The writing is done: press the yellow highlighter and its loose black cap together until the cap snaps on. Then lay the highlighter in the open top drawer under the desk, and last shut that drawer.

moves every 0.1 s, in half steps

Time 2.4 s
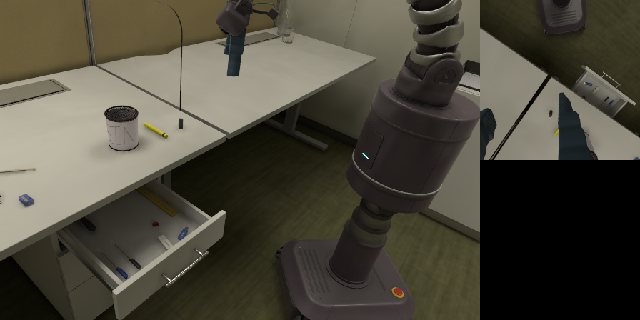C535 R506593497500600499511499401116e555481495

R503496500500500500460
R493498499499504502460
R477502499496510502460
R450506500492520504460
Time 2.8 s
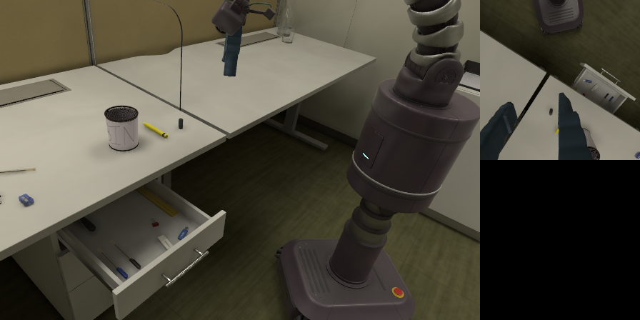C535 R502593497500600497505497400073e554482496

R421510502488530505460
R401514503485538508460
R390514504485542511472
R389514502486542514500
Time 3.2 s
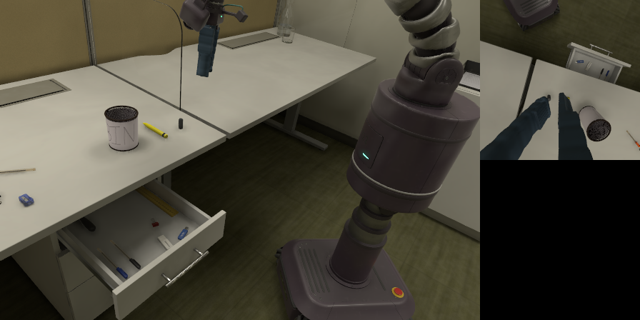C535 R481597498493599488477486404019e542493500

R385514503486542517500
R387514505487542518500
R387512505490542518500
R392512504492538519500
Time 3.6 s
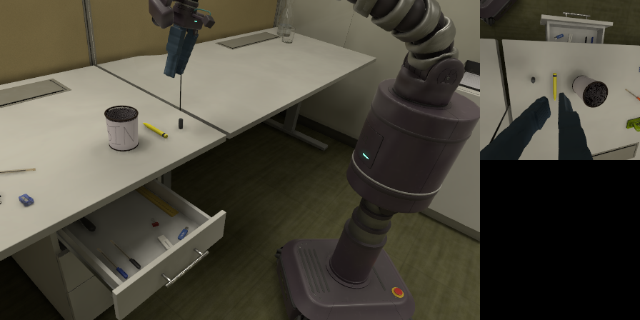C535 R456600499479596484451475416019e531511500

R408512504493534518500
R432508503496526515500
R455502501498516512500
R477496499498508509500
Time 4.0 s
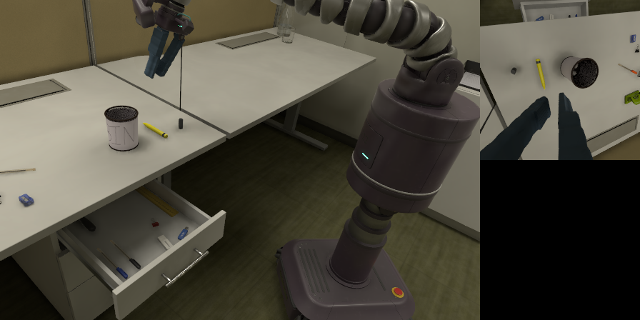C535 R443602500470594485441469426019e525525499

R494498498
hold
hold
hold
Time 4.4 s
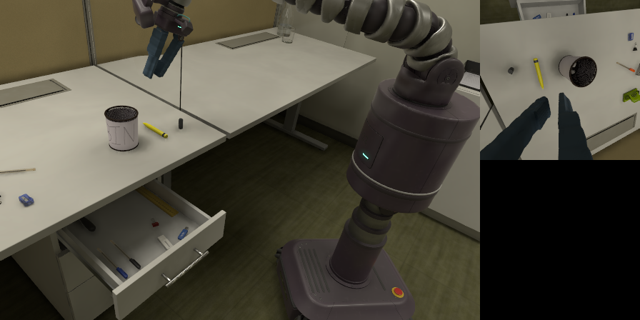C535 R443603500468594485441468426019e525525499

hold
R503494500
R504492498
R506492499
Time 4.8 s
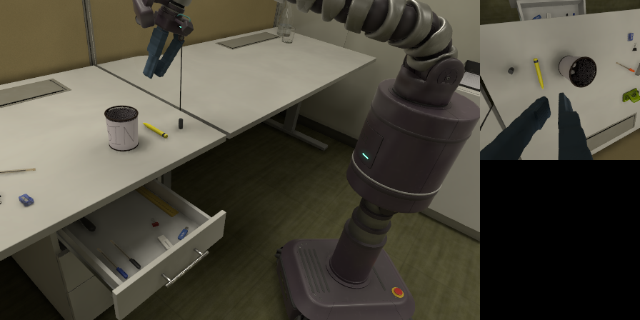C535 R443602499468594484441468426019e525524499

hold
R502494501
hold
hold
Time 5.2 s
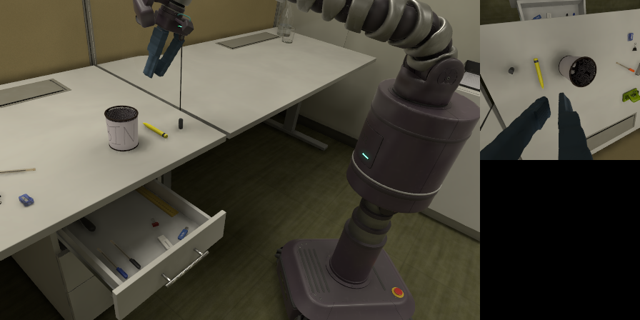C535 R443602500468594485441468426019e526523499

R503500500
R503510500e496528499
R501524498e496542499
R503536497e497546497
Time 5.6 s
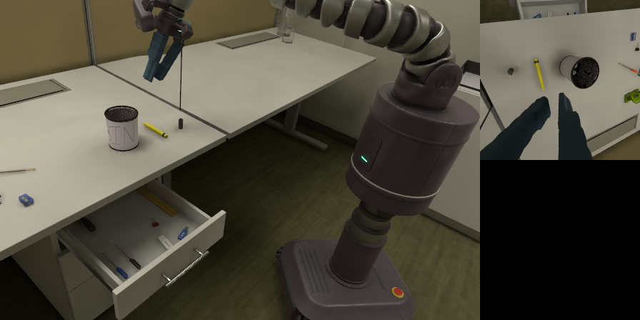C535 R443606500468594485441468426019e525527499

R503546500e497546500
R503540500e499544502
R503536500e497544500
R503532500e500544500
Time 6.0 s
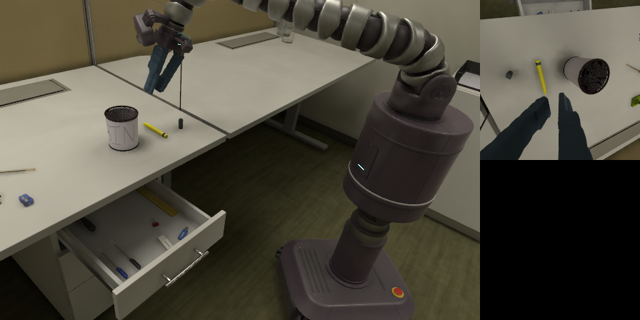C535 R443616499468594485441468426019e525536499

R503534500e497544500
R503532500e497544500
R501534498e497544500
R501532498e497544500
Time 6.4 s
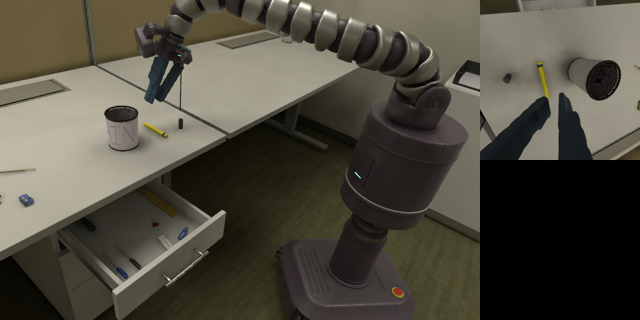C535 R443624499468594485441468426019e525544499

R503532500e497544500
R503532500e497546500
R503538500e497548500
R503536500e497548500
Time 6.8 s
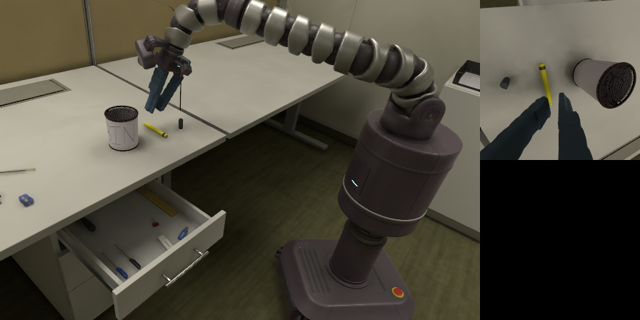C535 R443633500468594485441468426019e526552499

R501536498e497548500
R501534498e497546500
R503536500e497546500
R503528500e497544500
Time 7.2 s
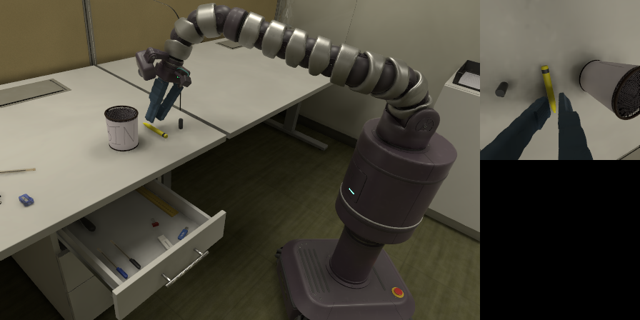C535 R443641500468594485441468426019e526561499

R501518498e497538500
Re497526500
hold
hold
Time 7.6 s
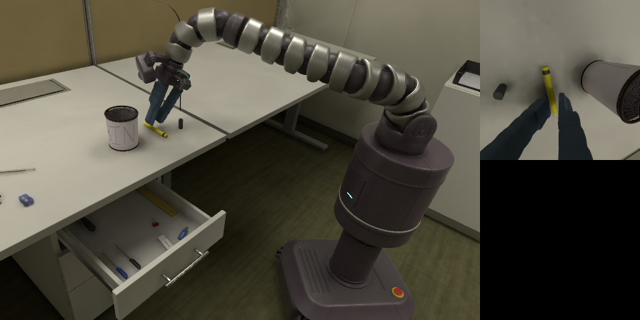C535 R443642499468594485441468426019e526565499

hold
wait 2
R502502501
R499506502
R497508500
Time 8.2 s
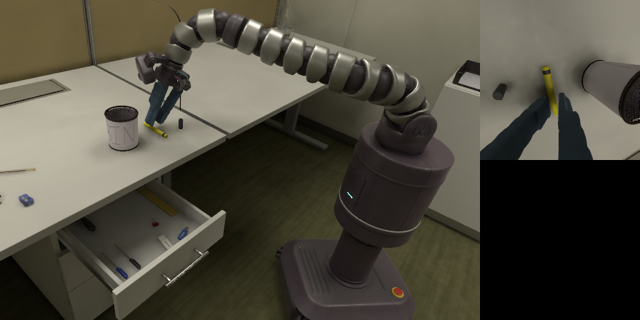C535 R443643500468594485441468426019e525566499

R498510499
R500508500
R499506502
R499508502
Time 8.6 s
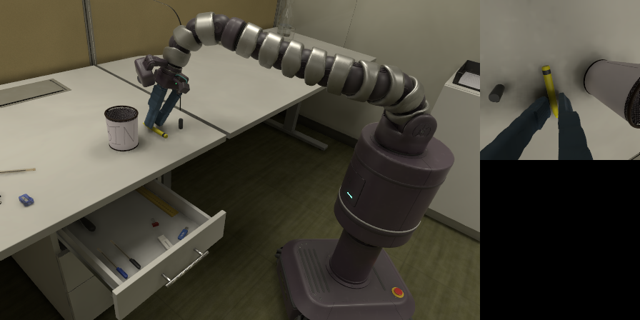C535 R442646500468594485441468426019e524569500

R500508500
R501506498502502501500
R503506497
R503508497500500500500
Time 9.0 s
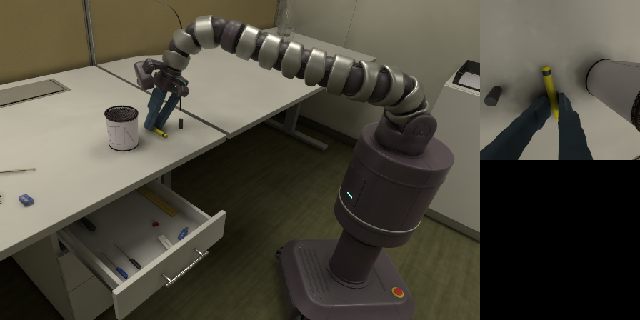C535 R442648500468594485440468427019e524570499

R503510500
R503510500
R501496498
R501496498
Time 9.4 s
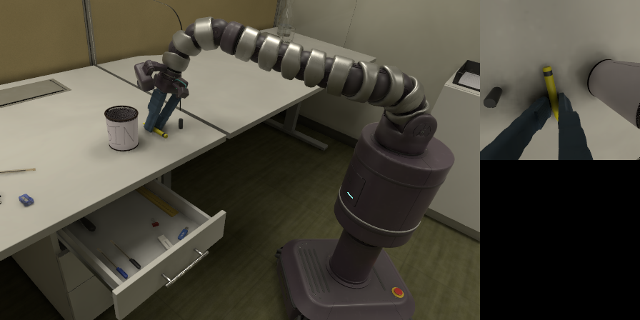C535 R442649500469594485440468426019e524571499

hold
hold
hold
hold
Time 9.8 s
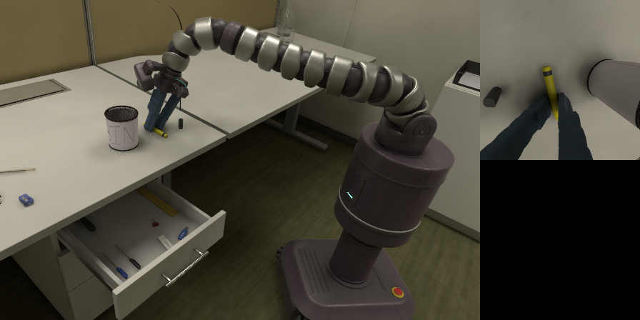C535 R442649500468594485440468427019e524571499

R504500498
R504504498
hold
hold
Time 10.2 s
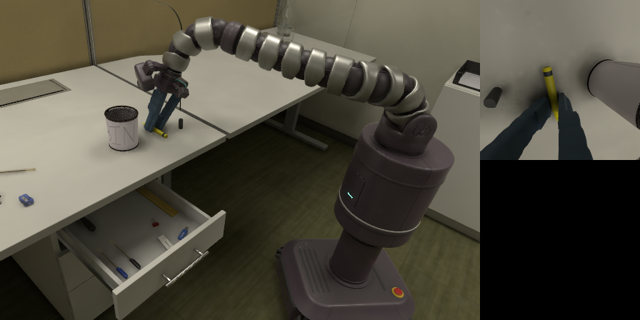C535 R442649500468594485440468426019e524570499

R503504500500500500481
hold
hold
hold
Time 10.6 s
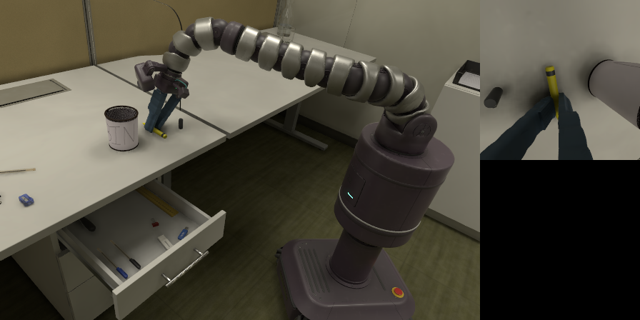C535 R442650500468594485440468426009e524571499

R501500498502500501500
R500486500508500506500
R500470500515500513500
R504458495524500518500e540424445
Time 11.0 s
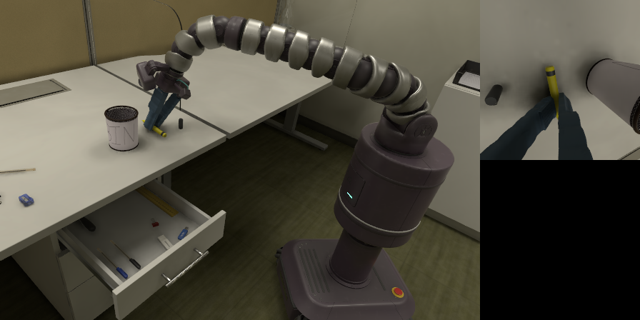C535 R442646500463592491443470424008e527563496

R510458488529498522500e551432436
R513464485532498524500
R510470488530500523500
R508476484526500519500
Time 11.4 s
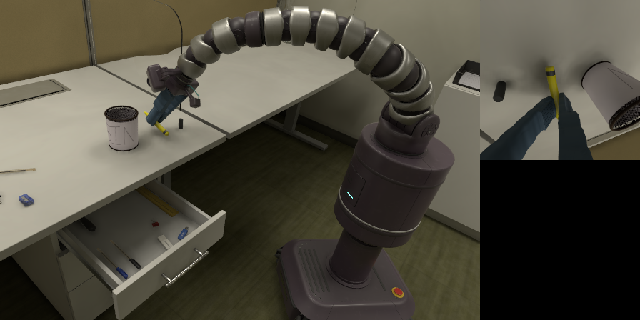C535 R444641497448585510448478418008e538549486

R507482485522500518500
R510484485522500518500e524480484
R508480484520500519500e516478484
R511482483517498517500
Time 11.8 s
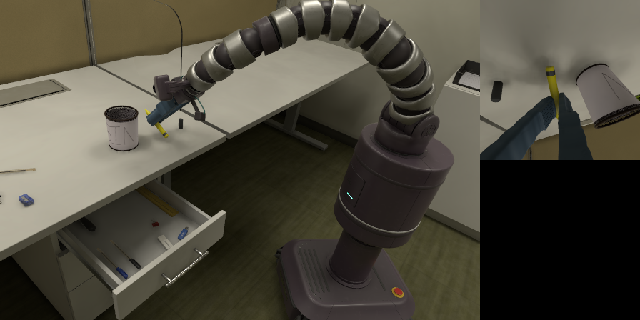C535 R445638493437574522451484414008e544545481

R512484486517498517500
R509482489517500517500
R510482488516500518500
R508480484517500520500
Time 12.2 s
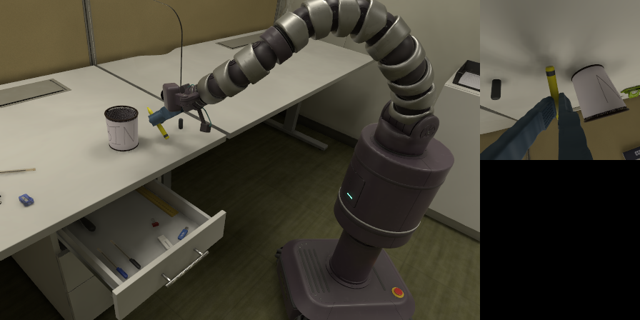C535 R448635489428562530454489412008e547544476

R507482485517502520500
R511482481525504529500
R515474476537504544500
R513470469542506556500
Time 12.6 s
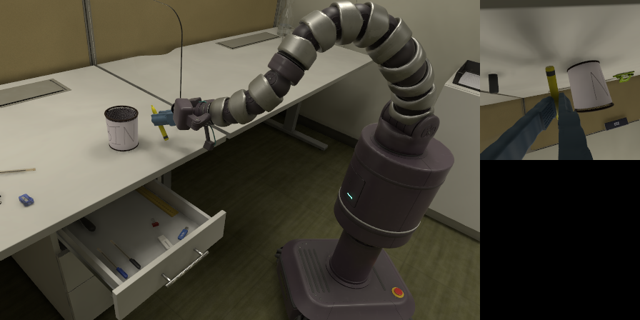C535 R450631485416535541455496411008e548552466

R510474472541508560500
R512484476536506556500
R511492483529506550500
R511500491520504538500
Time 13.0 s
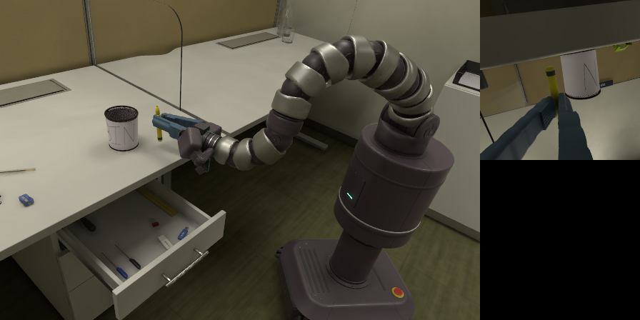C535 R452629480412493547453500412008e546578448

R508506496512502523500
R504502501507502511500
R502498501502502504500
R503498503
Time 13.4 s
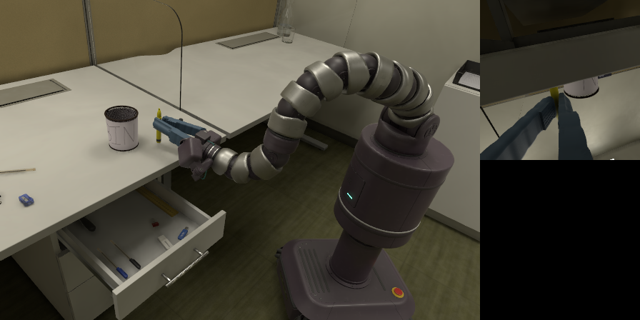C535 R452630480413484547452500412008e545589444

hold
hold
hold
R500498503
R499498504
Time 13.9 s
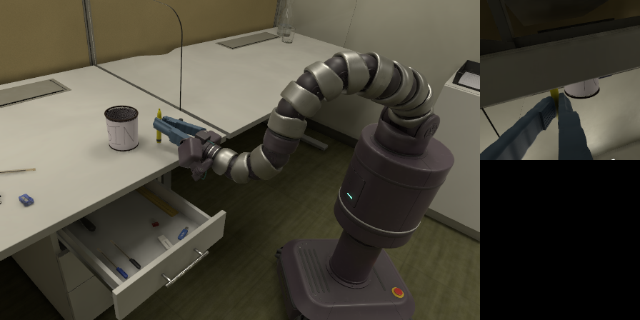C535 R452630480413485547452500412008e545589444

R501498506
hold
hold
hold
R500500500
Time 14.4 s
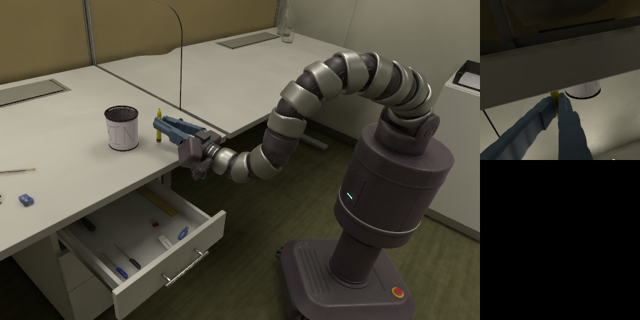C535 R452630481413485547452500412008e544589444

R500504500
R503506500
R503508500
R502508501
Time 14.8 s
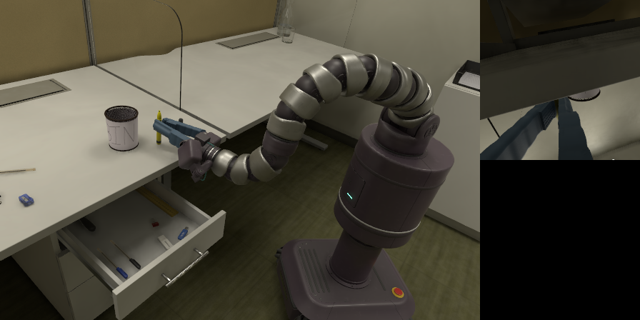C535 R452632481413485547452500412008e544591444

R502508501
R502496501
hold
hold
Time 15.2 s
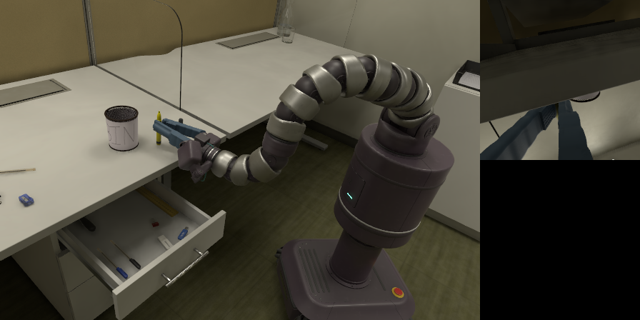C535 R452632481413485547452500412008e544591443

hold
hold
hold
R502496501500500500520
hold
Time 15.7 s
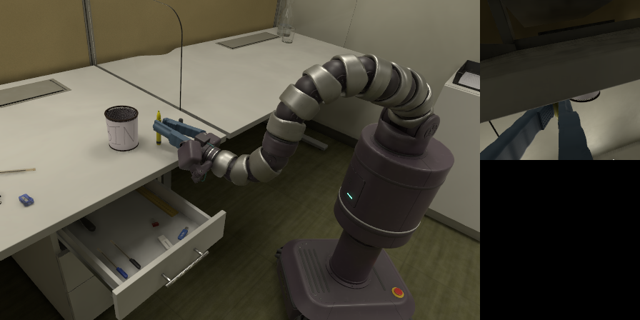C535 R452632481413485547452500412020e544591443

hold
hold
R502498501
R503498500
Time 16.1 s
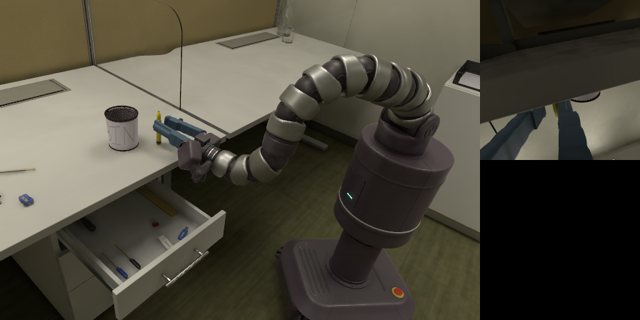C535 R452633481413485547452500412028e544591443

R505498497
R515498489497500495500
R526500485495500488500
R538500495488498477500
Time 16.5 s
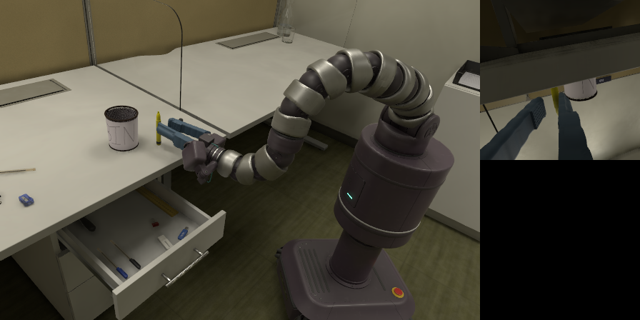C535 R456634478412492547453501412028e546587442

R539500512482496469500
R536498538480492462500
R528494557481490458500
R527494574479490454500
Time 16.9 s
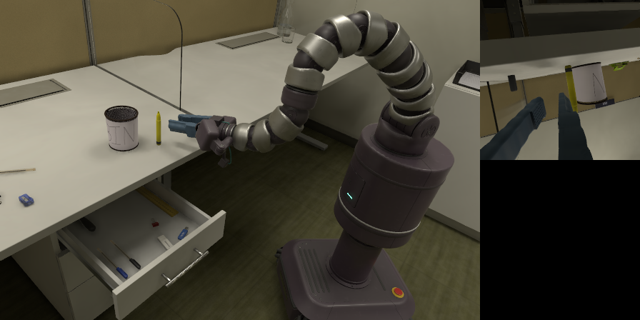C535 R464634486412523541458500409028e551563457

R530498585477490447500e536366644
R528496586478488445500e540378655
R519502568481488451500e530410629
R509508555483488455500e514434587
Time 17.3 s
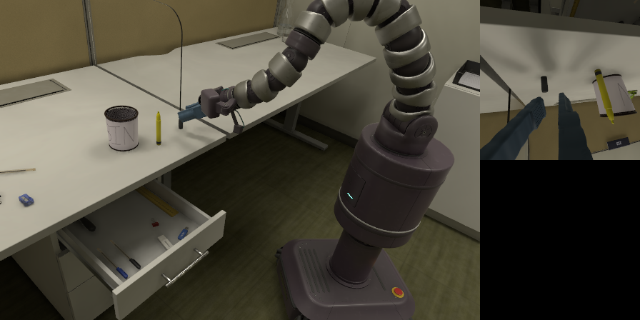C535 R469636502425559529465501406028e558540485

R502508541485490462500e498452543
R499506523489492473500e491470508
R497502513493494481500e486482483
R498502506495496488500e488492474
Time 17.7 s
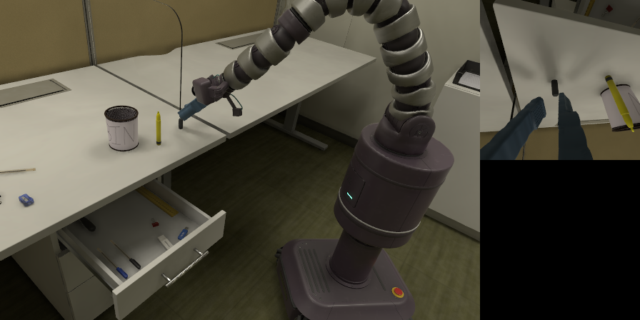C535 R469637507436574521469501405028e557533488

R496496502
hold
R502496501
hold
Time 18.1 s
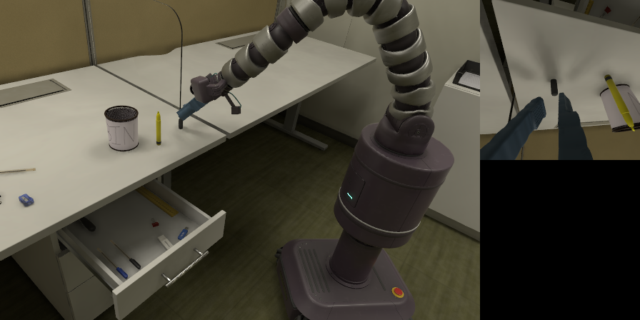C535 R468637506436575520470500405028e556532487

hold
hold
R503498500
R504496498
R504496498
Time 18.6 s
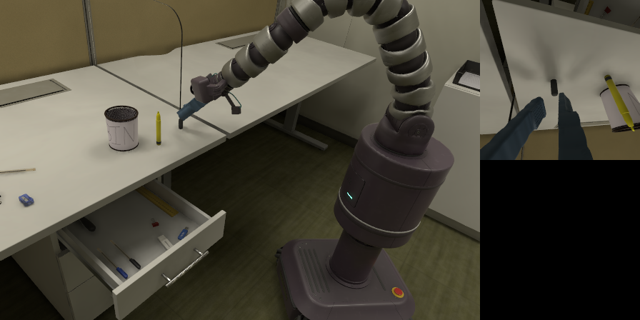C535 R468637506436575520470500405028e556532487

hold
R503498500
hold
hold
R499504502
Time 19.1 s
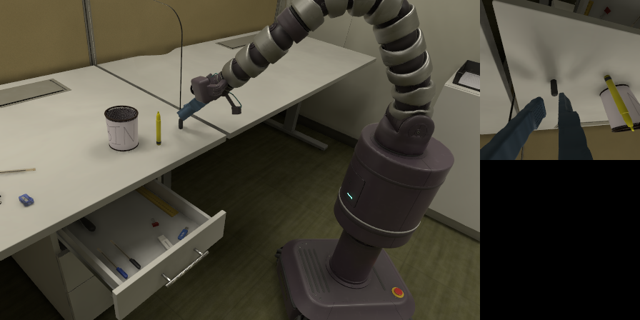C535 R468637506436575520470500405028e556532487

R494516501
R490528502
R486534504
R486532504
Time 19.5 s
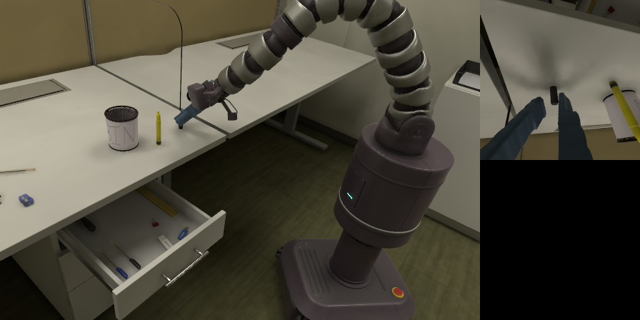C535 R465644507437575520470500405028e553537489

R489524504
R493512502
R496502502
R499498502
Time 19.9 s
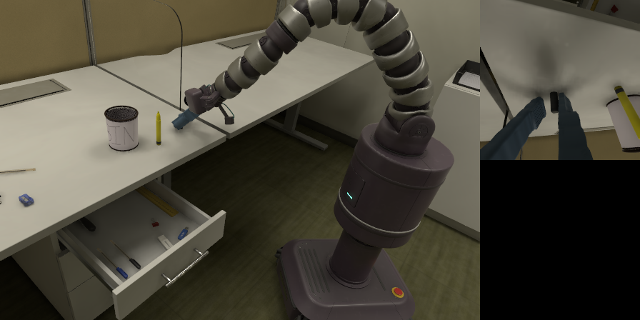C535 R464648508437575520470500405028e550541491

hold
hold
hold
hold
R500496500500498500472
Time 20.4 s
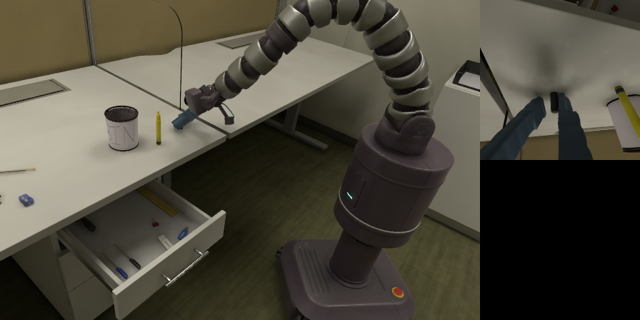C535 R464648508437575520470500405028e550541491

hold
hold
hold
hold
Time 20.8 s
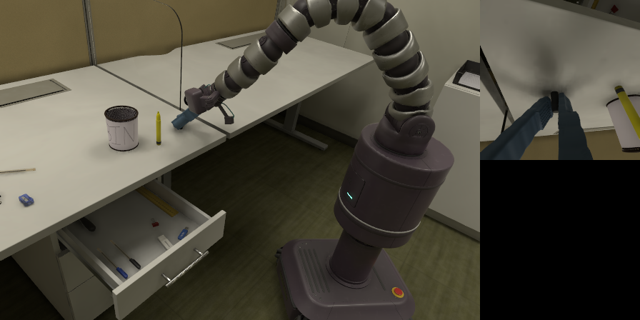C535 R464648508436575519471500404014e550541492

hold
R503490500
R503476500
R501464498
R501456496502502501500
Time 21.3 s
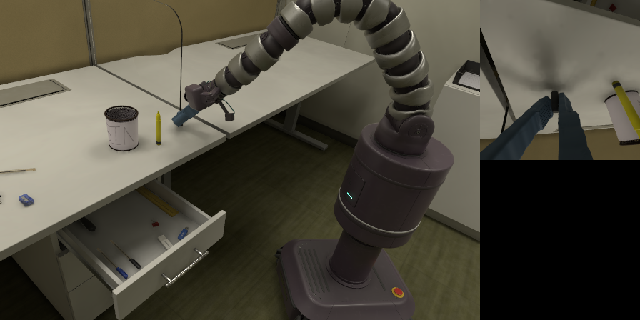C535 R463644508436575519471500404014e551538488

R499454494
R499456494500502500500
R498454493498504499500e512476517
R493432481500506500500e515468497
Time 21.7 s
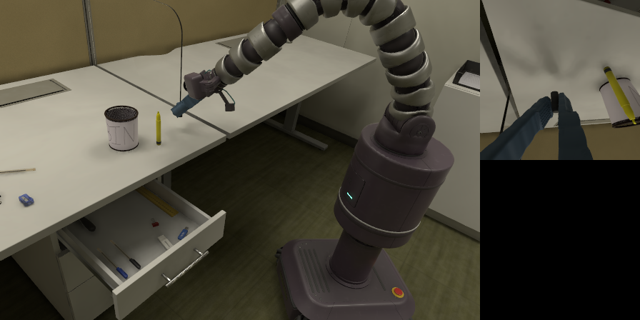C535 R462634507436574520469499405014e554532491

R487412469502510501500e517462483
R483410455502512501500e508468465
R477420447503516500500
R471448432503520500500
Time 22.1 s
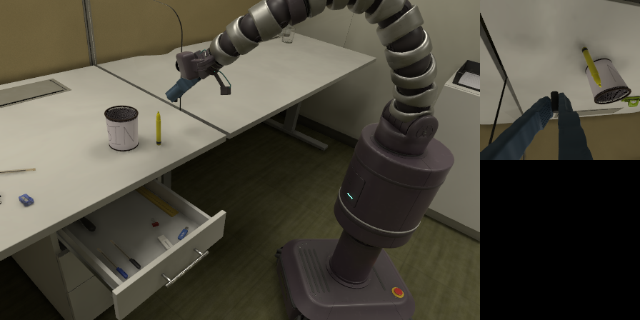C535 R459616498439575525461499408014e557525485

R463472422503524503500
R463490422503524503500
R470502433503520503500
R481506458503512503500
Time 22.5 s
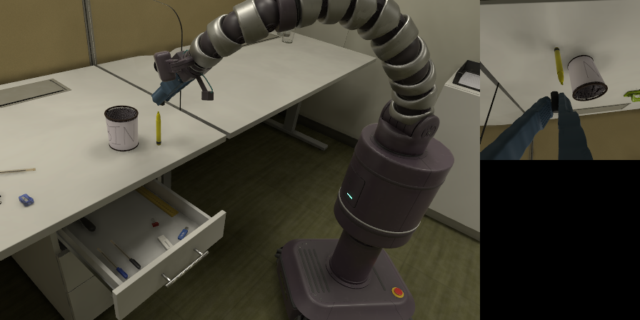C535 R451614483444575535446500416014e549531464

R491506482
R498500496
R500496500499500502500
R502496501
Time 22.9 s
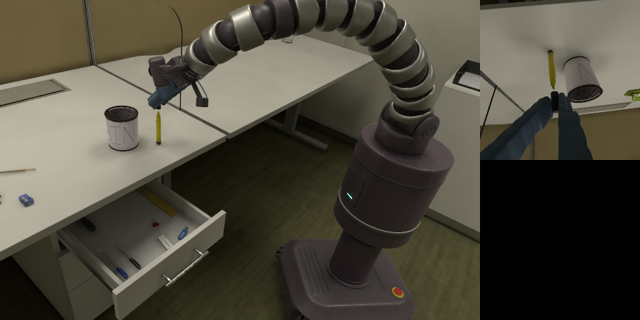C535 R450616480444575537445500417014e548533461

hold
hold
R502500501
R502504501
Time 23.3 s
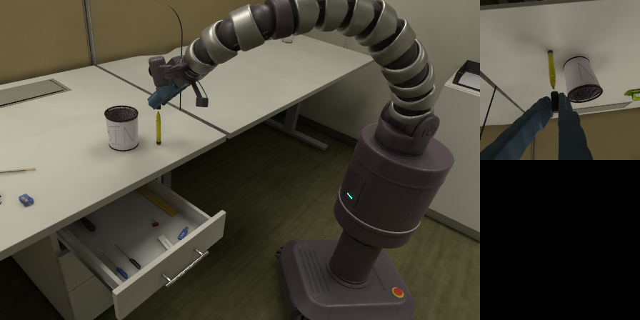C535 R450616480444575537445500417014e548533461

R500504503
R502504504
R503506503
R503508500
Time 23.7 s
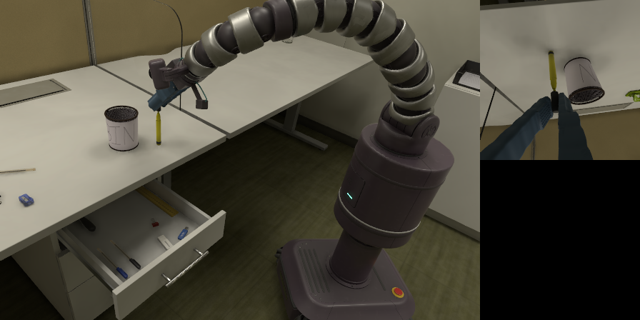C535 R450618481444574537445500417014e547534461

R502508501
R502506501
R502506501
R502508501
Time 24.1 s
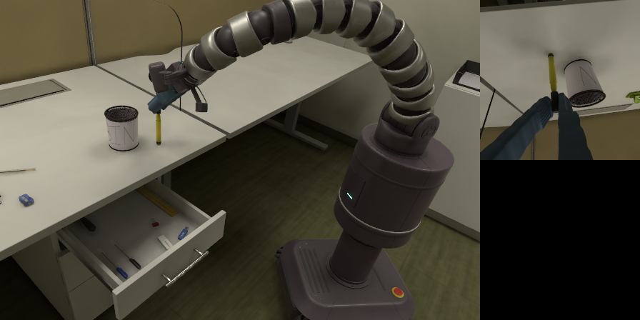C535 R450620481444574537445500417014e547535461

R503508503
R504508501
R503508500
R502508501
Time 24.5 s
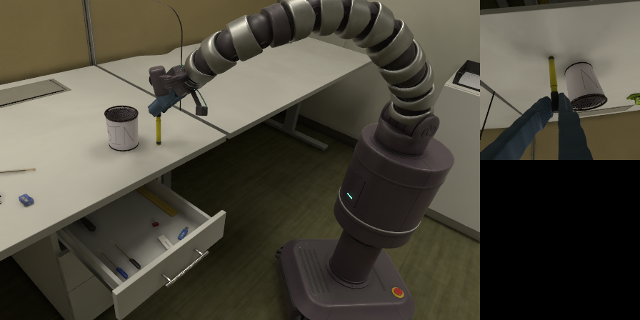C535 R450622481444574537445500417014e546536461

R502506501
R502510501
R502496501
hold
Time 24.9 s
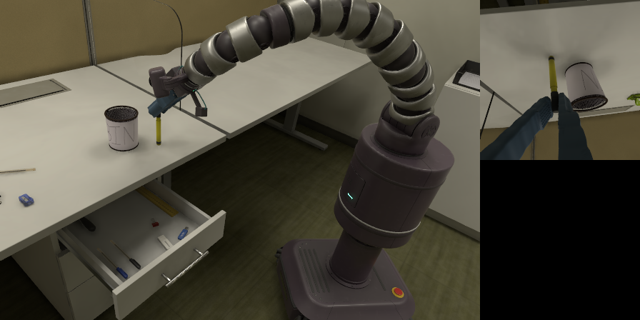C535 R450623481444574537445500417014e546536461

hold
R503498500
hold
hold
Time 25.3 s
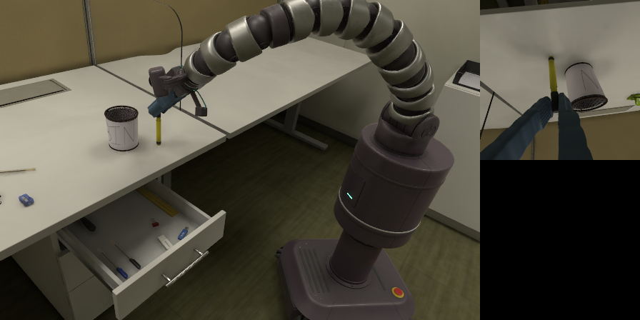C535 R450623481444575537445500417014e546536461

R502504501
R502508501
R504510501
hold
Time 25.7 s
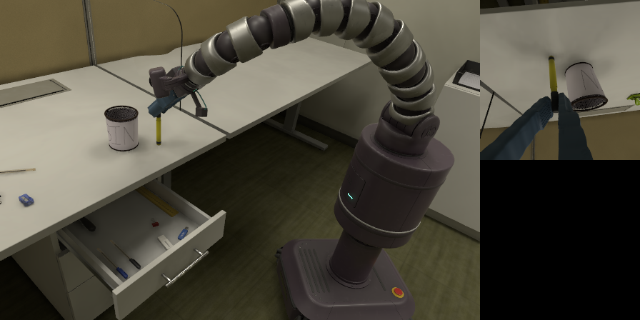C535 R450623481444574537445500417014e546537461

hold
hold
hold
R502498501
R503490500
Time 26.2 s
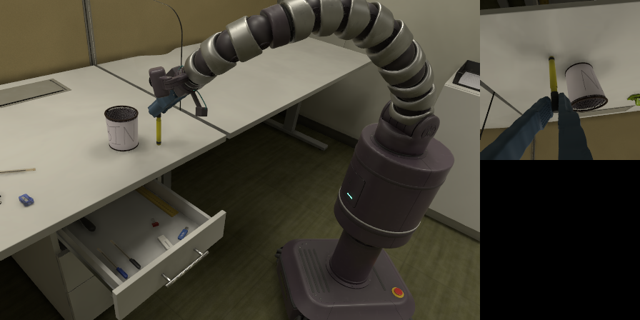C535 R450622481444575537445500417014e546536461

R502488501
hold
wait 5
R502496501
R500498503
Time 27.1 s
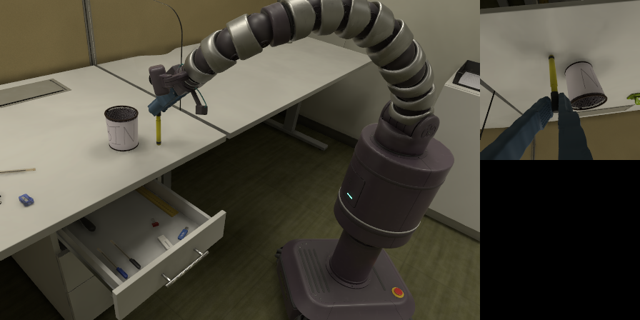C535 R450621481444575537445500417014e546536461

R500502503
R502506501
R503508500502500501500
R503508500
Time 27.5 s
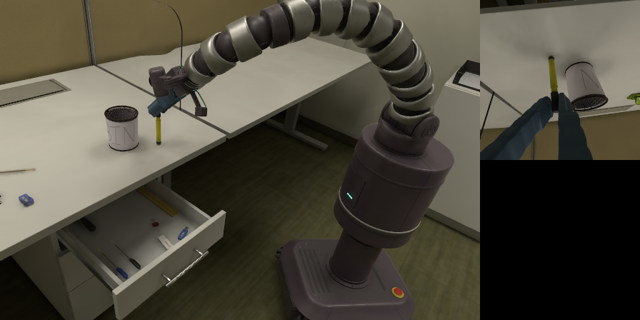C535 R450623481444574537445500417014e546536461

R502496501
hold
hold
hold
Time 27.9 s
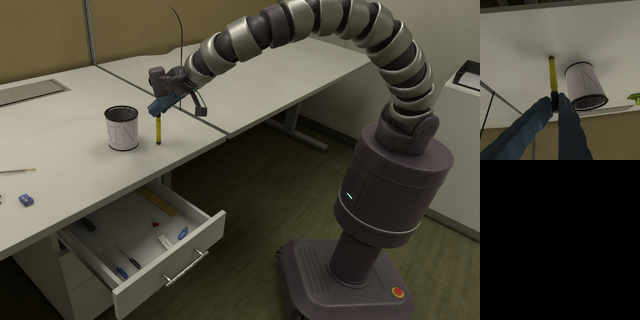C535 R450623481444574537445500417014e546536461

hold
hold
R502504501
R500508500
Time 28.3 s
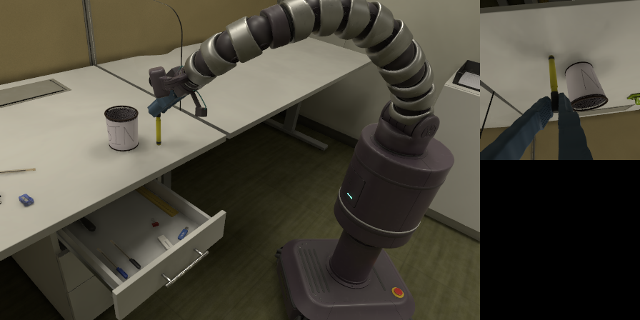C535 R450623481444574537445500417014e546536461

R502510501
hold
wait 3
R503500503
R503490503
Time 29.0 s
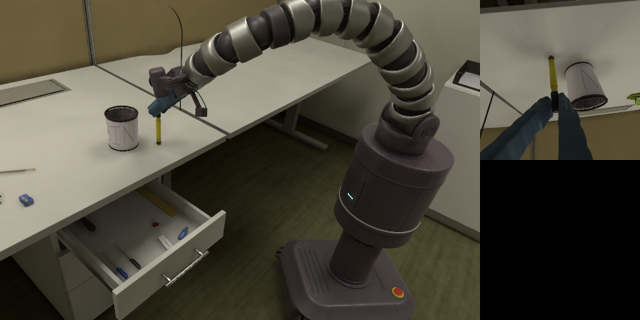C535 R450623481444574537445500417014e546536461

R502488501
hold
hold
hold
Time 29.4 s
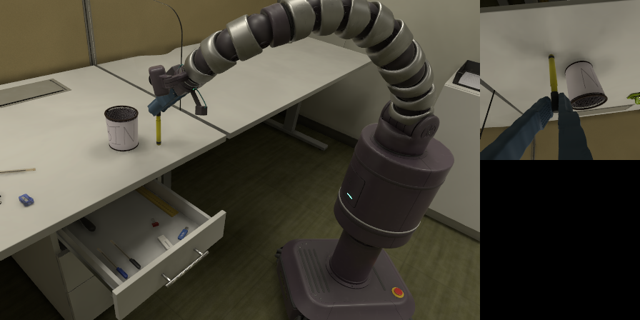C535 R450621481444574537445500417014e546536461

hold
hold
hold
R502496501
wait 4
R502500501
R500504500
R500508500
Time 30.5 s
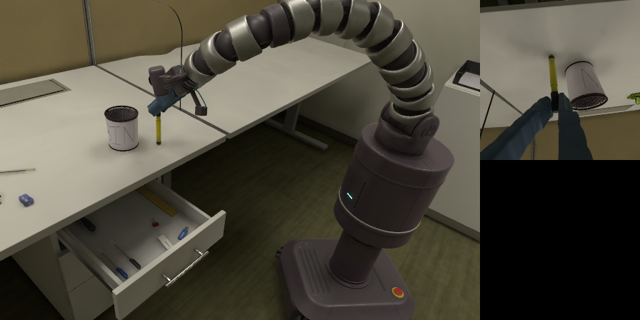C535 R449622481444574537445500417014e546536461

R503508500
R504508501
R502508501
R500508500
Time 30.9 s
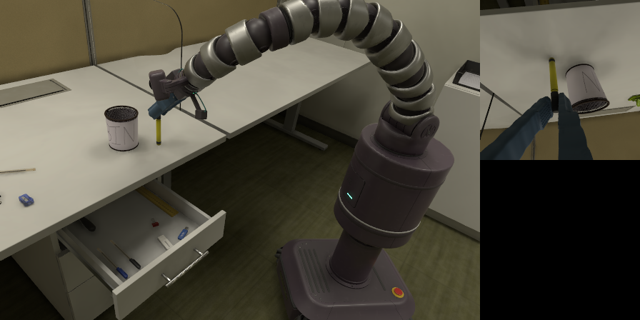C535 R450625481444574537445500417014e545538460

R502508501
R502510501
R500496500
hold
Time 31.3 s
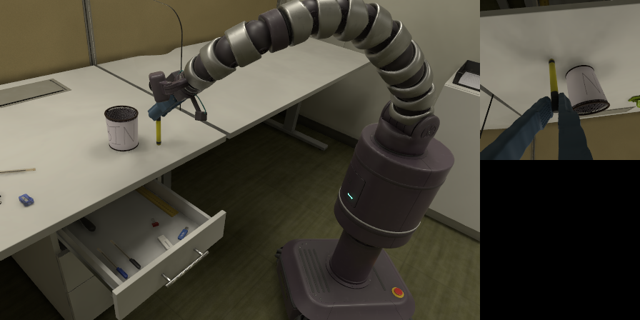C535 R450625481444574537445500417014e545538460

R500496503
hold
hold
hold
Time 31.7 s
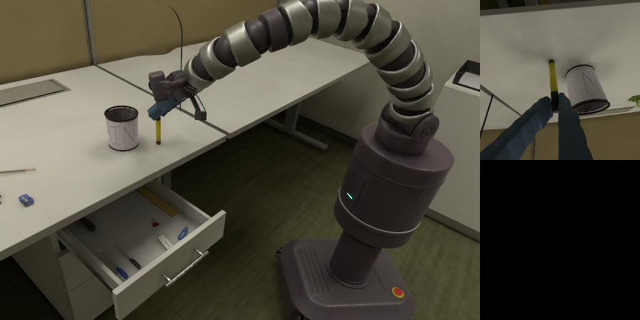C535 R449625481444574537445500417014e545538461

R503502500
R503508500
R502508501
hold
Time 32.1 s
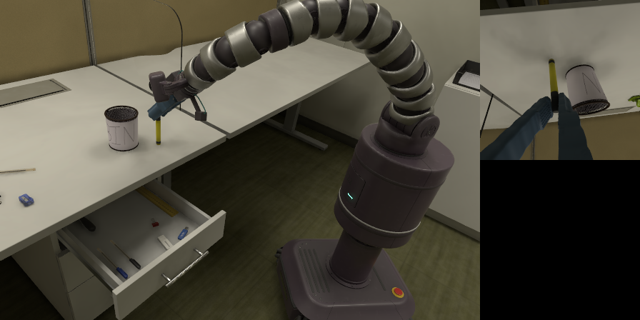C535 R449625481444574537445500417014e545538460

hold
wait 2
R502492501
R504476498
R509456489504496498500
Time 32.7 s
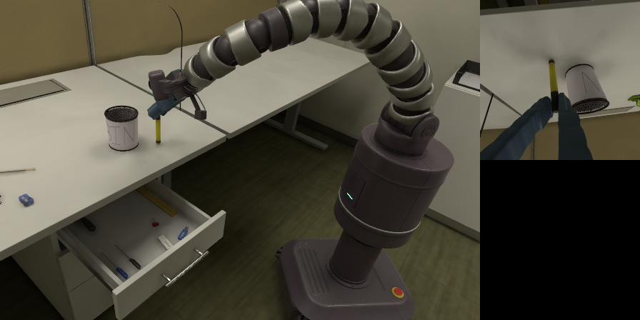C535 R449624481444574537445500417014e546537460

R520446473511490499500
R538454445523480498500
R553466424532470493500
R563482409539464488500
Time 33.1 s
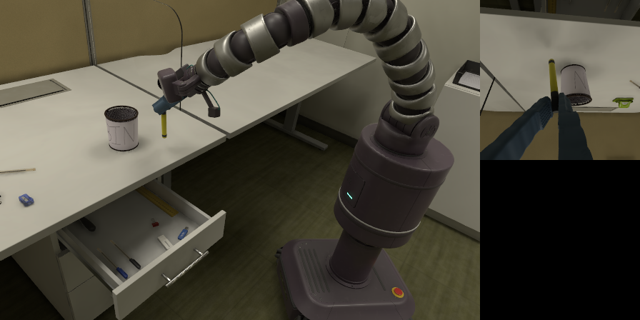C535 R457615470439569540458515410014e554530451

R561494405541462485500
R554524407540458476500
R543550414540454468500
R538574420539450460500
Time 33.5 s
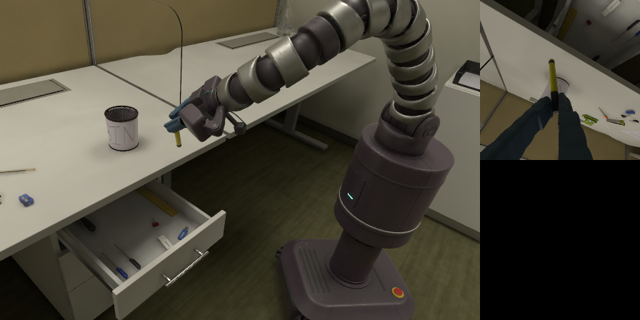C535 R468620450437566541492547412014e562532435

R534584422537446455500
R533590423534444456500
R534590424533442457500
R535588427533438460500
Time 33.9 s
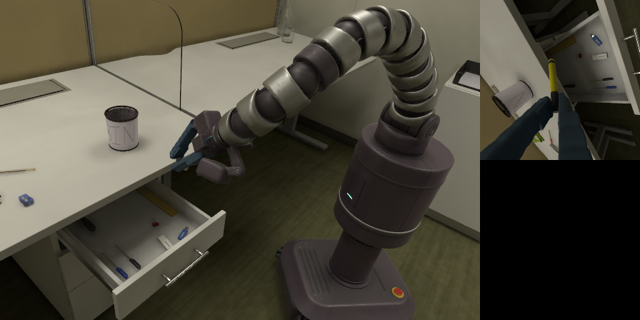C535 R475639433445575536544563435014e560542426

R532588433532440462500
R522576448534438466500
R512564463537436471500
R503558487540436476500
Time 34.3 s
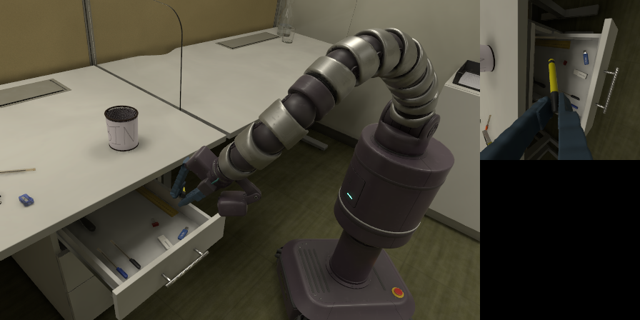C535 R480657422450580533580558482014e558554418

R494546501543438483500
R491542508544438485500
R489542509547440484500
R489542509550440484500
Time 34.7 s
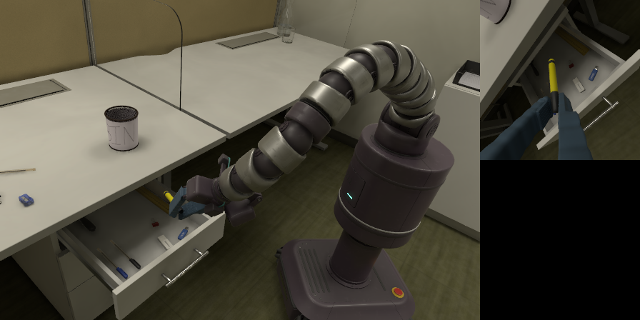C535 R478668422444576534582543539014e557564414

R489540509550442484500
R489538507550446484500
R491538505547450484500
R493528505535464490500
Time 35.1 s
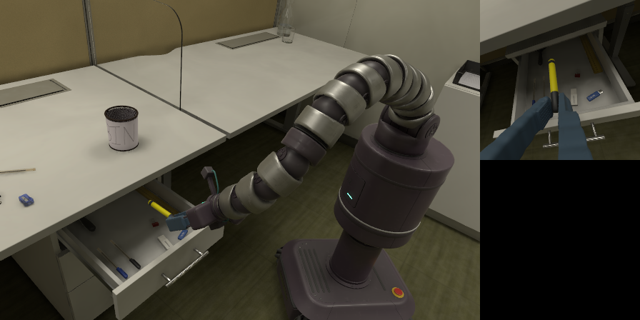C535 R476678423439570537560511579014e556575411

R498514506522476492500
R500504503511488496500
hold
hold
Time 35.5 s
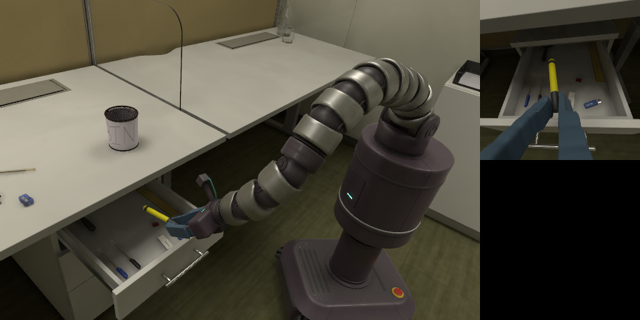C535 R475680424437568537551500586014e556578411

hold
hold
R489508509498500499500
R476524516497500497500
R460546524495500496500
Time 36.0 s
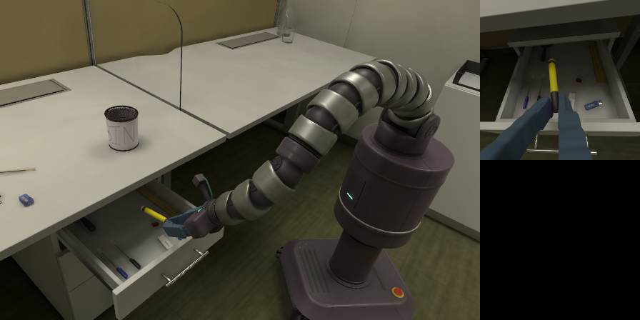C535 R472683426438569537551500586014e553581413

R446562528497500495500
R435568531494498495500
R435570534494496495500
R439568533492498494500
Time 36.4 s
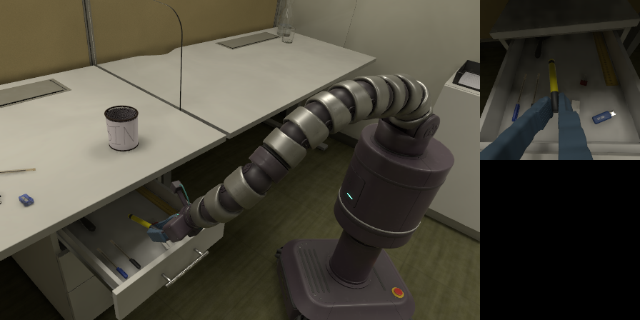C535 R459698433443574536552498585014e542597420

R444566526491498495500
R462558518492496494500
R481544507491496492500
R493524502492498494500
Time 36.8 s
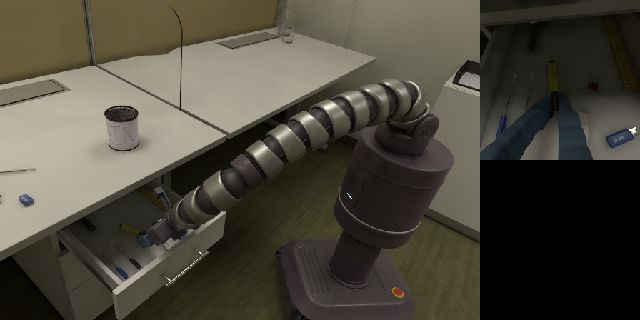C535 R451711437448579532552500586014e536612429

R502514501495498493500
hold
hold
hold
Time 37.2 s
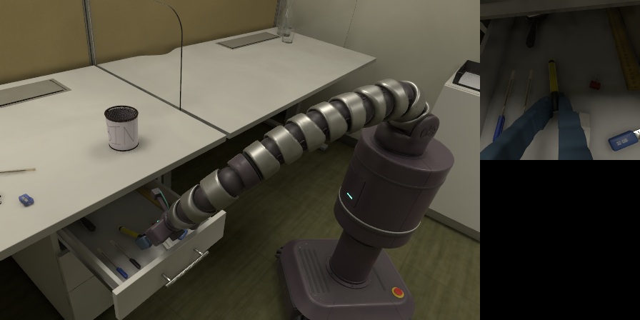C535 R451713437449581530551500586014e535613430

R503498500
R503498500498500499510
hold
hold
hold
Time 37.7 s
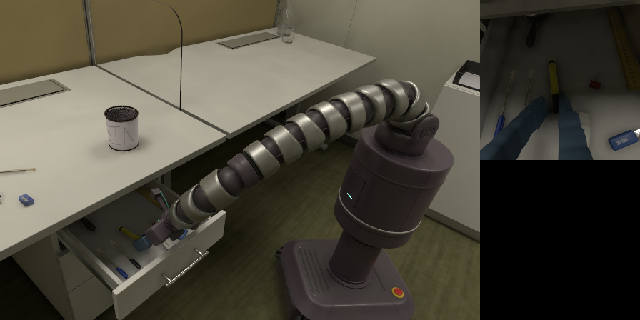C535 R451713437450581530551500586024e535613430

hold
R503488500500500503500
R507474498502500507500
R515454497507500511500
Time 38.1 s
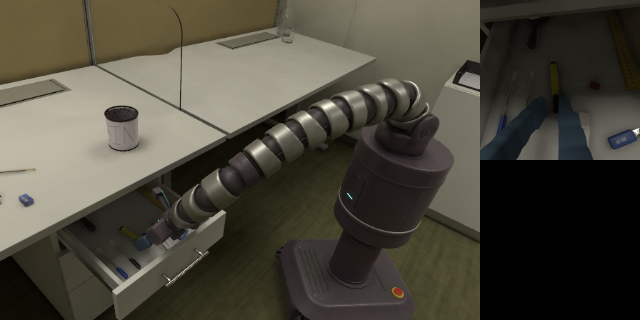C535 R451711436448580530551501586024e536610429

R524440496508500512500
R539432496505496509500
R554436498503494505500
R568434499502492501500
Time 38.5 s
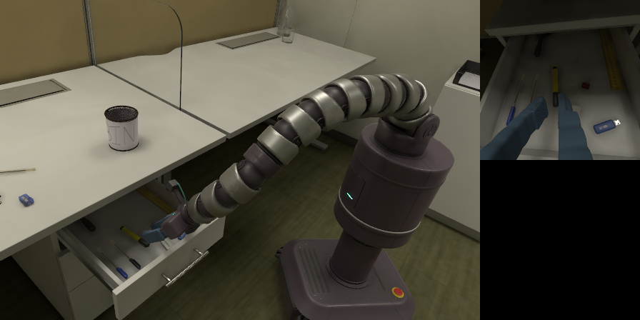C535 R459698435440574531547502588024e542594424

R577432504503492497500
R587434502501492496500
R593450494500490497500
R598474488502488501500
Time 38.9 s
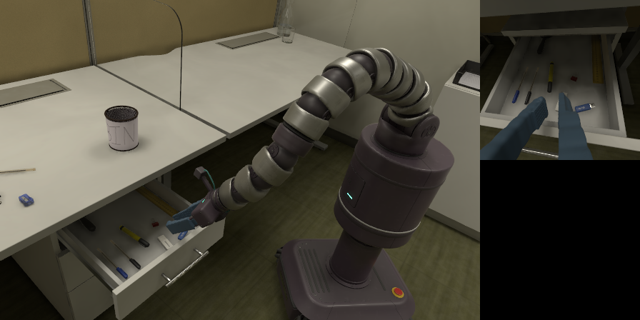C535 R478686434438574526539502592024e554575422

R602500486505488504500
R602522486503488505500
R594538493503490505500
R580548501503490505500
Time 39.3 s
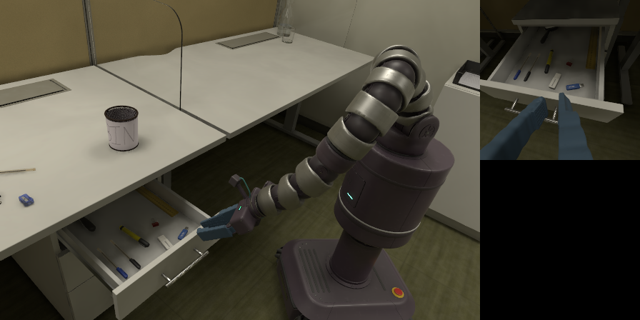C535 R499689432431570521530501595024e580582411

R557560516502494504500e522560480
R535568527502496501500e442542488
R528580529500496500500e441556503
R524572530
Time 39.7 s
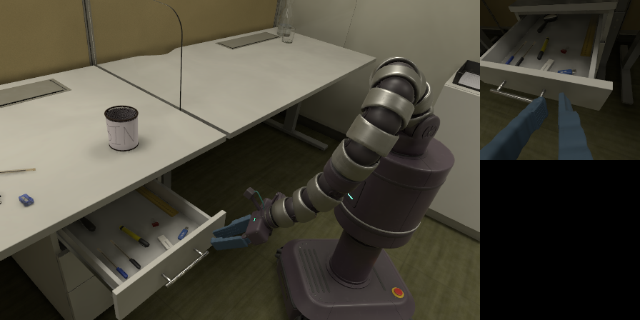C535 R507703437429568519526500596024e579594410

R515548520
R508522512
R505508507500500500500
hold
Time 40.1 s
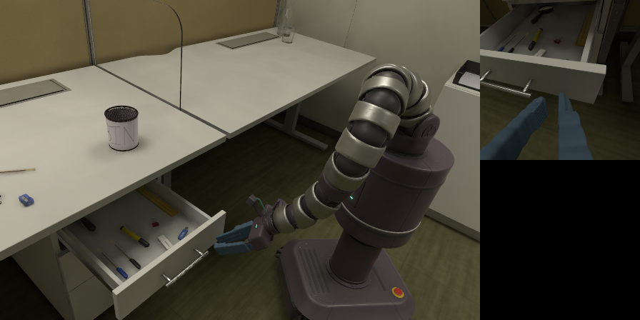C535 R509710440428567519526500597024e578601411

R500496500
hold
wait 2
R500496503
hold
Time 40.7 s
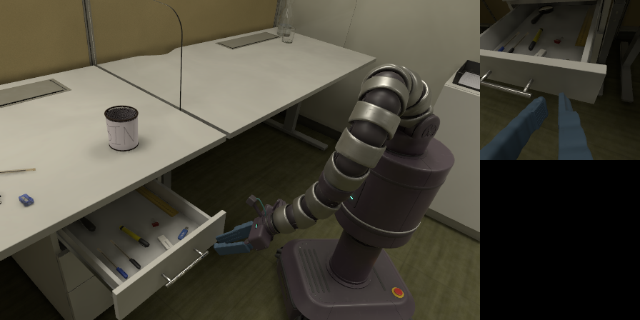C535 R509710440428567519526500597024e578601411

R499498502
hold
hold
R499496504
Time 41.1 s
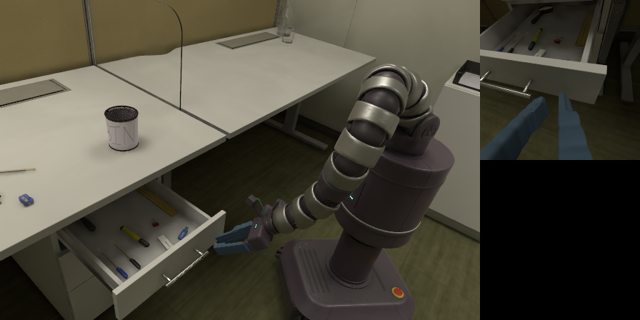C535 R509711440428567519526500597024e577601411

R494496508
R487496513
R482496516
R476496522
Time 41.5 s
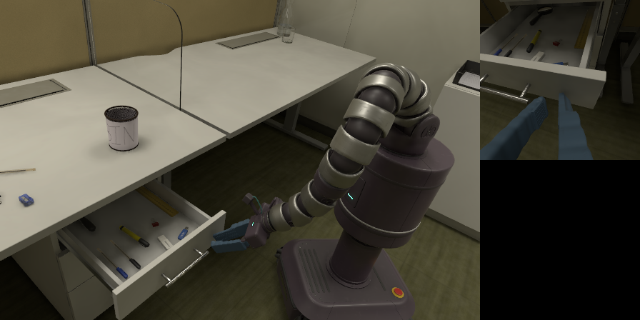C535 R506710442428567519526500597024e574601414

R468496528
R458494538500500503500
R449494546502500504500
R439494551502500507500
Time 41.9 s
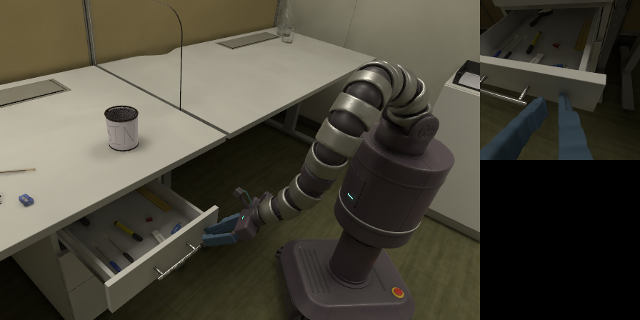C535 R498711449428566519525500597024e566601422

R433494556501500508500
R430492559502500510500
R429494560502500510500
R429494560502500510500
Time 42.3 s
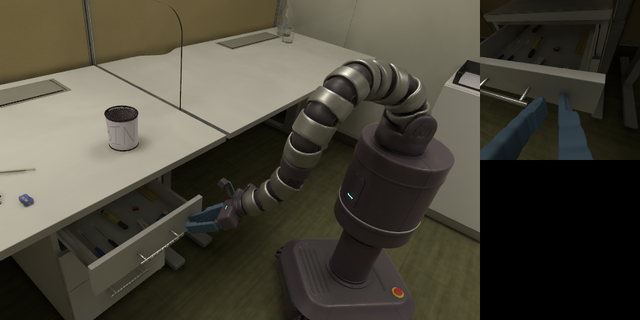C535 R483710460424561520525500597024e554604436

R428494562501500511500
R428492562501500511500
R429492560502500510500
R433494559502500510500
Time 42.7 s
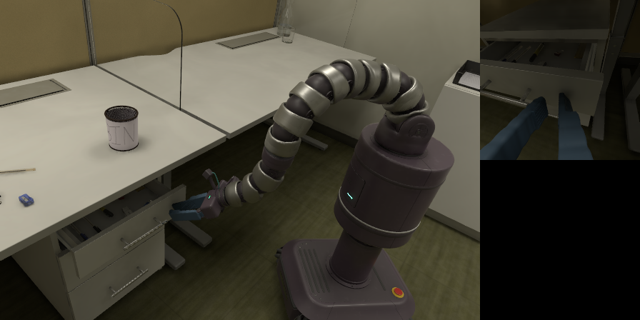C535 R467710473419555521525500597024e544608453

R438494552501500508500
R446494546501500506500
R454494540
R462494533
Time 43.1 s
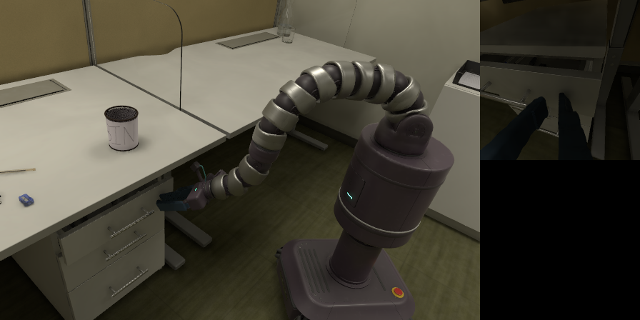C535 R455710483417552522526500597024e538612466

R468496528
R476498522
R482498519
R486498514
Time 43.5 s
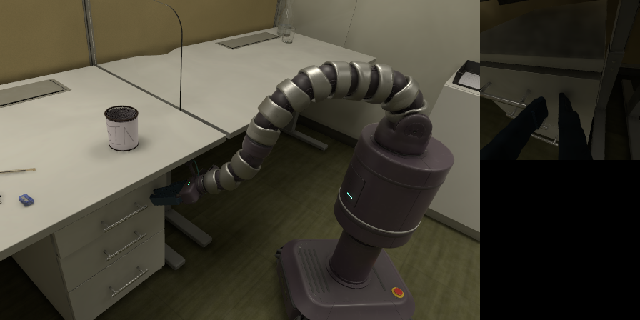C535 R449710488417552522526500597024e535613472

R488496508
R492496506
R496498505
hold
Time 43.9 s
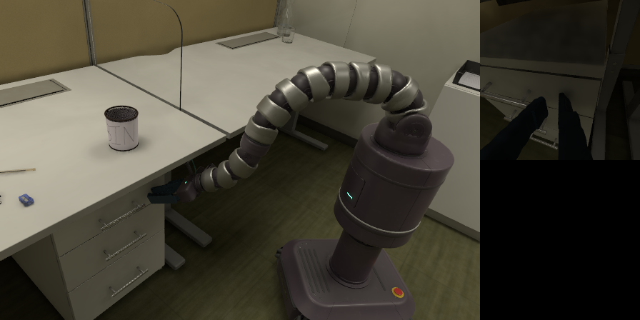C535 R447709489417552522525500597024e535614474

hold
R511496493500500500536
R525496482
R548492462
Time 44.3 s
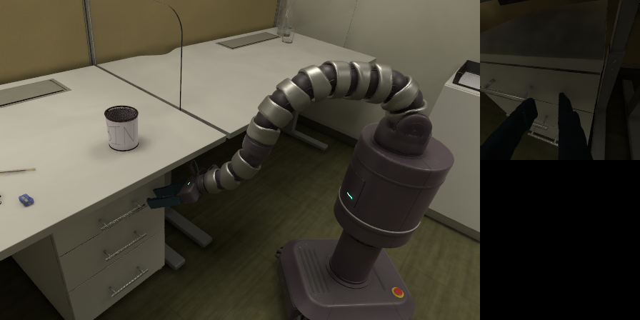C535 R451709487417552521525500597055e536613472

R563488446500500497500
R574484439498500493500
R578478438496502489500
R574472439499502486500e538442407
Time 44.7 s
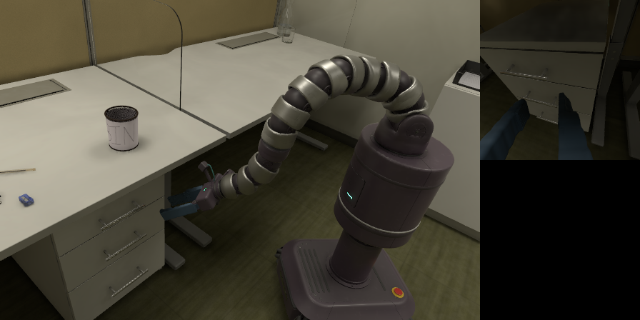C535 R467706474420557520525501597060e544605456

R569472445497502485500e534442419
R553476458497502487500
R534482471499502492500
R517490486
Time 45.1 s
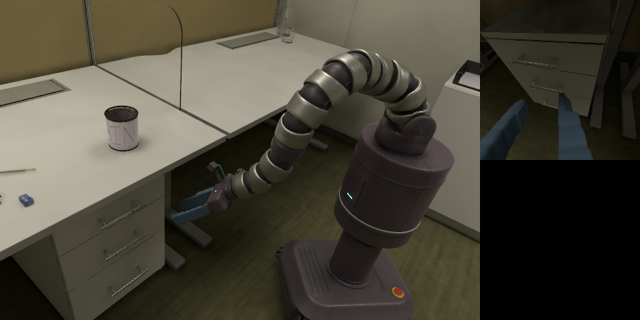C535 R476701466424562519525500597060e550596443

R508496496500502497500
hold
hold
hold
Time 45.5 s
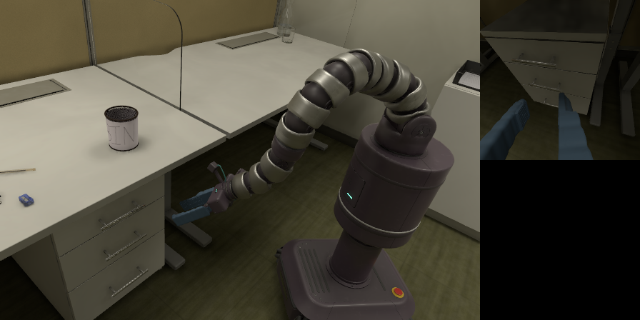C535 R476701466425563520526500597060e551595442

hold
hold
hold
hold
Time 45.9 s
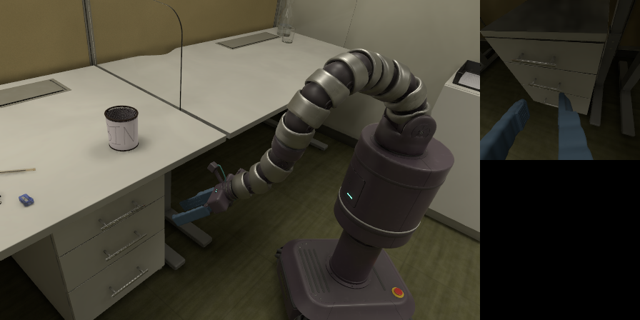C535 R476701466425563520526500597060e551595442

hold
hold
hold
hold
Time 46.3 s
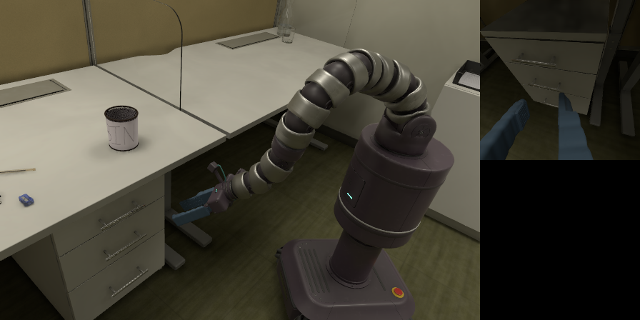C535 R476701466425563520526500597060e551595442

done
